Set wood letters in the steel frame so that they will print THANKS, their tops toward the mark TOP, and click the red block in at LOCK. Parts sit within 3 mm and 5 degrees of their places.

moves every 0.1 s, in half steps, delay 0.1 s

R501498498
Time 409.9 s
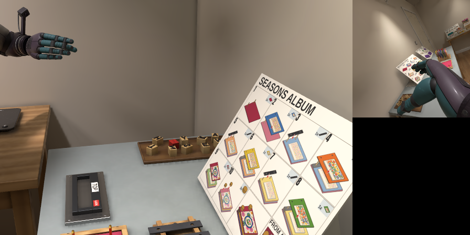C520 R419547540597521509516469406096t515488623i521606624m504606625r487607622l472604602e338495495

B504496500
B514487500
B525477500
B531472500
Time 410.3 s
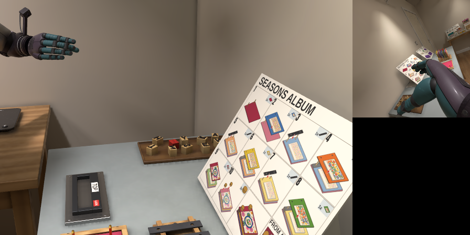C520 R423547538597521509516468406096t515488623i521606624m504606625r487607622l472604602e341495493

B530473499
B522480499
B510491500
R491500501
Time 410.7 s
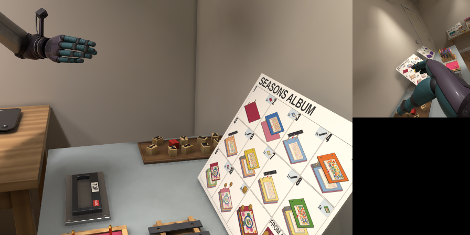C520 R438547528597522509516469406096t515488623i521606624m504606625r487607622l472604602e355495484

hold
hold
hold
hold
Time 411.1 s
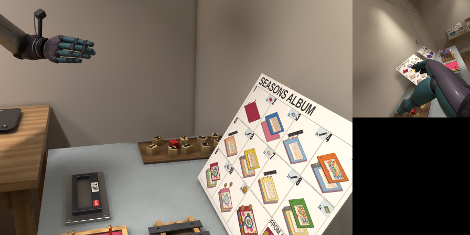C520 R436547529597521509516468406096t515488623i521606624m504606625r487607622l472604602e355495484

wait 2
Rm500499500
Ri498500500m500485500r500492501l500499501
Ri496500500m500453485r500462496l502480507
Ri495500500m501444465r502437471l505448499
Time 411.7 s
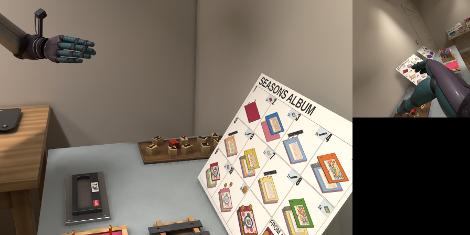C520 R436547529597521509516469406096t515488623i521606624m504603625r487605622l472604602e355495484

Ri496500500m502456453r502445450l507437472
Rm502481463r502471450l505456452
Rr501494474l502485459
Rm501499493l501499483
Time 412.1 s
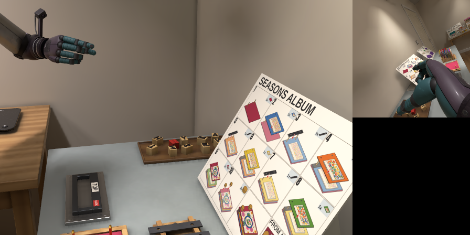C520 R436547529597521509516469406073t515488623i516605624m505545581r489540577l479539580e355495484

Rr501500498l501500498
R503500499499498504500t500511501i500483501r500501496l501500497
R506500500499496510500
R514502502498492520500t500513501i500485501r500500498l500501497
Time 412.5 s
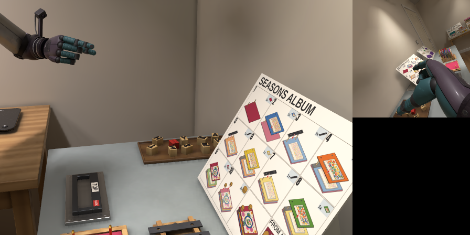C520 R436547529597522509516468406069t515490624i515602625m506544574r490540568l479538562e355495484

R525504506495488536500t500512500i500488500
R537508509493480548500t500513500i500487500
R549510511491474556500t500513500i500488500
R555514511490468558500t500512500i500495500
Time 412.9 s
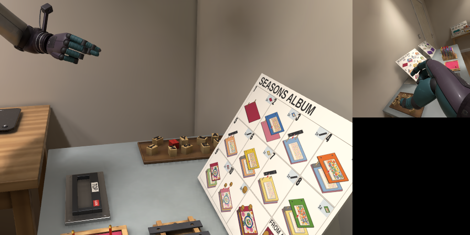C520 R440549530591539515528470409041t515506624i515581625m506544574r490540566l479539560e359488481

R563514511489462557500t500511500i500495500e562432456
R572516510486456550500t500502500i500495500
R581518508485450541500t501513497i502482496m500500498r500500498l500500498
R590520507482446530500t500501500i500498500m500499500r500500499l501500500
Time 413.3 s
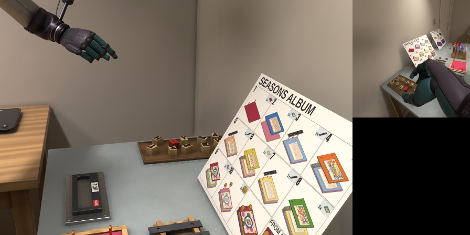C520 R450553533569567528555478419025t515519624i515573625m506544574r490540566l479539560e370476474

R598520501480440519500t501515497i501488497m500500499r500500498l500500499
R604520497475436507500t499497501i498509502m500500502r500500501l500500501e552486483
R606520489471434497500e542498492
R602518481468436488500
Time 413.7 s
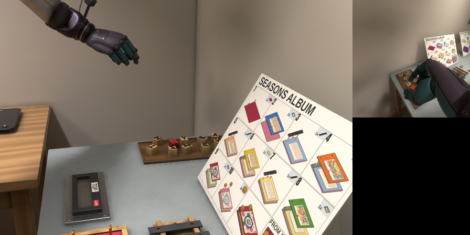C520 R466557535547580538581478445010t516528623i516563624m507544573r490540565l479539559e381470468

R597514471465438483500
R586512466464442480500i500501500
R570510463464448482500
R558514461465456485500
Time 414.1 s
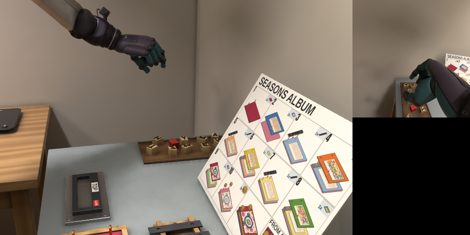C520 R483560532539584538592464484022t515522624i515572625m507544575r490540566l479539559e386471469

R550514461466460487500
R547522458463460491500
R547532456458458493500
R546552454452456500500
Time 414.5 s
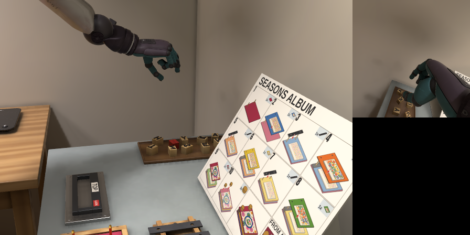C520 R492563525537588529589457516022t515521624i515572625m507544575r490540566l479539559e392472468

R545576451445454508500
R538604451440456519500
R534622452440462525500
R525626460447470528500
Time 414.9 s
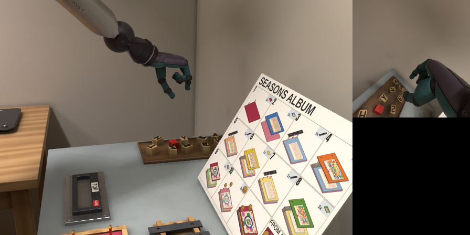C520 R500575517529595509581471550022t515521624i515572625m507544575r490540566l479539559e407474463

R516616467461478524500
R509592478476486516500
R505564485
R502538492495498503500
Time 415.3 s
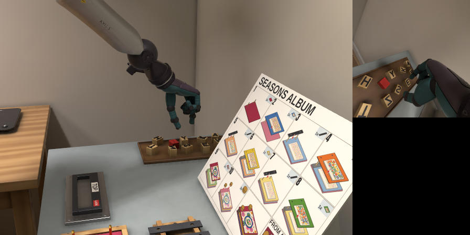C520 R503596510515598486575498566022t515521624i515572625m507544575r490540566l479539559e418486466

hold
R501504498500500500500
R498500499
hold
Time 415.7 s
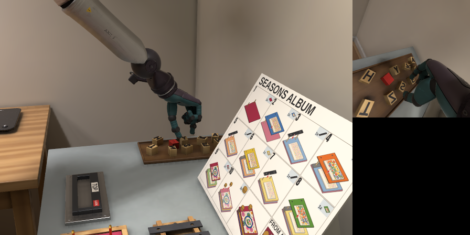C520 R503601509514598484574500567022t515521624i515572625m507544575r490540566l479539559e420489467

hold
hold
hold
R497496497
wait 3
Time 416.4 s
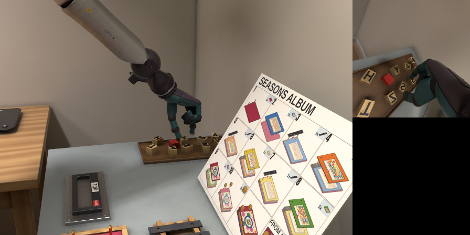C520 R503601509514598485574500567022t515521624i515572625m507544575r490540566l479539559e420489467

R501508496
R504522495
R506538494
R506544494
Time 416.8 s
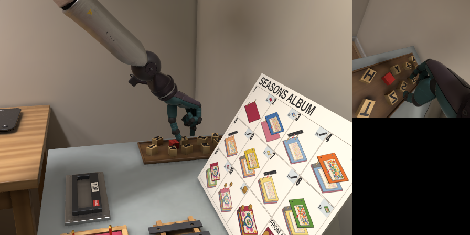C520 R504603509514598485574500567022t515521624i515572625m507544575r490540566l479539559e421490467

R504538493
R502526494
hold
R499504496
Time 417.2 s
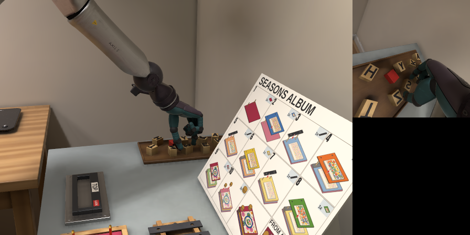C520 R505610508514598484574500567022t515521624i515572625m507544575r490540566l479539559e424494467

hold
hold
R498500499t500505500i500495500
R498502499
Ri500495500
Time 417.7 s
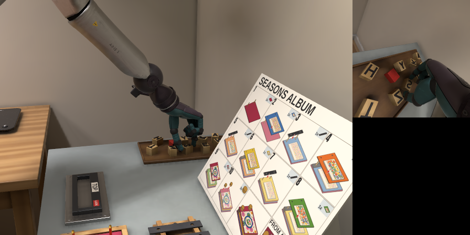C520 R505610508514598485574500567019t515523624i515570625m507544575r490540566l479539559e425495467

R499496497t500504500i500495500
R498482499i500495500
R496462499t501500500i500498500
R492434498508506496500t501506499i501493498m500500498r500500499l500500499
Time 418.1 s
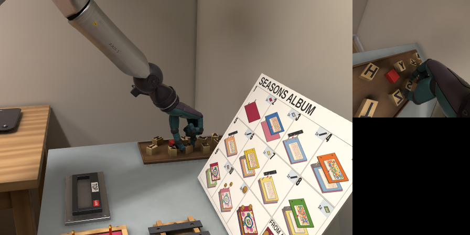C520 R505609508514598485574500567014t515526624i515566626m507544575r490540566l479539559e425495467

R482416490518514491500t501513497i502487496m500500497r500500497l501500497
R460430473531528487500t501518495i502484495
R435456453538540485500m500500497r500500497
R407480429535546490500t501518495i502483495m500500497r500500497l501500498e460438473
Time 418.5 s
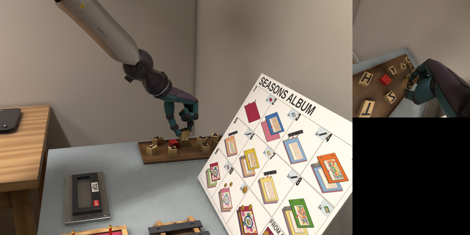C520 R501597506518598495580488558013t515527624i515565625m507544572r490540563l479539557e420485464

R387490412526544498500i503483495m500500497l501500498e453440477
R376492401511536505500m500500497r500500497l500500498e443440480
R371494397500528513500m500500497r500500497l500500498
R370496399490520518500
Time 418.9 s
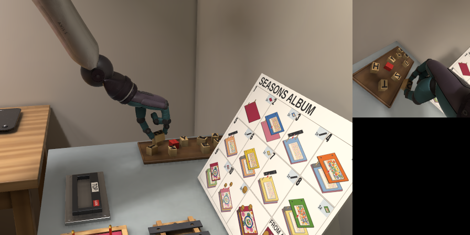C520 R482595493520598504592480535013t515527624i515565625m507544568r490540560l479539555e412474459

R370498399485516522500m500500497r500501498l500501498
R372498399477512526500
R373500402472508529500m500500497r499501498
R385506412470506530500
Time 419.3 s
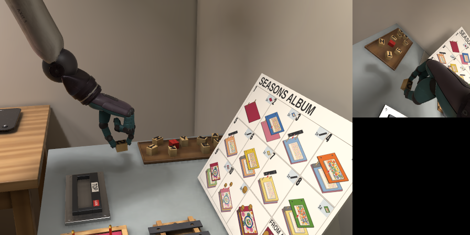C520 R460595475507600493596495527013t514527624i516565625m507544565r491541558l479540552e399465456

R402516425472504531500t502518495m500501498r499501499l500501499
R430532449478502524500
R456548467485500516500
R479548481r500502499l500501499
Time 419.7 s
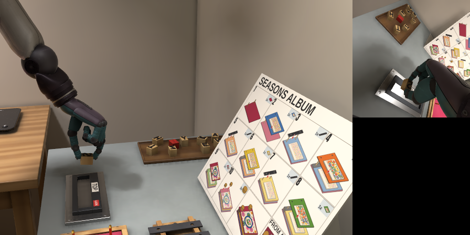C520 R443598463491597478596514524013t515527624i516565625m507545563r490541557l478541552e380466464

R493538489
R497520495
R498508499499500502500
R498502499
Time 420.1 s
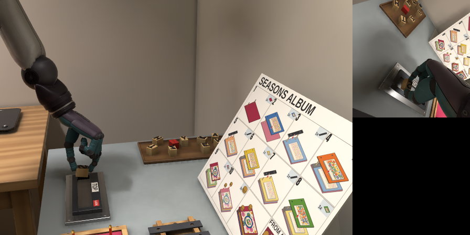C520 R442604461489596476596517524013t515527624i516565625m507545563r490543556l478542551e386469466

hold
hold
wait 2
R499500497501502498500
R500504500503506499500
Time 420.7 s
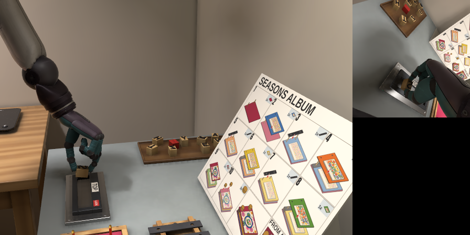C520 R442605461488596476596518524013t515527624i516565625m507545563r490543556l478542551e385469467

R499510502503508499500
R501512503503508499500
R501510503
R500508500
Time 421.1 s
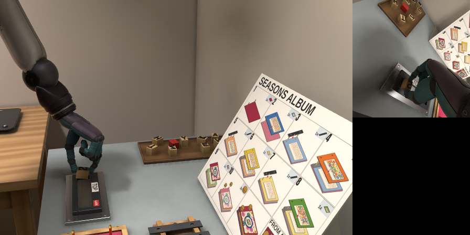C520 R442606462488597477596517520013t515527624i516565625m507545563r490543556l478542551e386471468

R501504498501502498500
R501504498502502494500
R497504497504500487500
R493504496505500478500t503518495
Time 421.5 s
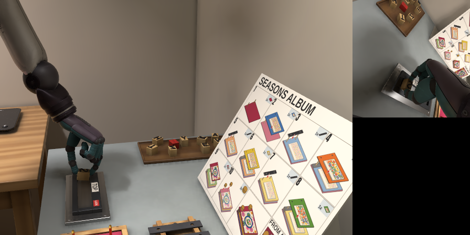C520 R442607462489597478597516519013t515527624i516565625m507545563r490543556l478542551e387471468

R490504497505500476500
R489506501507500479500
R491508501e517512505
R494508500502498492500e513510504
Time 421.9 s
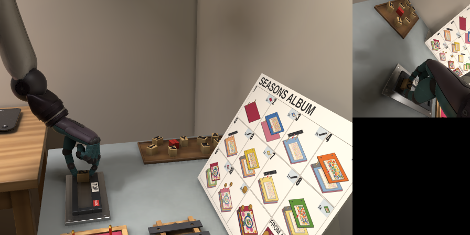C520 R442608462501598480598503519013t515527624i516565625m507545563r490543556l478542551e392471467

R497506501
R497504503501500498500
hold
hold
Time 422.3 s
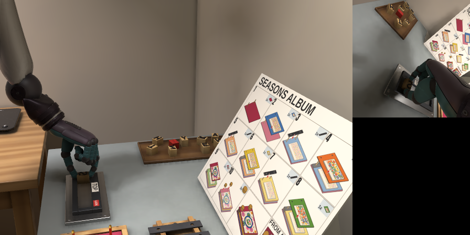C520 R441609463504598481598499519013t515528624i515565626m507545563r490543556l478542551e394472467

hold
R498500499t502514496i502486496
Rt501505499i501495499
R498498499t500499500i500501500
R498496499t500497500i500503500
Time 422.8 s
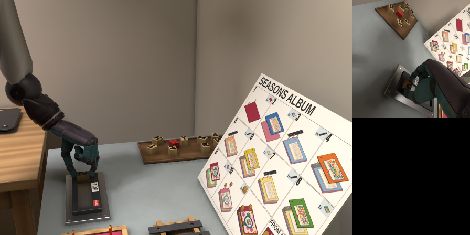C520 R441609463505598481598499519013t515527624i515565626m507545563r490543556l478542551e394472467

R499494497t500495500i500505500
R501488498t500494500i500506500m500499505r500499502l500499501
R500468500t500496500m500498507r500498506l501498505
R506448506503502499500t500499500i500502500m500498507r500499504l500498504
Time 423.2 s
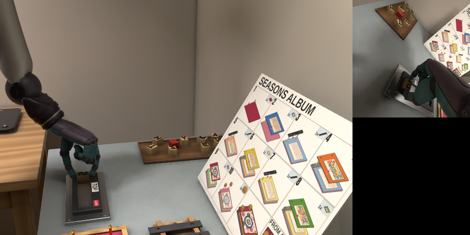C520 R441608463504598481598499519020t515523624i515570626m507545564r490543556l478542551e393472467

R532436527515510492500m499500506r500498504l501498506
R562440551526520483500m499500505r500498504
R589458570536528480500l501500504
R605476579538534478500r500500502l501500502
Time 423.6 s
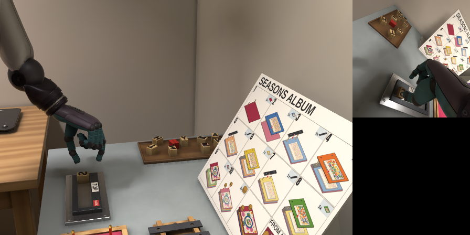C520 R446599468507599488599494514022t515521624i515573626m506543572r490540562l478539557e389465461

R613488581538534480500r500500502
R616492584536532484500l500500501
R616494584533530487500r500501502
R617494582533530489500r500501501
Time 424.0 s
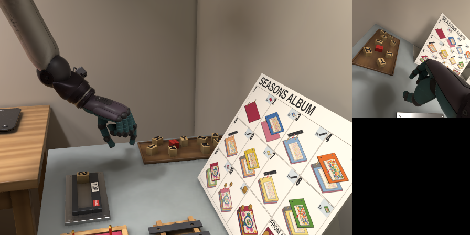C520 R465596483518598507598482492022t515521624i515573626m506543574r490539565l479539559e395470465

R617494582530528492500e543554530
R617494582529526494500
R617492582530522499500
R617492580529520501500
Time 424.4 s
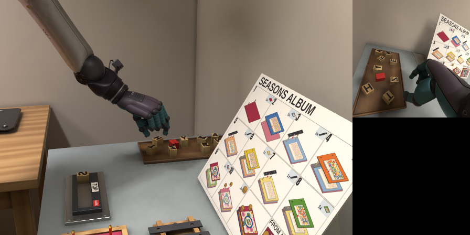C520 R486596498525595521594481472022t515521624i515573626m506543574r490540566l478539560e403479470

R619492577530514505500
R615494569531510510500
R593508552527504513500
R565526535521500513500
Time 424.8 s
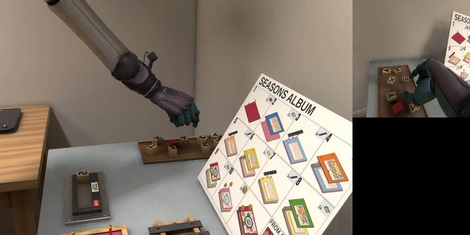C520 R506595512525591534591490460022t515521624i515573626m506543574r490540566l478539560e418487467

R534534519513498510500
R513532510
R503518503
hold
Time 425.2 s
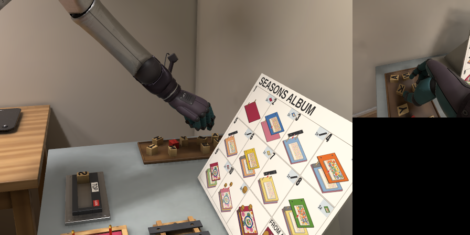C520 R515600517519588542591500459022t515521624i515573626m506543574r490540566l478539560e429495463

hold
hold
R501512504e499516510
R503524511
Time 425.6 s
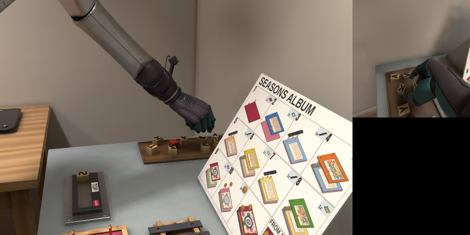C520 R515601518519588543591500460022t515521624i515573626m506543574r490540566l478539560e429495464

R505538518
R507544519
R506540514
R505528510
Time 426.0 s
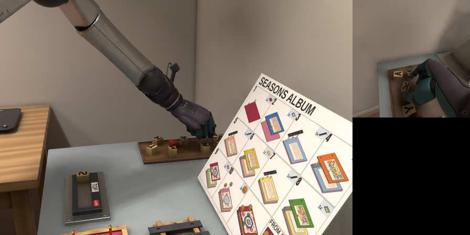C520 R516608521519588543592500460022t515521624i515573626m506543574r490540566l478539560e430501466

R503512505
hold
hold
hold
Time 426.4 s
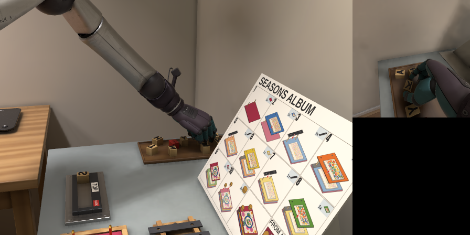C520 R517610522519588543591500460022t515521624i515573626m506543574r490540566l478539560e431505467

R498500499t500502500i499497500
Rt500505500i499494500
hold
R499494497t500504500i500493499
R497482495t500504500i501493500
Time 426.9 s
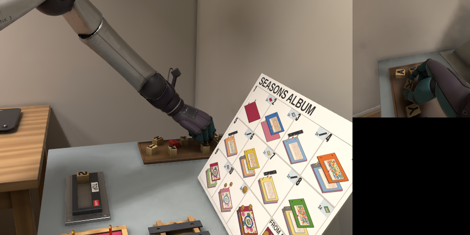C520 R517611522519588543592500460015t515526624i515568626m506543574r490540566l478539560e431506467

R496462492t500499500i500497500
R492428487499500496500t501506498i501493498m500501499r500500499l500500499
R488396479499500491500t502513497i502487496m500500497r500500497l501500497e466420487
R477370472497502484500t502519495i503484494e436402497
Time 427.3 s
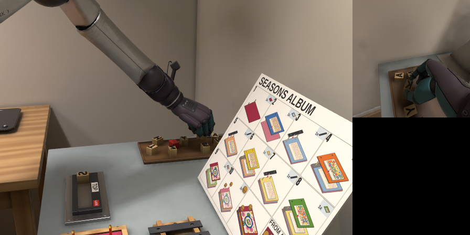C520 R516603521520588543591499460014t515525624i515565626m506543573r490540566l478539559e430501466

R466362460494504477500m500500497r500500497e413400504
R446376444490504472500t501518495i502483495m500500497r500500497l501500497e391406512
R428402427488502471500m500500497e383418512
R413436414487496475500i502484495m500500497r500500497e389430507
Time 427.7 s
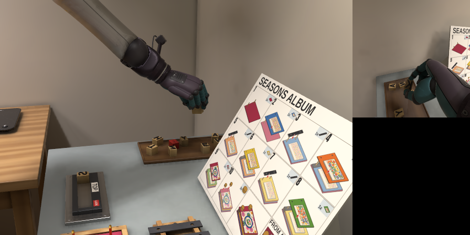C520 R510581514532586539590485459012t515527624i516564625m506544570r490540562l479539556e416484466

R402464405487490481500m500500497r500500497l500500498
R394484398487484490500
R388494394486480498500t502518495m500500497r500501497l500500498
R385500393486474506500
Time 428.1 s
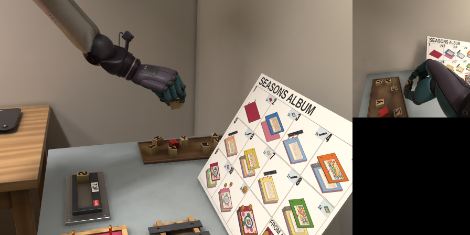C520 R494575498539585534590472466012t515527624i516564625m506544566r490540559l479539553e399472465

R382504394486470510500
R383512399488468517500m500501498r499501499l500501499
R387518404492466520500
R399526414494466525500
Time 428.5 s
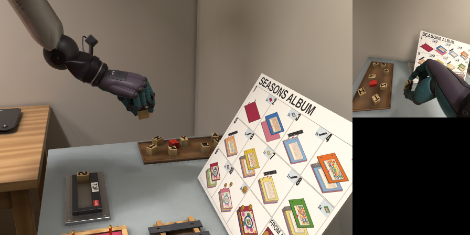C520 R474576480528590533596476484013t515527624i516564625m506544564r490541557l479540552e396460451

R411532424498468527500m500501499r500502499l500501499
R424538434502470528500
R434542442504474528500
R443548449506476529500
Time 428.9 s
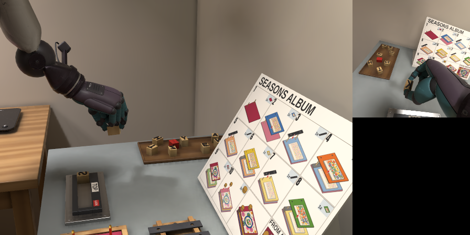C520 R458582467508593536600491502013t515527624i516564625m506545562r490543556l478541551e401454436

R448552452508476530500
R453558456509476530500
R456564459512478529500
R462572467511482524500
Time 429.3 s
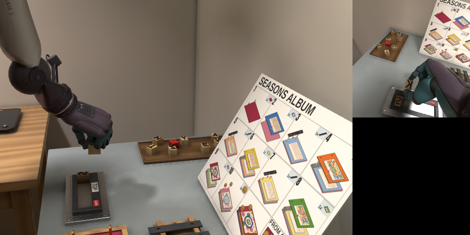C520 R449591460487591539598508516013t515527624i516564625m506545562r490543556l478541551e413456426

R470574476509486519500
R481564486
R490548493503496505500t503518495l500501500
R495526496
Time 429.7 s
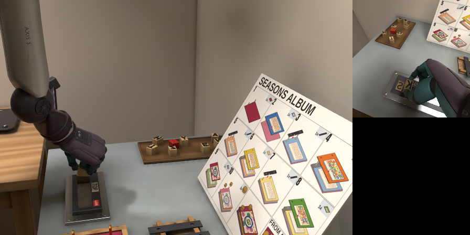C520 R444603456474587542596517524013t515527624i516564625m506545562r490543556l478541551e430466420

R497512497
hold
hold
hold
hold
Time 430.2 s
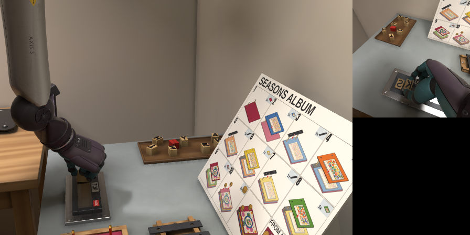C520 R444605456474587542596517524013t516527624i516564625m506545562r490543556l478542551e433470420

R499502502
R499506504
R499508504
R499508502
hold
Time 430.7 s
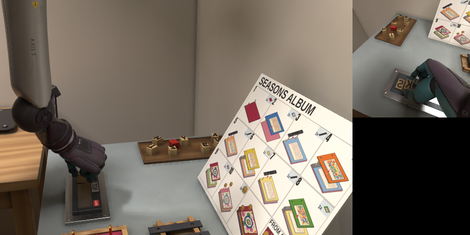C520 R444607457474587542596517524013t516527624i516564625m506545562r490543556l478542551e434471421

R500504500499500496500
R498502499502500488500e504514526
R494504498504500480500
R490504497507500477500
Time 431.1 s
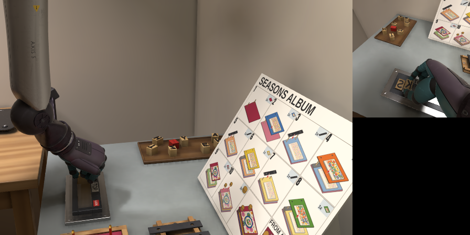C520 R444607457477588542596513524013t516527624i516564625m506545562r490543556l478542551e435472423

R490508497507502477500
R492508498
R494508500501500490500
R496506501
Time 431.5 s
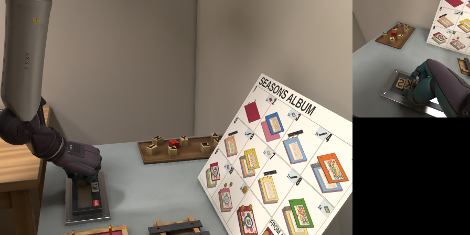C520 R443609457488588545597501524013t516527624i516564625m506545562r490543556l478542551e439478428

R495504503501500498500
hold
hold
hold
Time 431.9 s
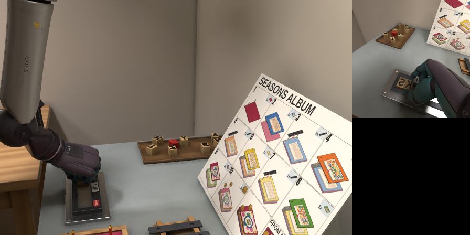C520 R443609457489589545597500524013t516527624i516564625m506545562r490543556l478542551e440480430

R498498499t501513497i501488497
Rt500504499i500496499
R498496499t500499500i500501500
Rt500497500i500503500
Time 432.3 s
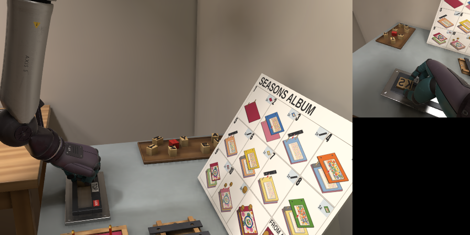C520 R443609457489589545597500524014t516526624i515565626m506545562r490543556l478542551e440480430

R498494499t500495500i500505500
R499486497t500494500i500507500m500499505r500498503l501498502
R501466496501498498500t500497500i500505500m500498507r500498506l500499503
R508446496500494494500t499499500m500499508r500499504l501498506
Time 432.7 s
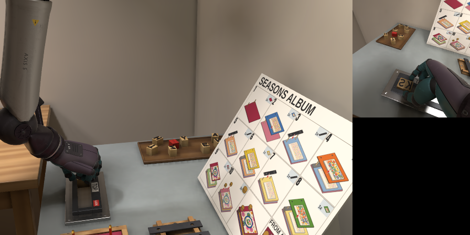C520 R443608457489589545597500524022t516521624i515571626m506545565r490542557l478541552e439479429

R529438509498480479500m500499507r500499503l500499503
R549444526494464465500m500500505r500500502l500500502
R568460544493452454500m500500502l501499503
R575476555491444449500m500500502r500500502
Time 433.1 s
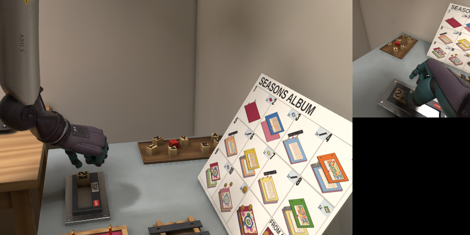C520 R448599460495591542592488537023t515521624i515573626m506543573r490541562l478540556e432470426

R580486560491442449500r500500502e506516527
R581492563488440450500m500500501r500500502l500500502
R585494564488440452500r500500502
R588494567487440454500
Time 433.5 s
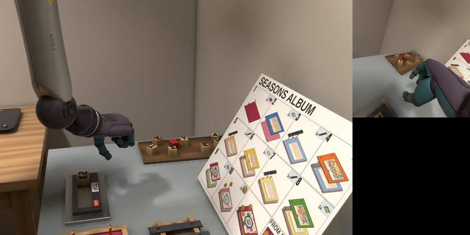C520 R463596470509593537567467567023t515521624i515573626m506543574r490541564l479539559e431471430

R594494569485440455500r500499501
R599494573484440457500
R602492576481440459500
R607492581479440460500e519544541
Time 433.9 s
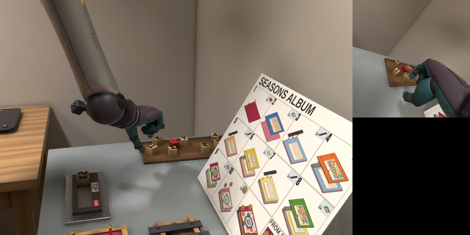C520 R480596483520592533529462588023t515521624i515573626m506543574r490540566l479539560e434476434

R612492585476440461500e518552550
R615492588474442463500e518562556
R615490588473450466500e519572560
R613490588473458471500
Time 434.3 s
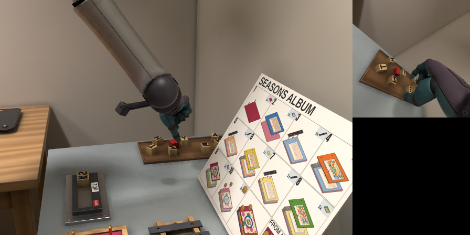C520 R500595498529591529488473596023t515521624i515573626m506543574r490540566l479539560e438484442

R604488585472468477500
R591492577472478481500
R570508559475488486500
R548526542480496492500
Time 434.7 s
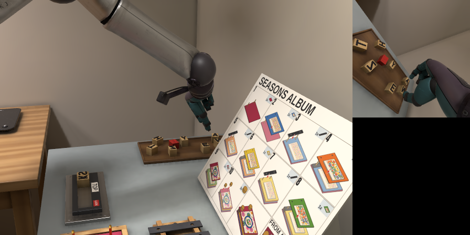C520 R518594511536591520468492594023t515521624i515573626m506543574r490540566l479539560e440499452

R526534523
R513530510
R506518502
hold
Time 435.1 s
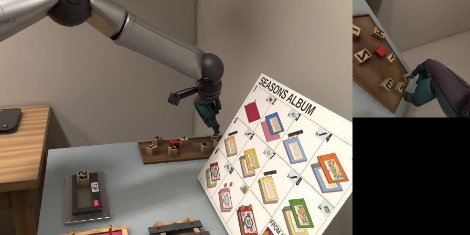C520 R523600516538592513467500594023t515521624i515573626m506543574r490540566l479539560e442510457

hold
hold
R503512499500502500500
R508526500
R514540502
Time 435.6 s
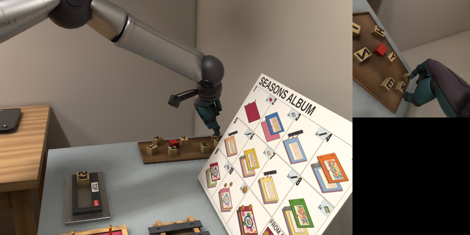C520 R523601516538591513467500594023t515521624i515573626m506543574r490540566l479539560e442512457

R518546503
R516540503
R511528504
R504514501
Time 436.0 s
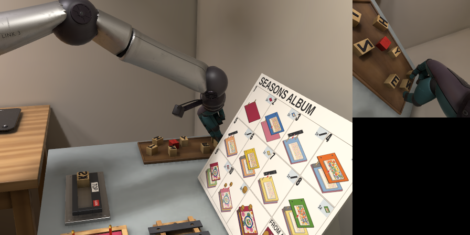C520 R526608516538592513468500595023t515521624i515573626m506543574r490540566l479539560e445521456

R500504500
hold
hold
hold
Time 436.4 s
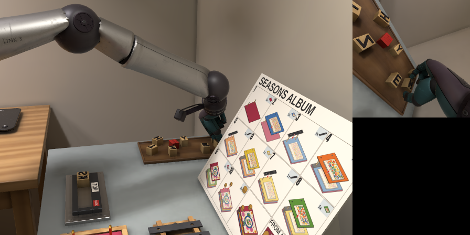C520 R527610517538591513468500595023t515521624i515573626m506543574r490540566l479539560e445524456

hold
R499498497t500502500i500497500
R499500497t500505500i500494500
R499498497
R499494497t500504500i500494500
R497482497t500504500i500494500
R491464495t500504500i500494500
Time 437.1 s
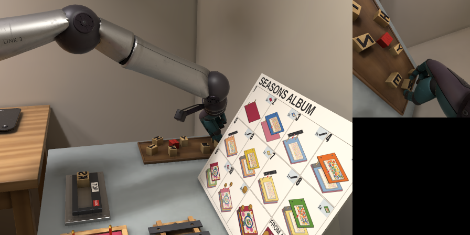C520 R527610517538591513468500595015t515525624i515567626m506543574r490540566l479539560e445524456

R481440488501494496500t500503499i500495498
R466424475504488495500t501510497i501489496m500500498r500501498l500500498
R450434457505478491500t501516495i502484494m500500497r500500497l501500497
R433456439504468487500t502518495
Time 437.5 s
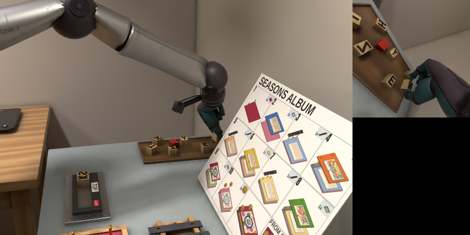C520 R525602515540591515465500594014t515525624i515564625m506543574r490540565l479539560e443514456

R415478423501458484500i503484495m500500497r500500497l501501497
R400490410495450482500m500500497r500500497e477410466
R388494402486444483500m500500497l501500498e471416472
R381496398480442483500m500500497r500500497l500500498
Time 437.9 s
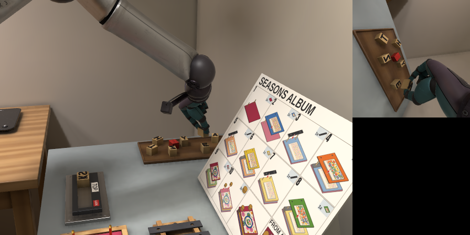C520 R512596504543587525446503584013t515527624i516564625m506543570r490540561l479540556e439496452

R377496397475442486500
R377498397473442487500m500500497r500501497l500500498
R377498397472440489500m500500497l500501498
R377498397471440493500
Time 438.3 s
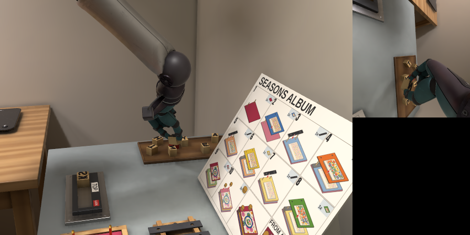C520 R492596487543586529422519560013t515527624i516564625m507543567r490540559l479540554e432482449

R376496399472440496500m500501498r499501499
R378496399475438499500
R378496399482436505500m500501498r499501499l500501499
R382498402487436508500
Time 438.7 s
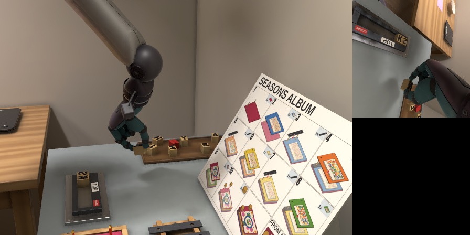C520 R471595471537588530408530525013t515527624i516564625m507544564r490541557l479541552e422473448

R391502407497438516500
R404510418505442518500r500501499
R427530438509454519500
R450548457510468516500
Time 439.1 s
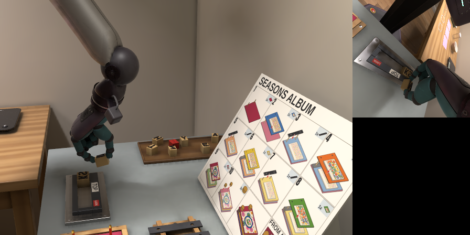C520 R451596455518591538403524490013t515527624i516564625m507545563r490542556l478542551e419468445

R472552475505482510500
R485542487503492505500
R494524494
hold
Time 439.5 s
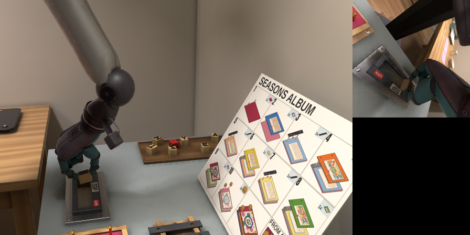C520 R444604450506590543404518476013t515527624i516564625m507545562r490543556l478542551e426473445

hold
hold
hold
R498502499504506501500
R496506501508510502500
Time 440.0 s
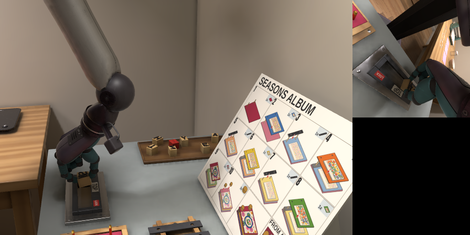C520 R444605450506590543404518476013t515527624i516564625m507545562r490543556l478542551e427474445

R496510501508510502500
R495510503506508502500
R496508501
R496504499501502503500
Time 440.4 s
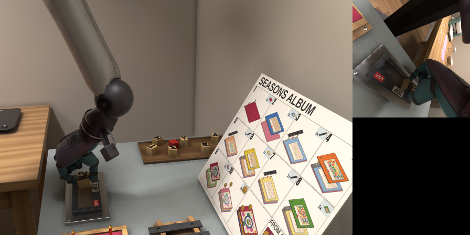C520 R443607451507588546403517482013t515527624i516564625m507545562r490543556l478542551e429475444

R499502497500500508500
R503502499497498516500
R506504502495500522500
R508506502495500524500
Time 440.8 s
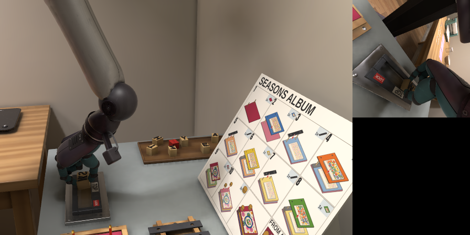C520 R443607451502589545402511482013t515527624i516564625m507545562r490543556l478542551e431477444

R506508502494500519500
R503512503496500511500
hold
R497506503
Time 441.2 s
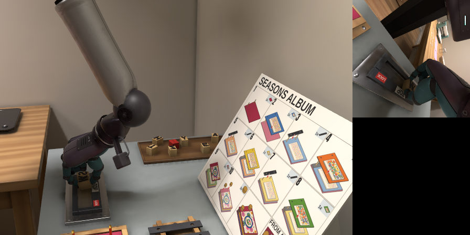C520 R444609452493590543402500482013t514527624i516565625m507545562r490543556l478542551e434483446

hold
hold
R498500499t505516496r500501500
R499498497
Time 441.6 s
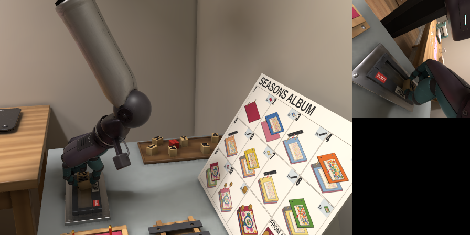C520 R444609452493590543402500482013t514527624i516565625m507545562r490543556l478542551e434483446

R497494495
R496494492
hold
hold
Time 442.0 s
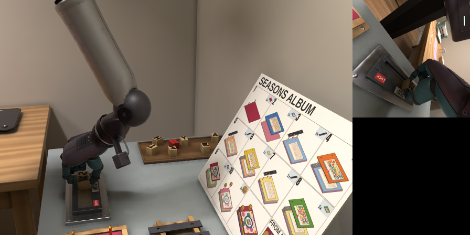C520 R444608451492590543402500482013t516527624i516564625m507545562r490543556l478542551e434483446

hold
hold
R498498499499494497500
R499496497498486493500t500517495
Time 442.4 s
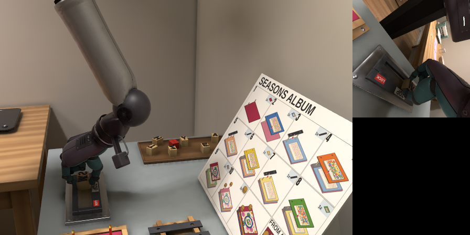C520 R444608451492590543402500482013t517527624i516564625m507545562r490543556l478542551e434482446

R498496499496482492500
hold
R498500499497494501500
R500502500497498510500
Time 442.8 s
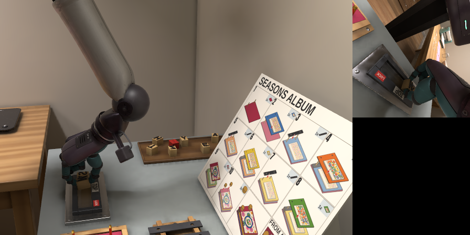C520 R443608451492591540403503474013t516527624i516564625m507545562r490543556l478542551e432482448

R502504501498500514500
R504506501498500514500
R502508501497500510500
R501508503498500506500
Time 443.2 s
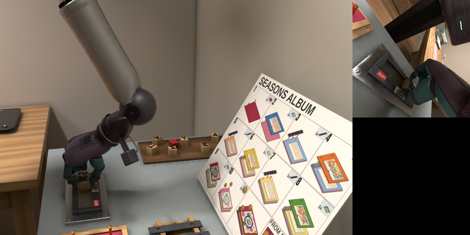C520 R444609451485591539404496474013t516527624i516565625m507545562r490543556l478542551e434485448

hold
R499504504
R499504504
hold
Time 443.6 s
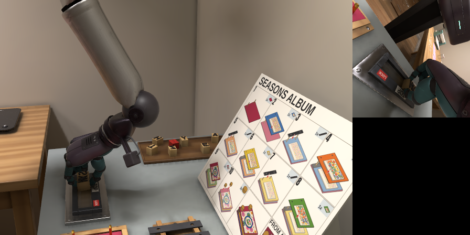C520 R444609452484591538404494474013t516527624i516565625m507545562r490543556l478542551e435486449

R499504504
hold
hold
R497502501
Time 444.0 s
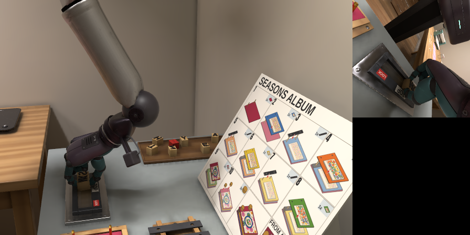C520 R444609452484591538404494474013t516528624i516565625m507545562r490543556l478542551e435486449

R497500503
hold
R497500501
hold
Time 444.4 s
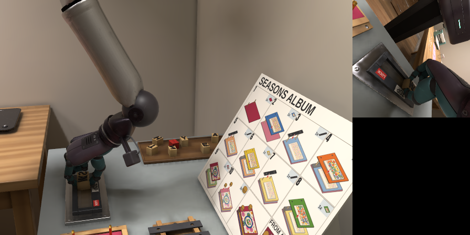C520 R444609452484591538404494474013t516528624i516565625m507545562r490543556l478542551e435486449

hold
R498498499t500508498i501491498
Rt500501500i500499500
R498496499t500498500i500502500
Rt500496500i500504500
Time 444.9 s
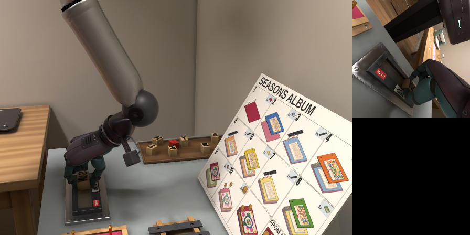C520 R444609452484591538404494474014t516527624i516566626m507545562r490543556l478542551e435486449

R499492497t500496500i500504500
R499486497
R501466496501502498500i500503500m500499505r500498503l500499501
R509442499499504496500m500499506r500499503l501498505
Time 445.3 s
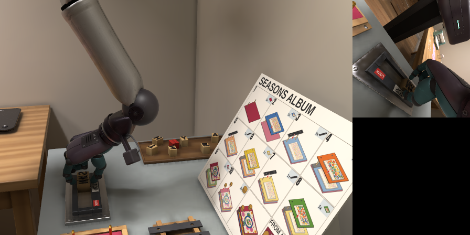C520 R444608453484591538404494474020t516523624i516570626m507545562r490543556l478542551e434486449

R535422517494516486500t499499501m500501507r500498507l500499504
R560416542489530474500i499501500m500500506r500499504l500499503
R584426566488546465500t499499500m500500505l500500502
R597442580492554464500m500499504r500500502
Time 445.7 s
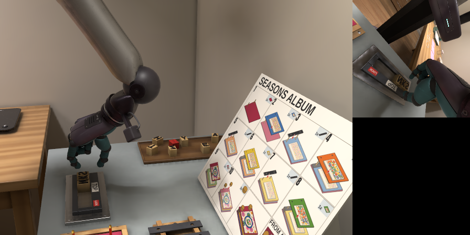C520 R449597455493593536402500482022t515522625i516572626m507544570r490541562l478540555e427477448

R606460591499560468500l501500502
R612472598506562475500r500500502
R615482603514562483500r500500502l500500502
R617488603520564489500
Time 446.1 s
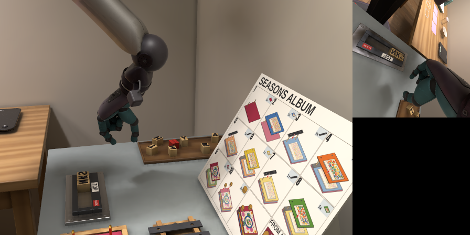C520 R468589470523592531403519515022t515521624i515573626m507543574r490541564l479540557e422473449

R616494605525564495500r500500502
R613496607529566501500r500499501
R608498609532566506500l501499501
R605500606532566510500e548556500
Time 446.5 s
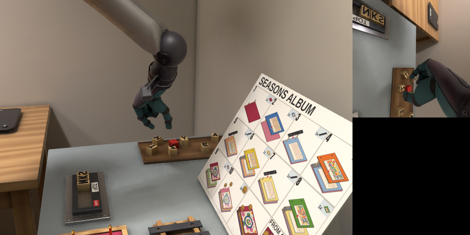C520 R488587489537588530416518552022t515521624i515573626m507543574r490541566l478540559e427479451

R598502604531566514500
R590502601529568515500
R579504596524570518500
R570506593517568518500
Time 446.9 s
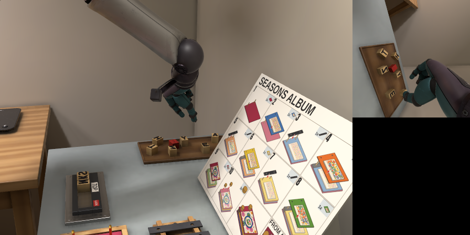C520 R506587507542586529443501582022t515521624i515573626m507543574r490540566l479539560e434489452

R560512584509566518500
R550518574500564515500
R537526562493556510500
R526530550487548507500
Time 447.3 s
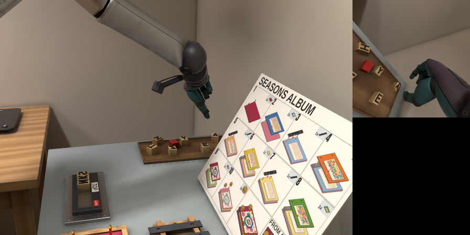C520 R517589522541589517479491597022t515521624i515573626m507543574r490540566l479539560e435498459

R518538535487536502500
R514544523487526500500
R509546511
R505538504
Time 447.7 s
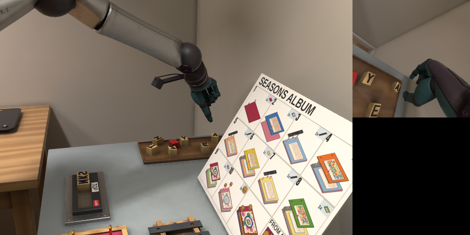C520 R521595528540591500503498600022t515521624i515573626m507543574r490540566l479539560e431508468

R503524499498502499500
hold
hold
hold
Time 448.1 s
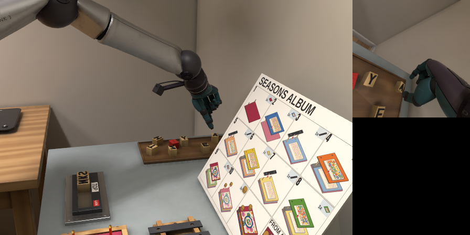C520 R522601529540591497506500600022t515521624i515573626m507543574r490540566l479539560e431513469

hold
R501510498
R507524498
R514538496
R518544495
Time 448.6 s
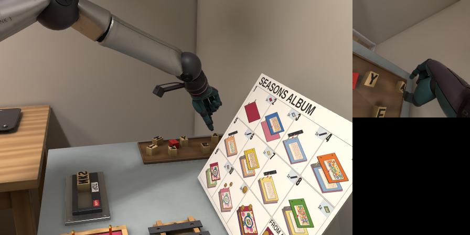C520 R523603529540591497506500600022t515521624i515573626m507543574r490540566l479539560e432514469

R516538497
R509528497503500499500
R505514497
hold
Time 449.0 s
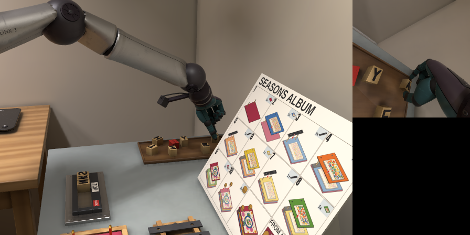C520 R526610529540591497506500600022t515521624i515573626m507543574r490540566l479539560e435522468

hold
hold
hold
R499500497t500504500i500494499
hold
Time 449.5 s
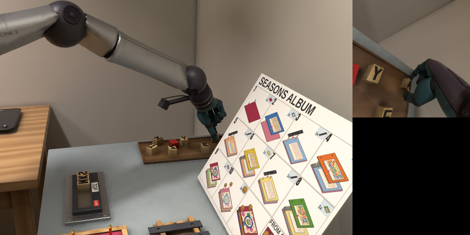C520 R526610529541591498506500600022t515521624i515573626m507543574r490540566l479539560e435523468

Rt500504500i500494500
R496494499t500504500i500496500
R494480498i500496500
R490464497t500501500i500497500
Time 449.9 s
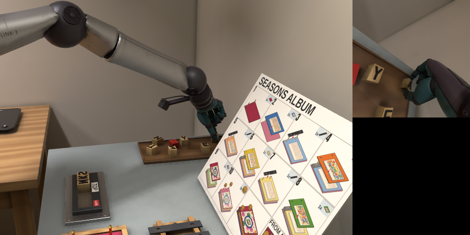C520 R526610529541591498506500600015t515526624i515567625m507543574r490540566l479539560e435523468

R483442488502504501500t500505499i501494499l500500499
R470426476506506500500t501511497i502488496m500500497r500500497l500500498
R455434457510510501500t502517495i503483494l501500497e479384481
R443454440514514502500m500500497r500500497e485382462
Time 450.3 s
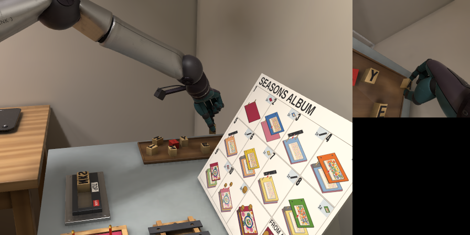C520 R523601527541591499508497600013t515526624i515564625m507544572r490540565l479539558e433513468

R436476430515516505500t501517495m500500497r500500497l501501497e493394450
R433488427513518504500m500500497r500500497e493410450
R429494424513518504500m500500497r500500497l500500498e488422457
R426496421513520506500m500500497r500500497l500500498
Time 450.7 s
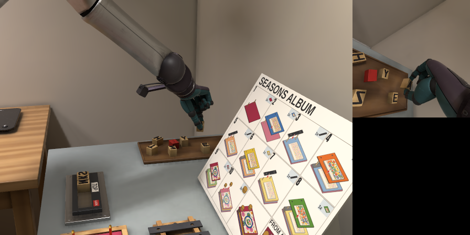C520 R513597516539592504518489598012t515527624i516564625m507544569r490540561l479540555e431494461

R420498414513524506500
R412498406512530508500t502516496m500500497r500501497l500501498
R403498394510534509500
R398496389509538511500e435450507
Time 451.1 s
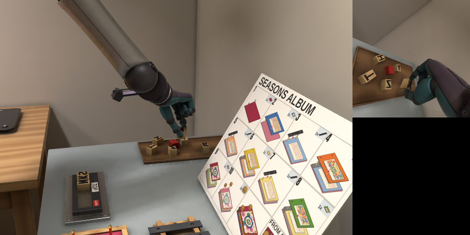C520 R499596501536593505533482593012t515527624i516564625m507544565r490540558l479540553e425482457

R395496386507542511500m500501498r500501499l500501499
R393496385507544513500
R391494386502548513500
R391494386500550515500r499501499l500501499
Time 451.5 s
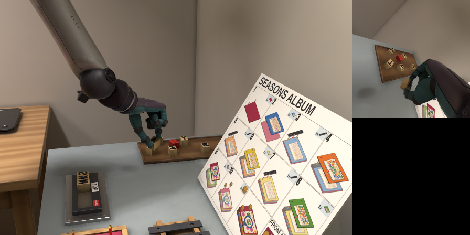C520 R480596482531595502555481581013t515527624i516564625m507545563r490541557l478541552e414474458

R390496390493554517500
R391496393486558517500
R399498401478560518500
R408500413471560520500
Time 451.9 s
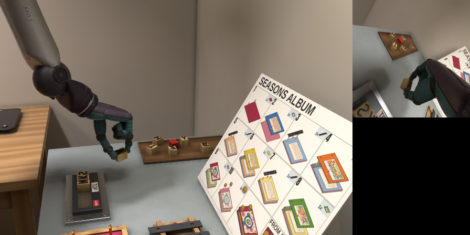C520 R462596462521597489580490560013t515527624i516564625m507545563r490542556l478542551e401467458

R423504430464554522500
R439510447462546522500
R458528466466534517500
R474544482473524513500
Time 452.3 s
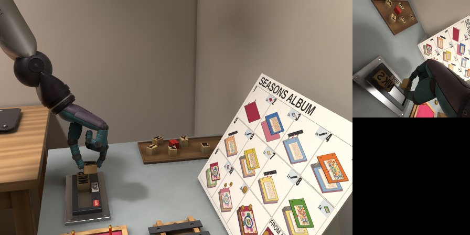C520 R448597449502594466594510533013t515527624i516564625m507545563r490542556l478542551e381468465

R488550490483512507500
R495542496491506503500
R499526497
hold
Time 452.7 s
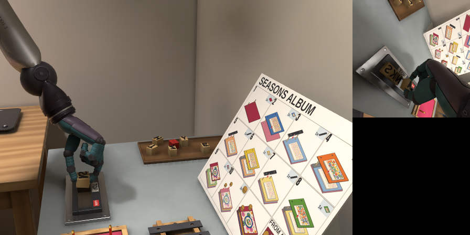C520 R446604447495590457596517524013t515527624i516564625m507545563r490542556l478542551e375479476

hold
hold
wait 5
R501502498502500501500i502485496r500501500
R501506496505502504500t503517496
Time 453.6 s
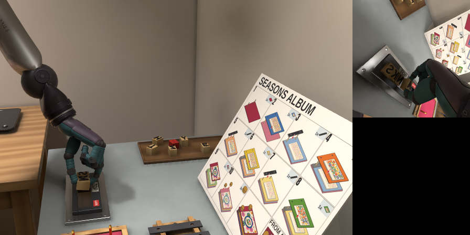C520 R446605447495590457596517524013t515527624i516564625m507545563r490542556l478542551e376480477

R504510495509504505500
R503510497
R501508498
R500506500503500499500
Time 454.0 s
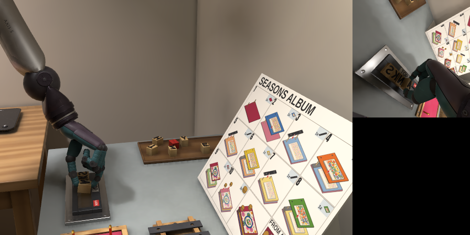C520 R446607447492591460596518523013t517528624i515565625m507545563r490543556l478542551e381479476

R500504500503500497500
R498502499504500489500t500516495i502483495
R497502497506500481500
R492506498505500476500
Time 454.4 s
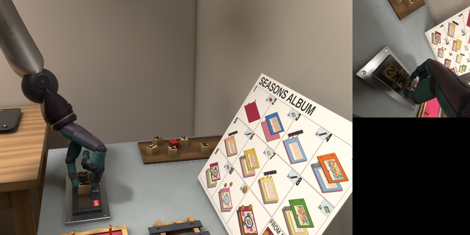C520 R446608448495592461596515523013t516527624i515564625m507545563r490543556l478542551e382479476

R492508498505500476500
R492508500503500482500
R496508501e469530520
R497506503e479518512
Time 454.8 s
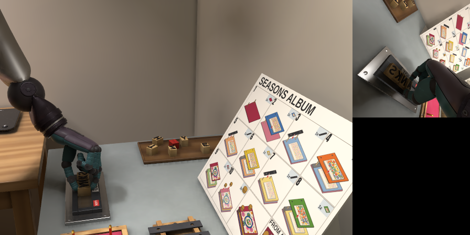C520 R445609448507593464597502523013t515527624i515564625m507545563r490543556l478542551e374486481

R496504505
hold
hold
hold
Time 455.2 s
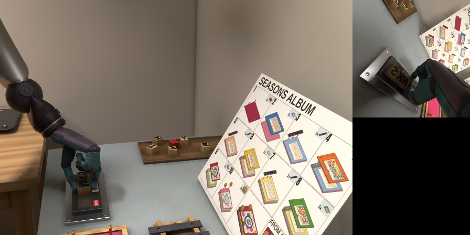C520 R445609448508593464597501523013t515527624i515564625m507545563r490543556l478542551e371488483

hold
R498502499t501508498i501492498
Rt500501500i500499500
R500500500t500498500i500502500
R500498500t500496500i500504500
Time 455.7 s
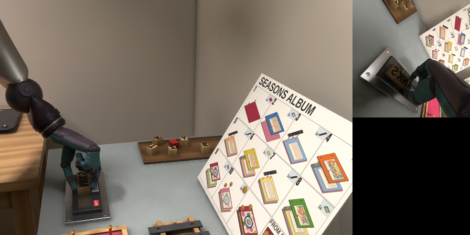C520 R445609449508593464597501523014t515526624i515565626m507545563r490543556l478542551e370488483

R501496498t500494500i500508500m500500502r500499502l500499501
R501488498i500508500m500497504r500499504l501497503
R499466502502500501500t500498500i500505500m500500506l500499504
R503442509507500498500i500501500m499500506r500499506l500499503
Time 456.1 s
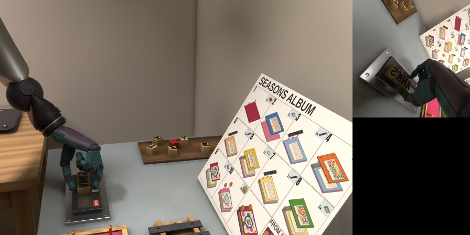C520 R445608449507593464597501523023t515520624i515573625m507543566r490541559l478540553e371487482

R519422527523496488500t500501500i500499500m499500506l501499506
R541414544540494479500m500500505r500499505
R564422564553492472500m500500502r500500502
R579438577559490470500m500501502r500500502
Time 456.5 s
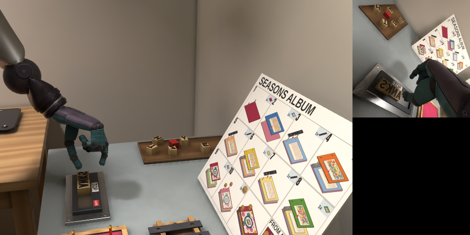C520 R450596455515597479596490525023t515521624i515573625m506543573r490540565l479539559e370476474

R588456594558488470500e590488480
R591470606553486472500e580516504
R588482615543484476500m500500501
R583490622533480481500
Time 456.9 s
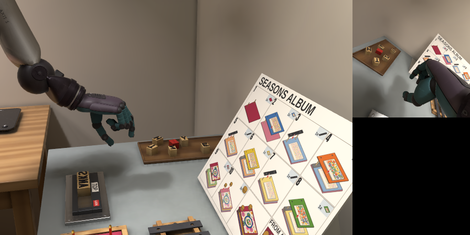C520 R465588473532594511591466525023t515521624i515573625m506544574r490541566l479539559e384471468

R577496629520476483500
R569500635508472488500
R556502643492466493500e522536524
R541504645475458499500e519524514
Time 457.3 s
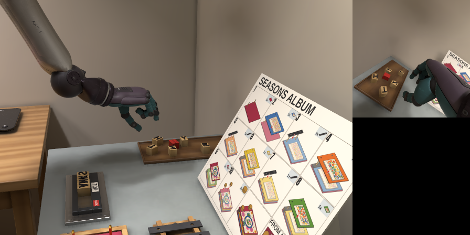C520 R479587496537589526583456533023t515521624i515573625m506543574r490541566l479539559e393478472

R524508631458456506500
R510514610448458513500
R500520580442464520500
R495524557443470520500
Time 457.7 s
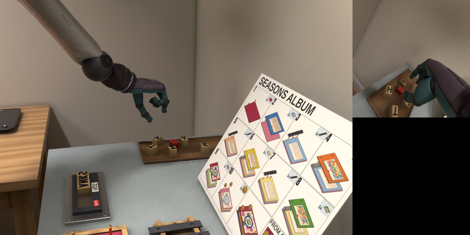C520 R483590517527595512573471561023t515521624i515573625m506543574r490540566l479539559e397480473

R495532536452476519500
R497540524464482514500
R498540512480490511500
R499534504
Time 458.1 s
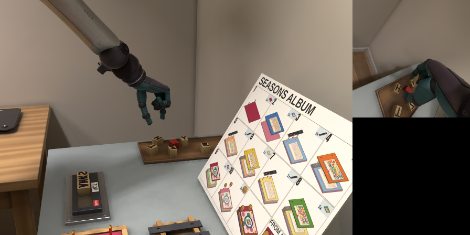C520 R482596523517598489566497575023t515521624i515573625m506543574r490541566l479539559e408481468

R498520499
R497510497500500500500
hold
R499500497
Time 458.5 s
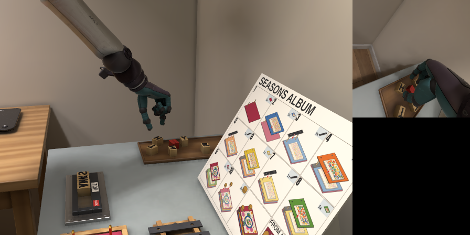C520 R482600523516598487565500576023t515521624i515573625m506543574r490541566l479539559e412484469

hold
hold
R499512497
R502526494
R504542493
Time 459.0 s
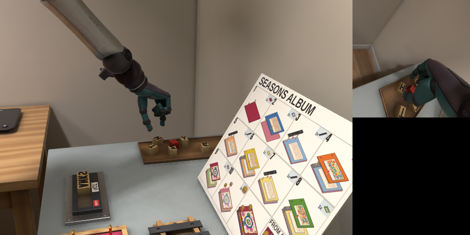C520 R482601523516598487565500576023t515521624i515573625m506543574r490540566l479539559e412484469

R507548492
R507542492
R504528495
R501514496
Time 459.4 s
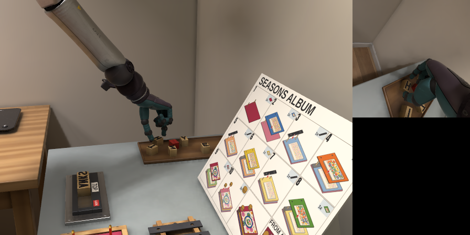C520 R483609522516598487565500576023t515521624i515573625m506543574r490540566l479539559e413489472

hold
hold
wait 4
R497498495
hold
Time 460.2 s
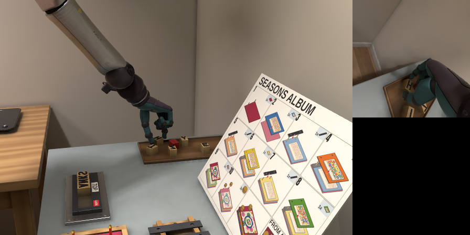C520 R483610522516598487565500576023t515521624i515573625m506543574r490540566l479539559e414491473

hold
hold
R498498499t500505500i500495500
R498500499
Rt500505500i500494500
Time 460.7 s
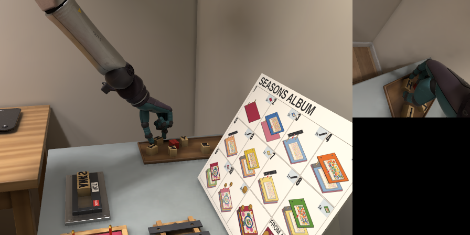C520 R483610522516598487565500576022t515522624i515572626m506543574r490540566l479539559e413491473

R499494497t500504500i500494500
R498480499t500504500i500494500
R498462499t500501500i500498500
R497428495508502496500t500507498i501493498m500500499r500500499l500500499
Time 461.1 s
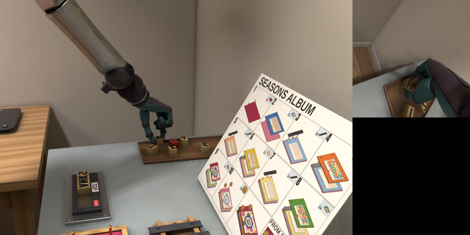C520 R483610522516598487565500576014t515526625i515567626m506543574r490540566l479539559e413490472

R500396487515506492500t501513496i502487496m500500497r500500497l500500498
R503376470532514485500t501518495i502483494l501500497
R507370450548522479500m500500497r500500497
R508384421560530477500t501518495i503483494m500500497r500500497l501501497
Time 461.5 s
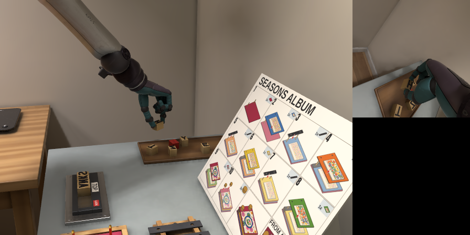C520 R484595520520598494567491573012t515527624i515565625m506544572r490540564l479539558e408480468

R505402395562538477500i503484495m500500497
R495432369552542483500m500500497r500500497l500500498
R483458352541542490500m500500497r500500497l500500498e462472486
R466478347523538499500
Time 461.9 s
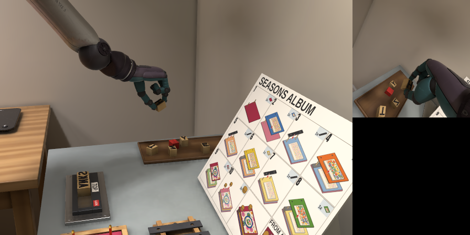C520 R485577506533592521577460550012t515527624i516565625m506544569r490540561l479540555e396471465

R451490349511532505500t502518495m500500497r500501497l500501498
R436500355496526511500
R424506361488522519500m500500497
R417516369477516526500m500501498r500501499l500501499
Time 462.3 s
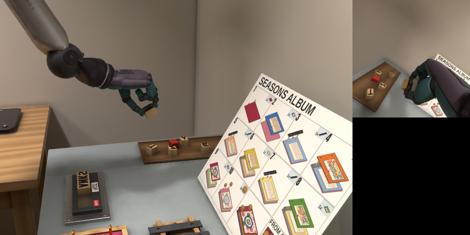C520 R478574481537590523585457530012t515527624i516565625m507544565r490541557l479540552e391465460

R413526377471514533500
R410546386463510539500
R411564397457508543500t503518495r499501499l500501499
R419584412455506549500
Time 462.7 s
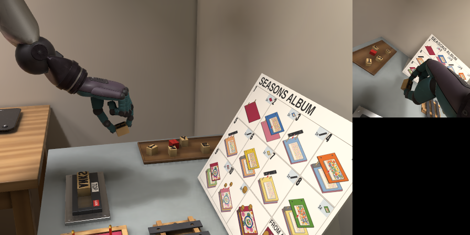C520 R463579459522597507594477527013t515527624i516565625m507545563r490542557l478541551e387457450

R428596427455506549500
R447600448465504539500
R463592465475502528500
R479572481
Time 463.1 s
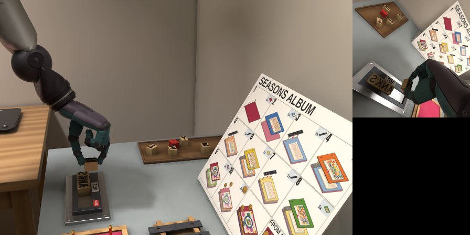C520 R450594445495598482596509525013t516527624i516565625m507545563r490543556l478542551e390461455

R490550491
R495526494
hold
R499502497
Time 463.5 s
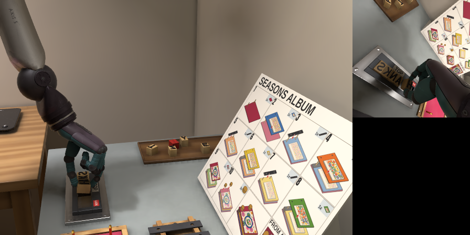C520 R447605443489596476596517524013t516527624i516565625m507545563r490543556l478542551e397468462

hold
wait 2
R498500499500502500500
R500504500497502501500
R499506502
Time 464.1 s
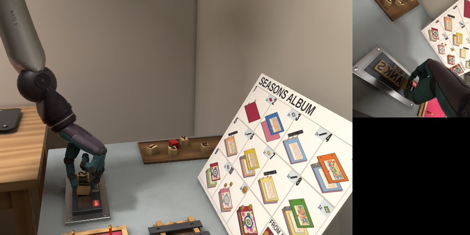C520 R447605443489596476596517524013t516527624i516565625m507545563r490543556l478542551e398469462

R499508502
R500506500501502498500
R500504500501502496500
R498504499502500492500
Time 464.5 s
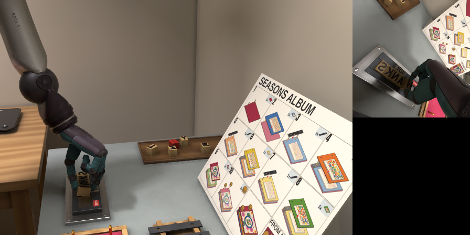C520 R447607443488596475596518523013t516527624i516565625m507545563r490543556l478542551e398470464

R494504498505500485500e474526538
R492506498507500479500
R490506497505500476500
R490506497504500480500
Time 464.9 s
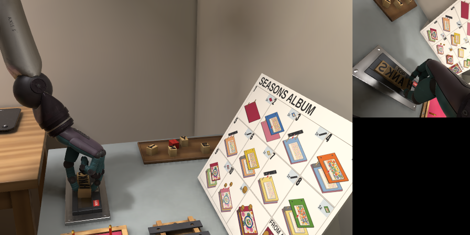C520 R447607443495597477597510523013t516527624i516565625m507545563r490543556l478542551e394474469

R492508498502500486500
R496508501502500492500
R495506503
R497504503
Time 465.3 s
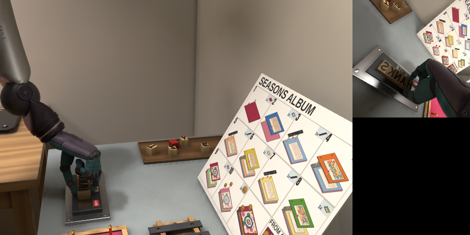C520 R446609443504598479597500523013t516527624i516565625m507545563r490543556l478542551e390480475

hold
hold
R498498499t502513497i501488497
Rt501505499i501496499
R498496499t500499500i500501500
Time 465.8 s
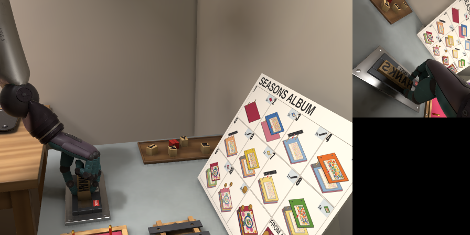C520 R446609444505598479597500523013t515527624i516565625m507545563r490543556l478542551e389481476

Rt500497500i500503500
R499492497t500495500i500504500
R499486497t500494500i500505500m500499505r500500503l500498504
R500466500t500496500m500498507r500499504l500499503
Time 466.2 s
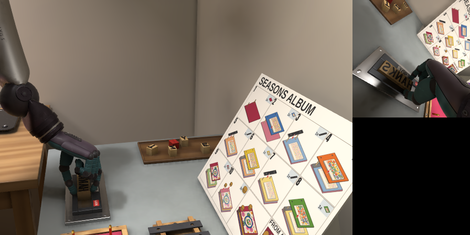C520 R446609444505598479597500523017t515525624i515568626m507545563r490543556l478542551e389480476

R504446508505500497500t500498500m500498508r500498507l501498506
R527436527520498483500m500500506r500499504
R554440550537494470500m500501504r500500504l500500503
R579458575548492460500r500500502l500500502e536514505
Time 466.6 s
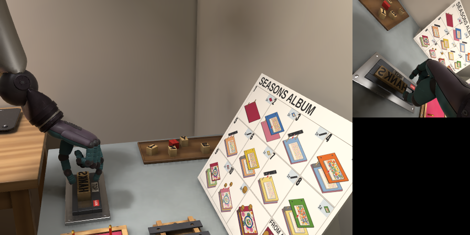C520 R447601446508598483597497523022t515521624i515572626m507543571r490541562l478540556e386473470

R592476596550488461500r500500502e550546528
R594488609544486466500m500500501r500500502e549560538
R593492619535482469500r500500502l501500501e544558535
R587492625522476476500e532548527
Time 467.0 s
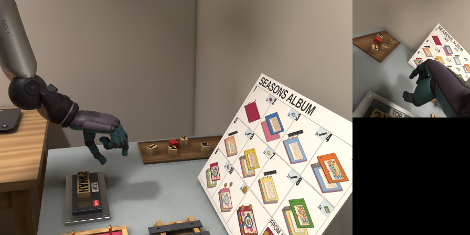C520 R463596462529595510592469524023t515521624i515572626m507544574r490541564l478540558e393477472

R578492633510470480500r500499501e521538519
R562490639493460489500l500499501e510518509
R545488640476452497500e503496497
R525488623458448506500e504474480
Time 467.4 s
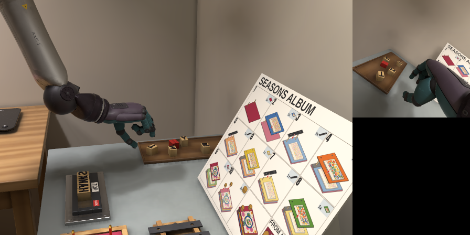C520 R477595485537590524583457536023t515521624i515572626m507543574r490540566l479539559e397484476

R509490599448450513500
R497492570444458518500
R493498548445466521500
R495508530457476518500
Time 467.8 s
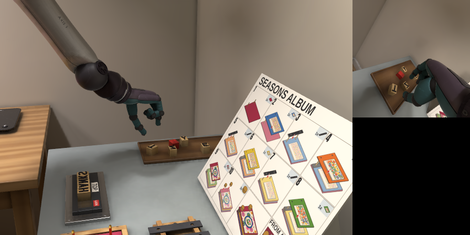C520 R479594504526596507569476568023t515521624i515572626m507543574r490540566l478539560e399478471

R498518518469482513500
R500526508481490509500
R499528504
R498520499
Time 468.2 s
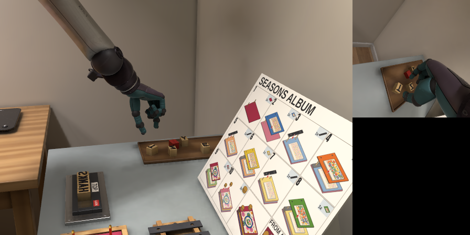C520 R478597508517598488562499579023t515521624i515572626m507543574r490540566l478539560e410475463

hold
R499502497
hold
hold
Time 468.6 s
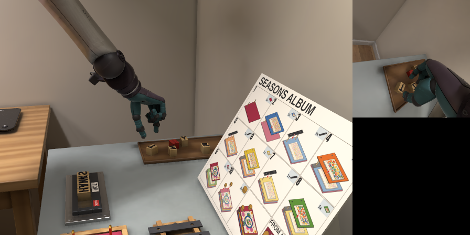C520 R478600508516598487561500579023t515521624i515572626m507543574r490540566l478539560e411477463

hold
R499512496
R502526494
R504542493
R507548492
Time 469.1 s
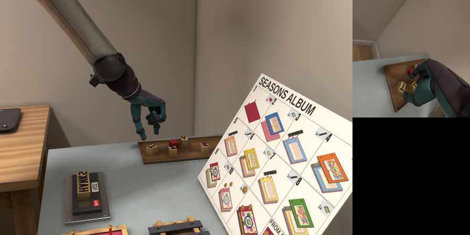C520 R479602507516598487561500579023t515521624i515572626m507543574r490540566l478539560e411479465

R507542492
R506530494
hold
R499506497
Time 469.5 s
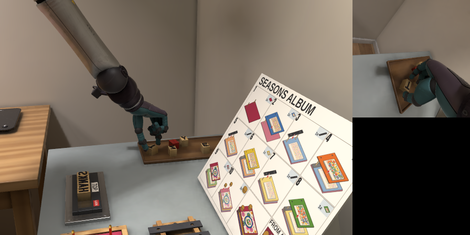C520 R480609506516598487561500579023t515521624i515572626m507543574r490540566l478539560e413484469

hold
hold
R499500497t500505500i500494500
hold
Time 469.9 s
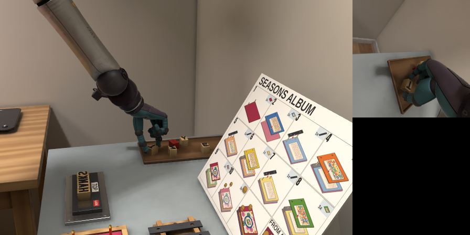C520 R480610506516598487561500579023t515521624i515572626m507543574r490540566l478539560e413485469

Rt500505500
R499494497t500504500i500494500
R498482499t500504500i500494500
R498464499503498499500t500502499i500497499
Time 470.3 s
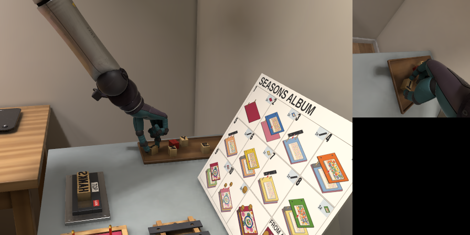C520 R480610506516598487561500579015t515526625i515566626m507543574r490540566l478539560e413485469

R498438493508490496500t500509498i501491497m500500498r500500498l501501498
R500424485513480493500t501515496i502486495m500500497r500500497
R506434475521466488500t501518495i502484495l501501497e514456448
R509458465524454482500t502518495i503484495m500500497r500500497l501500497
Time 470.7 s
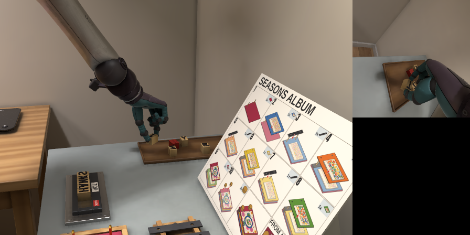C520 R480600506520598493555495583013t515526624i515564625m507544572r490540564l479539558e413479464

R508480454524444478500m500500497r500500497
R506490447518438476500m500500497l500500498
R504496440510434474500m500500497r500500497l500500498
R501498435502432473500
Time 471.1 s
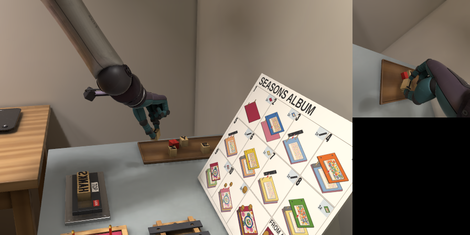C520 R482596499531594513524479595012t515527624i517565625m507544569r490540561l479540555e418476457

R496500432493430475500i501483495m500500497r500501497l500501498
R493500429487430475500
R488500425480430477500m500500497r500501498l500501498e516506490
R483498426476432478500
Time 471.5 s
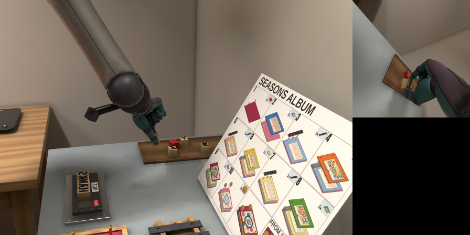C520 R482596488538589524481482596012t515527624i515565625m507544566r490541558l478541553e425478452

R478498424471432478500m500501498r500501498l500501498
R472498422471432480500
R466498420467432484500
R460498419467432485500r500502499
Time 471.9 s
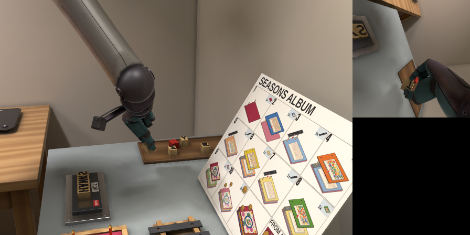C520 R478596475540588526443502582013t515527624i515564625m507545563r490542556l478542551e425478452

R452498418466432487500
R449496415466432489500
R443496415466430494500
R438496416468430496500
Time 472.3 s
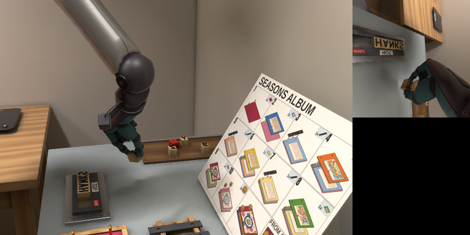C520 R470595461536590524416520551013t515527624i515564625m507545563r490543556l478542551e422475452

R434498417471430499500
R429498417474430504500
R426502421481430509500
R425508424486434512500
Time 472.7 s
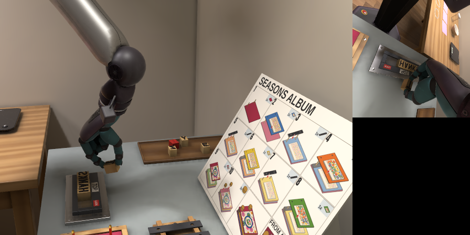C520 R458595447527594522404525509013t515527624i515564625m507545563r490543556l478542551e417473454

R435528438492446512500
R452546454495460511500
R473550473498476508500
R487542488
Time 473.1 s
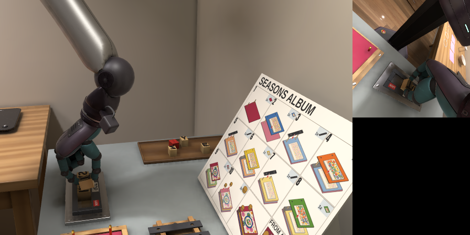C520 R448601438513596524404518479013t515527624i515564625m507545563r490543556l478542551e417475456

R495524494500496500500
R497512497
hold
hold
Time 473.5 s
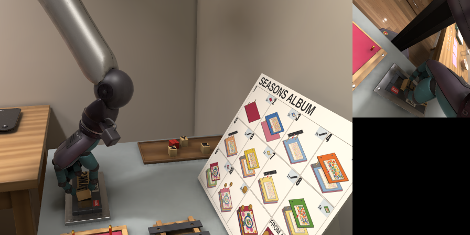C520 R447605437511596524405517476013t515527624i515564625m507545563r490543556l478542551e421478457

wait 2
R499502502497500501500
R501506504
R503508505497500501500
R501510503
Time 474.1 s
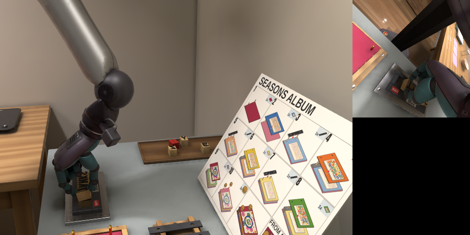C520 R447606437511597523404517476013t515527624i515564625m507545563r490543556l478542551e421479458

R498508499499500502500
R496504499499500504500
R498502499497500510500
R503502499495500515500
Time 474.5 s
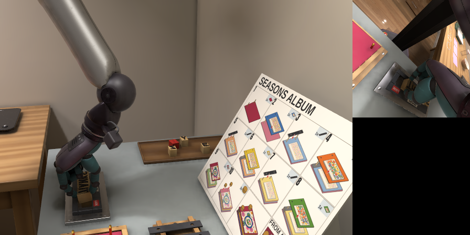C520 R447607438510597523404515476013t515527624i515564625m507545563r490543556l478542551e422481459

R506504500495500522500
R506506500495500524500
R506508502497500518500
R503510503496500511500
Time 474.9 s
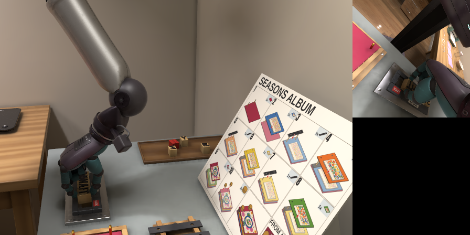C520 R447608438499598520403504475013t515527624i515565626m507545563r490543556l478542551e425486460

R501508503
R499506504
hold
hold
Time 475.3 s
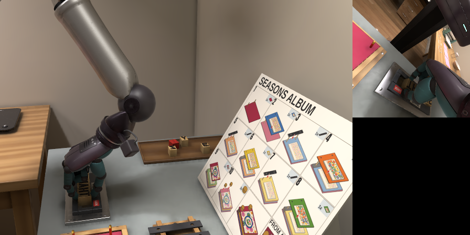C520 R447609438494598518403499475013t515528624i515565626m507545563r490543556l478542551e427489460

Rt501516496i503482494m500500499
hold
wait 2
R500500500503500499500
R500500500504500499500
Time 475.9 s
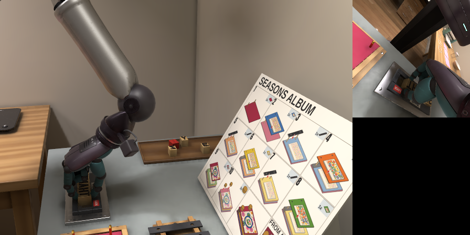C520 R447609439494598518403499475013t515528624i515565626m507545562r490543556l478542551e427489460

hold
R500500500
hold
hold
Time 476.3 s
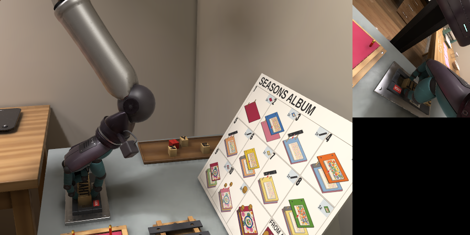C520 R447609439494598520403499475013t515528624i515565626m507545562r490543556l478542551e428489460

R500498500t500510497i502488496
Rt500502499i500497499
R500496500t500498500i500501500
Rt500496500i500503500
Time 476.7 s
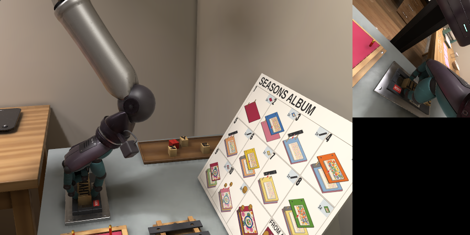C520 R447609439494598520403499475013t515527624i515566625m507545562r490543556l478542551e428489460

R499492497t500493500i500507500m500500501r500499501l500500501
R499486497m500499506r500498504l500499503
R499466497t500497500i500504500l501497504
R502446501499504496500m499500506r500498506l500499504
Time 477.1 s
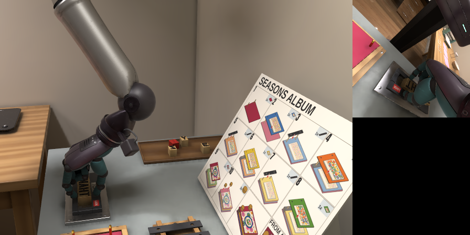C520 R448608439494598520403499475022t515521624i515572626m507544564r490542557l478541552e427488460

R516436515500516481500i500499500m499500506r500500504
R533442535502530467500m500500506r500500503l500500502
R547460559506544460500m500500502r500500502
R560478575512552460500m500500502r500500502l501500502e461466498
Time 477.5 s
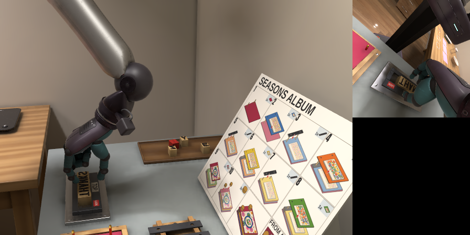C520 R451599442505598520402508483023t515521624i515573626m506543572r490541563l478540556e421479458

R570490593518558468500
R576494605526562479500r500500502l500500502
R579494617531564489500
R580494626534564498500
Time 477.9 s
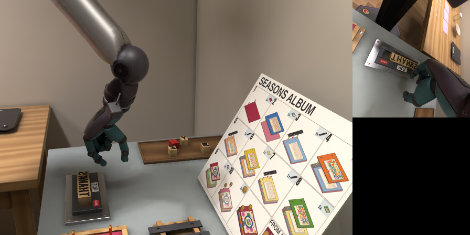C520 R463596457531593522405527517023t515521624i515573626m506543574r490541565l479540558e416475458

R576494633534562504500l501500501
R573494636534562511500
R567494640533562515500
R564492644530560518500
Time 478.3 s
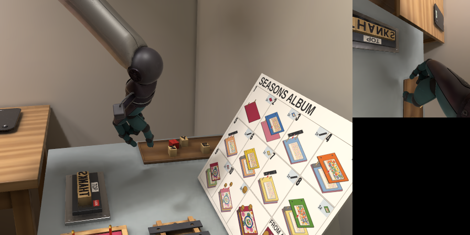C520 R477595479539589525419520555023t515521624i515573626m506543574r490541566l479539559e421479458

R557494641521560519500
R550498637515556519500
R538514614508548515500
R528528586503536511500
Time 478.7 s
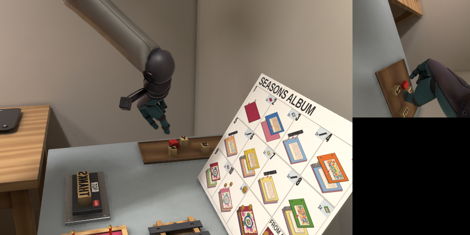C520 R487594503538590523442503582023t515521624i515573626m506543574r490541566l479539559e423485461

R516536549
R509534524499510502500
R502522507
hold
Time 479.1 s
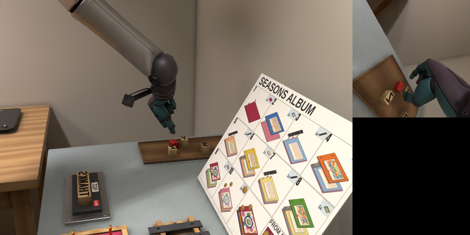C520 R491600514536592518456500590023t515521624i515573626m506543574r490541566l479539559e424492466

hold
hold
R499500497
hold
R501506498
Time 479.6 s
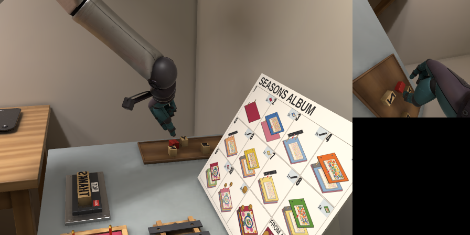C520 R491601515536591518456500590023t515521624i515573626m506543574r490541566l479539559e424493466

R506516502
R511532505
R517544507
R517542507
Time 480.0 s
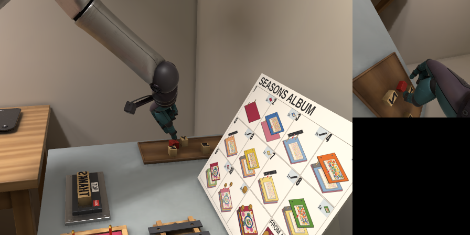C520 R493605516536592518456500590023t515521624i515573626m506543574r490541566l479539559e426496467

R513534504
R508520502
hold
hold
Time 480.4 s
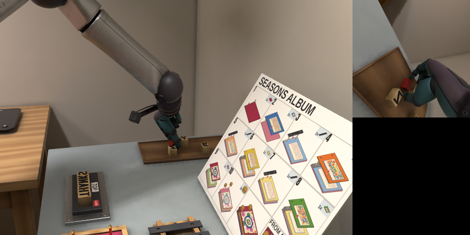C520 R495611517536592518456500590023t515521624i515573626m506543574r490541566l479539559e429502467

hold
R499498497t500504501i500494500
R499500497
Rt500504500i500494500
R499494497t500506500i500494500
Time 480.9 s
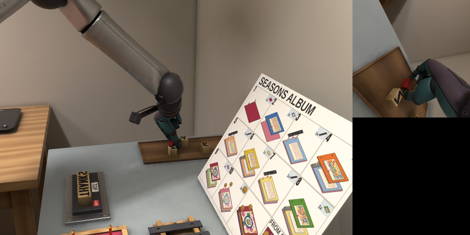C520 R495611517536592518456500590017t515524625i515568626m506543574r490541566l479539559e429502467

R497480497t500506500i501494500
R494464494501498498500t500501500i500498500
R486438477501492496500t500506498i501492498
R479422454502484494500t501513496i502486495m500500497r500500497l500500498
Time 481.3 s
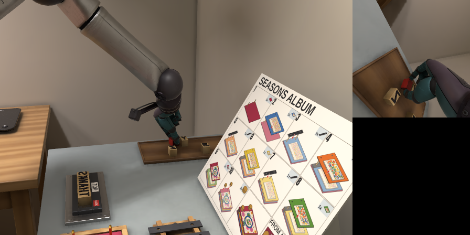C520 R494608516537591518456500590015t515526625i515566626m506543574r490541566l479539559e428500467

R470432413502470488500t502518495i503482494
R462458379499458483500m500500497l500500497
R454482358491448481500t501519495i502483495m500500497r500500497
R448492350483444480500t502519495m500500497l501500498
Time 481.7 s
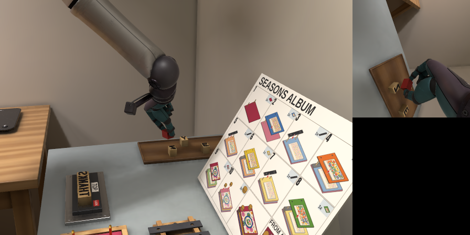C520 R490597502540588525440504580013t515526624i516564625m506544571r491541563l479540557e426489462

R439496351476444482500m500500497r499500497l501501498
R435496352471444485500
R430496355469442486500t502518495i503482494m500500497r500500497l500500498
R426496355468440490500m500500497r500501497l500500498
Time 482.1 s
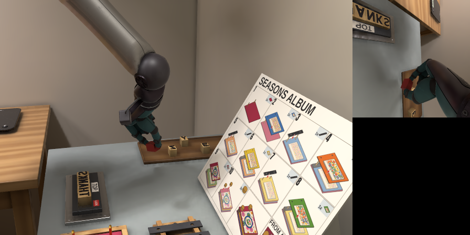C520 R480597477541587527419521555012t515527625i515564626m506544568r490541560l479540554e424481457

R419496357469440492500e468474501
R415496363471438497500m500500497l500501498
R411496370480436504500
R413498377488434511500m500501498r500501499
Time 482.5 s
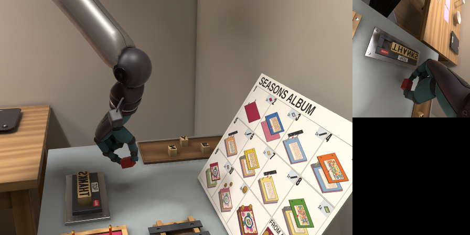C520 R466596453536590526407532519012t515527625i515564626m506544564r490541557l479541552e418475456

R419502389500438519500
R429510407512444523500
R444530430516456524500r499501499l500501499
R460548452515468519500
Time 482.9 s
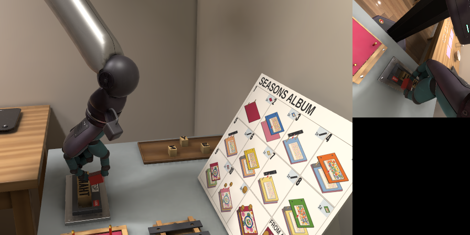C520 R452597436516591537404523486013t515527625i515564626m507545563r490542557l478541551e421474452

R479552474
R489542488
R495524494
R497510497
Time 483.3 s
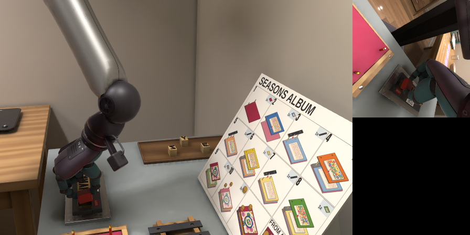C520 R448605432506590543404517476013t515527625i515564626m507545563r489543556l478542551e429480450

hold
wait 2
R498500499
R499500504
R498502506
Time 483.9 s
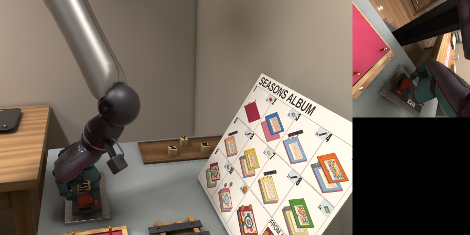C520 R448606432506590543404517476013t515527625i515564626m507545563r489543556l478542551e430481450

R498504506
R497506501502500501500
R498508499
R499508497
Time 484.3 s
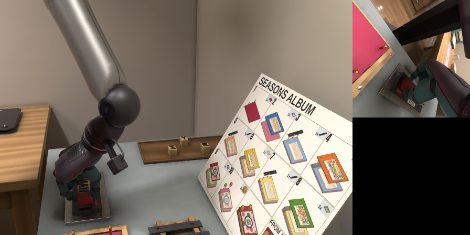C520 R448607433506590543404517477013t515527625i515564626m507545563r489543556l478542551e430482450

R496506499499500502500
R498504499498500508500
R501502498495500515500
R504504499495500522500
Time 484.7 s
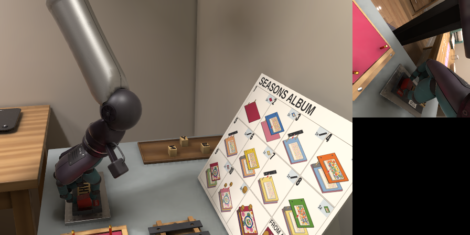C520 R448608433503591542404515476013t515527625i515564626m507545563r489543556l478542551e431483450

R506506500495500524500
R506508500496500520500
R504508499
R503506499498500506500
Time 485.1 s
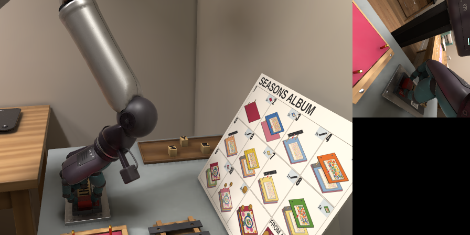C520 R448609433492591540403501476013t515527624i515564626m507545563r489543556l478542551e435489451

R501504498
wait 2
Rt501509498i501491498
R501502498t501500500i500499500
R501500498t500498500i500502500
Rt500496500i500504500
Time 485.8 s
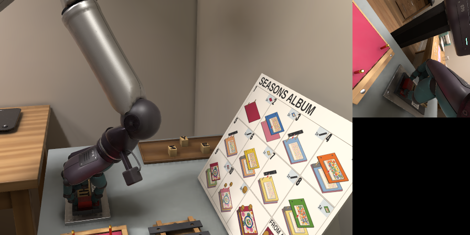C520 R449609433490591539403500476014t515526625i515566626m507545563r489543556l478542551e436491451

R498496499t500494500i500507500m500500502r500499502l500499501
R498492499t500494500i500506500m500497504r501497503l501497503
R498486499t500498500i500505499m500500507r500498506l500499504
R501484498i500500499m500501507r500499504l501498505
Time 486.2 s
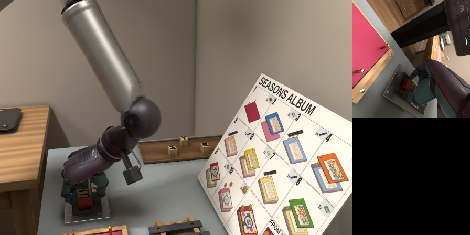C520 R449609433490592539403500476022t514521624i515572626m507543565r490541558l478540552e436490451

R508482500i500499500m500500506r500500503l501499506
R518484503m500500505r500501504l501499504
R526490504
R530498505r500500502l500500501
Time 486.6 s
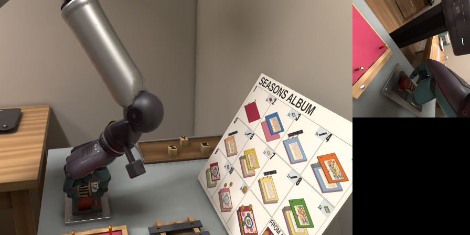C520 R451606434490592539403500476022t514521624i515572626m507543573r490541563l479539558e435489451

R522508503r500500502l500500501
R512514502
R502518501r500500501
R500522500t501501500
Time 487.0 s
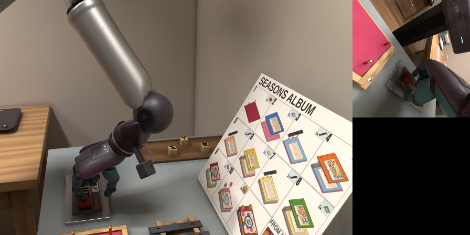C520 R454607434490592539403499476022t514521624i514573626m507544574r490541566l478539559e437491451

R500522500i501498500
Ri501497500
R500508500i502497500
R498498499
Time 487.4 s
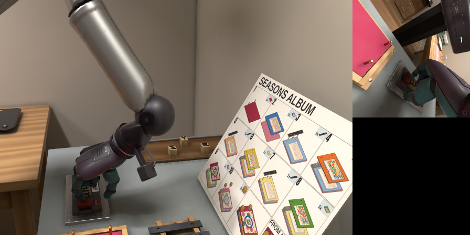C520 R454607434488591539403498476021t515522624i514573625m507544574r490541566l478539560e438492451

R490492499
R478488495i502496500
R469490490i501497500
R466496489i499500500
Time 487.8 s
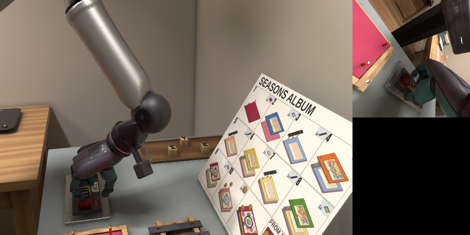C520 R452606434490592539403499476020t515522624i516570625m507544574r490541566l478539560e436490451

R475508492i499502500
R485516495
R494518498
R497516497
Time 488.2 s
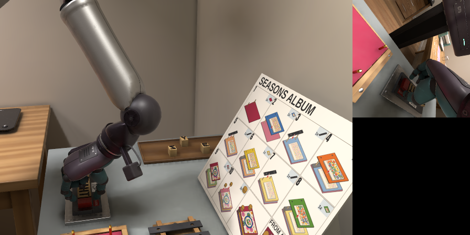C520 R449608433490592539403500476021t515522624i515571625m507544574r490541566l478539560e435489451

R499510497
hold
hold
Rt500505500i500496500
R498502499
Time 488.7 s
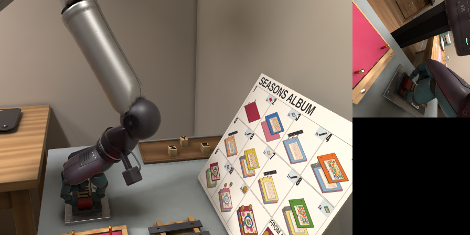C520 R449609433490592539403500476020t515523624i515571625m507544574r490541566l478539560e436490451

Rt500505500i500496500
R498500499t501505500i500495500
Rt501505500
R498498499t501500500i500495500
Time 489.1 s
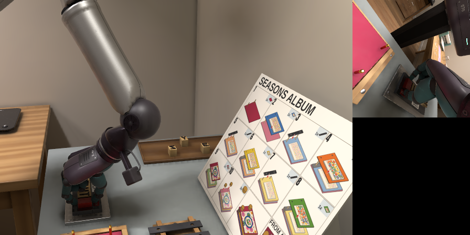C520 R449609433490592539403500476015t514526625i515568625m507544574r490541566l478539560e436490451

R499496497t501505499i501496499
Rt501511497i501490497m500500498r500500498l500501498
Rt501514496i502488496m500500497r500500497l501500497
Rt501508498i501493498l501501497
R499496497t500509498i501492498m500500497r500500497l501501497
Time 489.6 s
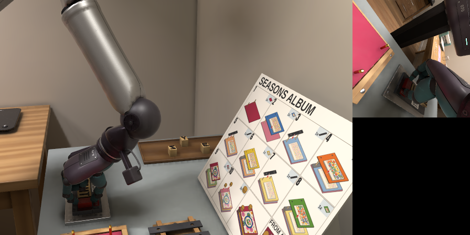C520 R449609433490592539403500476012t515528624i515566625m507544572r490541564l479539557e436490451

Rt500511497i501490497m500500497r500500497
Rt501513497i502488497m500500497l500500498
Rt501515496i502486496m500500497r500500497l500500498
Rt501507498i501493498m500500499r500500499l500500499
R499496497t500499500i499500500m500500502r500500501l500500501
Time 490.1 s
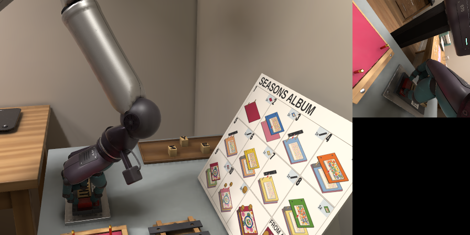C520 R449609433490592539403500476012t515528624i516566625m507544568r490541560l479540554e436490451

R499494497t500497500i500502500m500500502
Rt500496500i500504500
R498488499t500489500i500511500m500500502r500500502l501500502
R498480499t500488500i500511500l501499502
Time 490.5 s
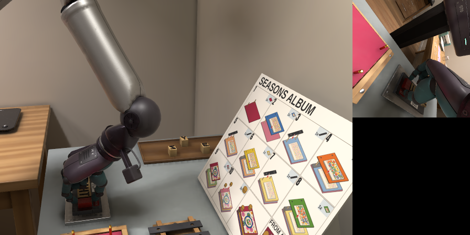C520 R449608433490592539403500476017t515525624i515569625m507544569r490541561l478540555e436490451

R495460496499500496500t500491500m500500504r500499503l501499503
R488434490495502488500i500503500r500500502l500500502
R479414485488504477500r500500502l500500502
R471406480482506469500r500500502
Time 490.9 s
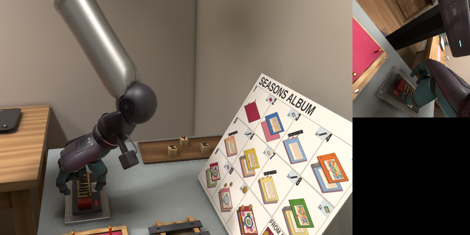C520 R448601432494593537403504477032t515514624i515579625m507544573r490540564l479539558e432484451

R467416479481506467500m499500501
R469434480485506468500l500500501
R474454482487504475500
R483470486491502482500
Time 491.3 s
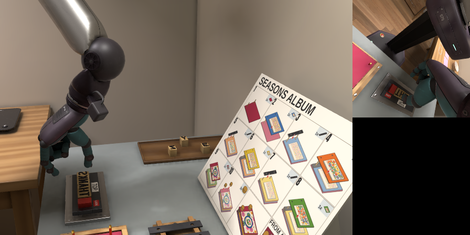C520 R444587429514595528404520479033t515514624i515579625m506544574r490540566l479539559e413467450

R490482493493502489500
hold
R497496497
hold
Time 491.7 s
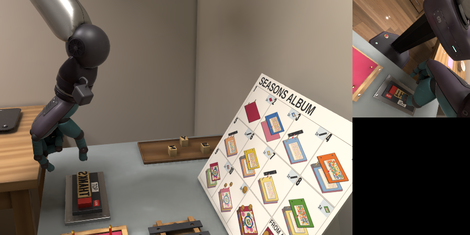C520 R442584427520595524405525479033t515514624i515579625m506544574r490540566l479539560e405462448

hold
hold
hold
hold
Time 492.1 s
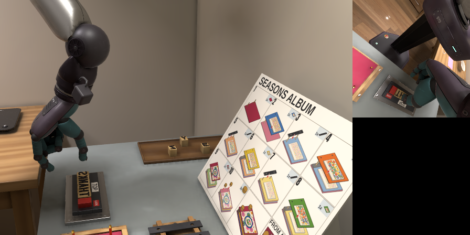C520 R442584427520595524405525479033t515514624i515579625m506544574r490540566l479539560e405462448

hold
hold
hold
hold
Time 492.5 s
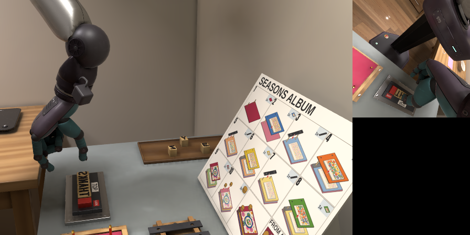C520 R442584427520595524405525479033t515514624i515579625m506544574r490540566l479539560e405462448

done
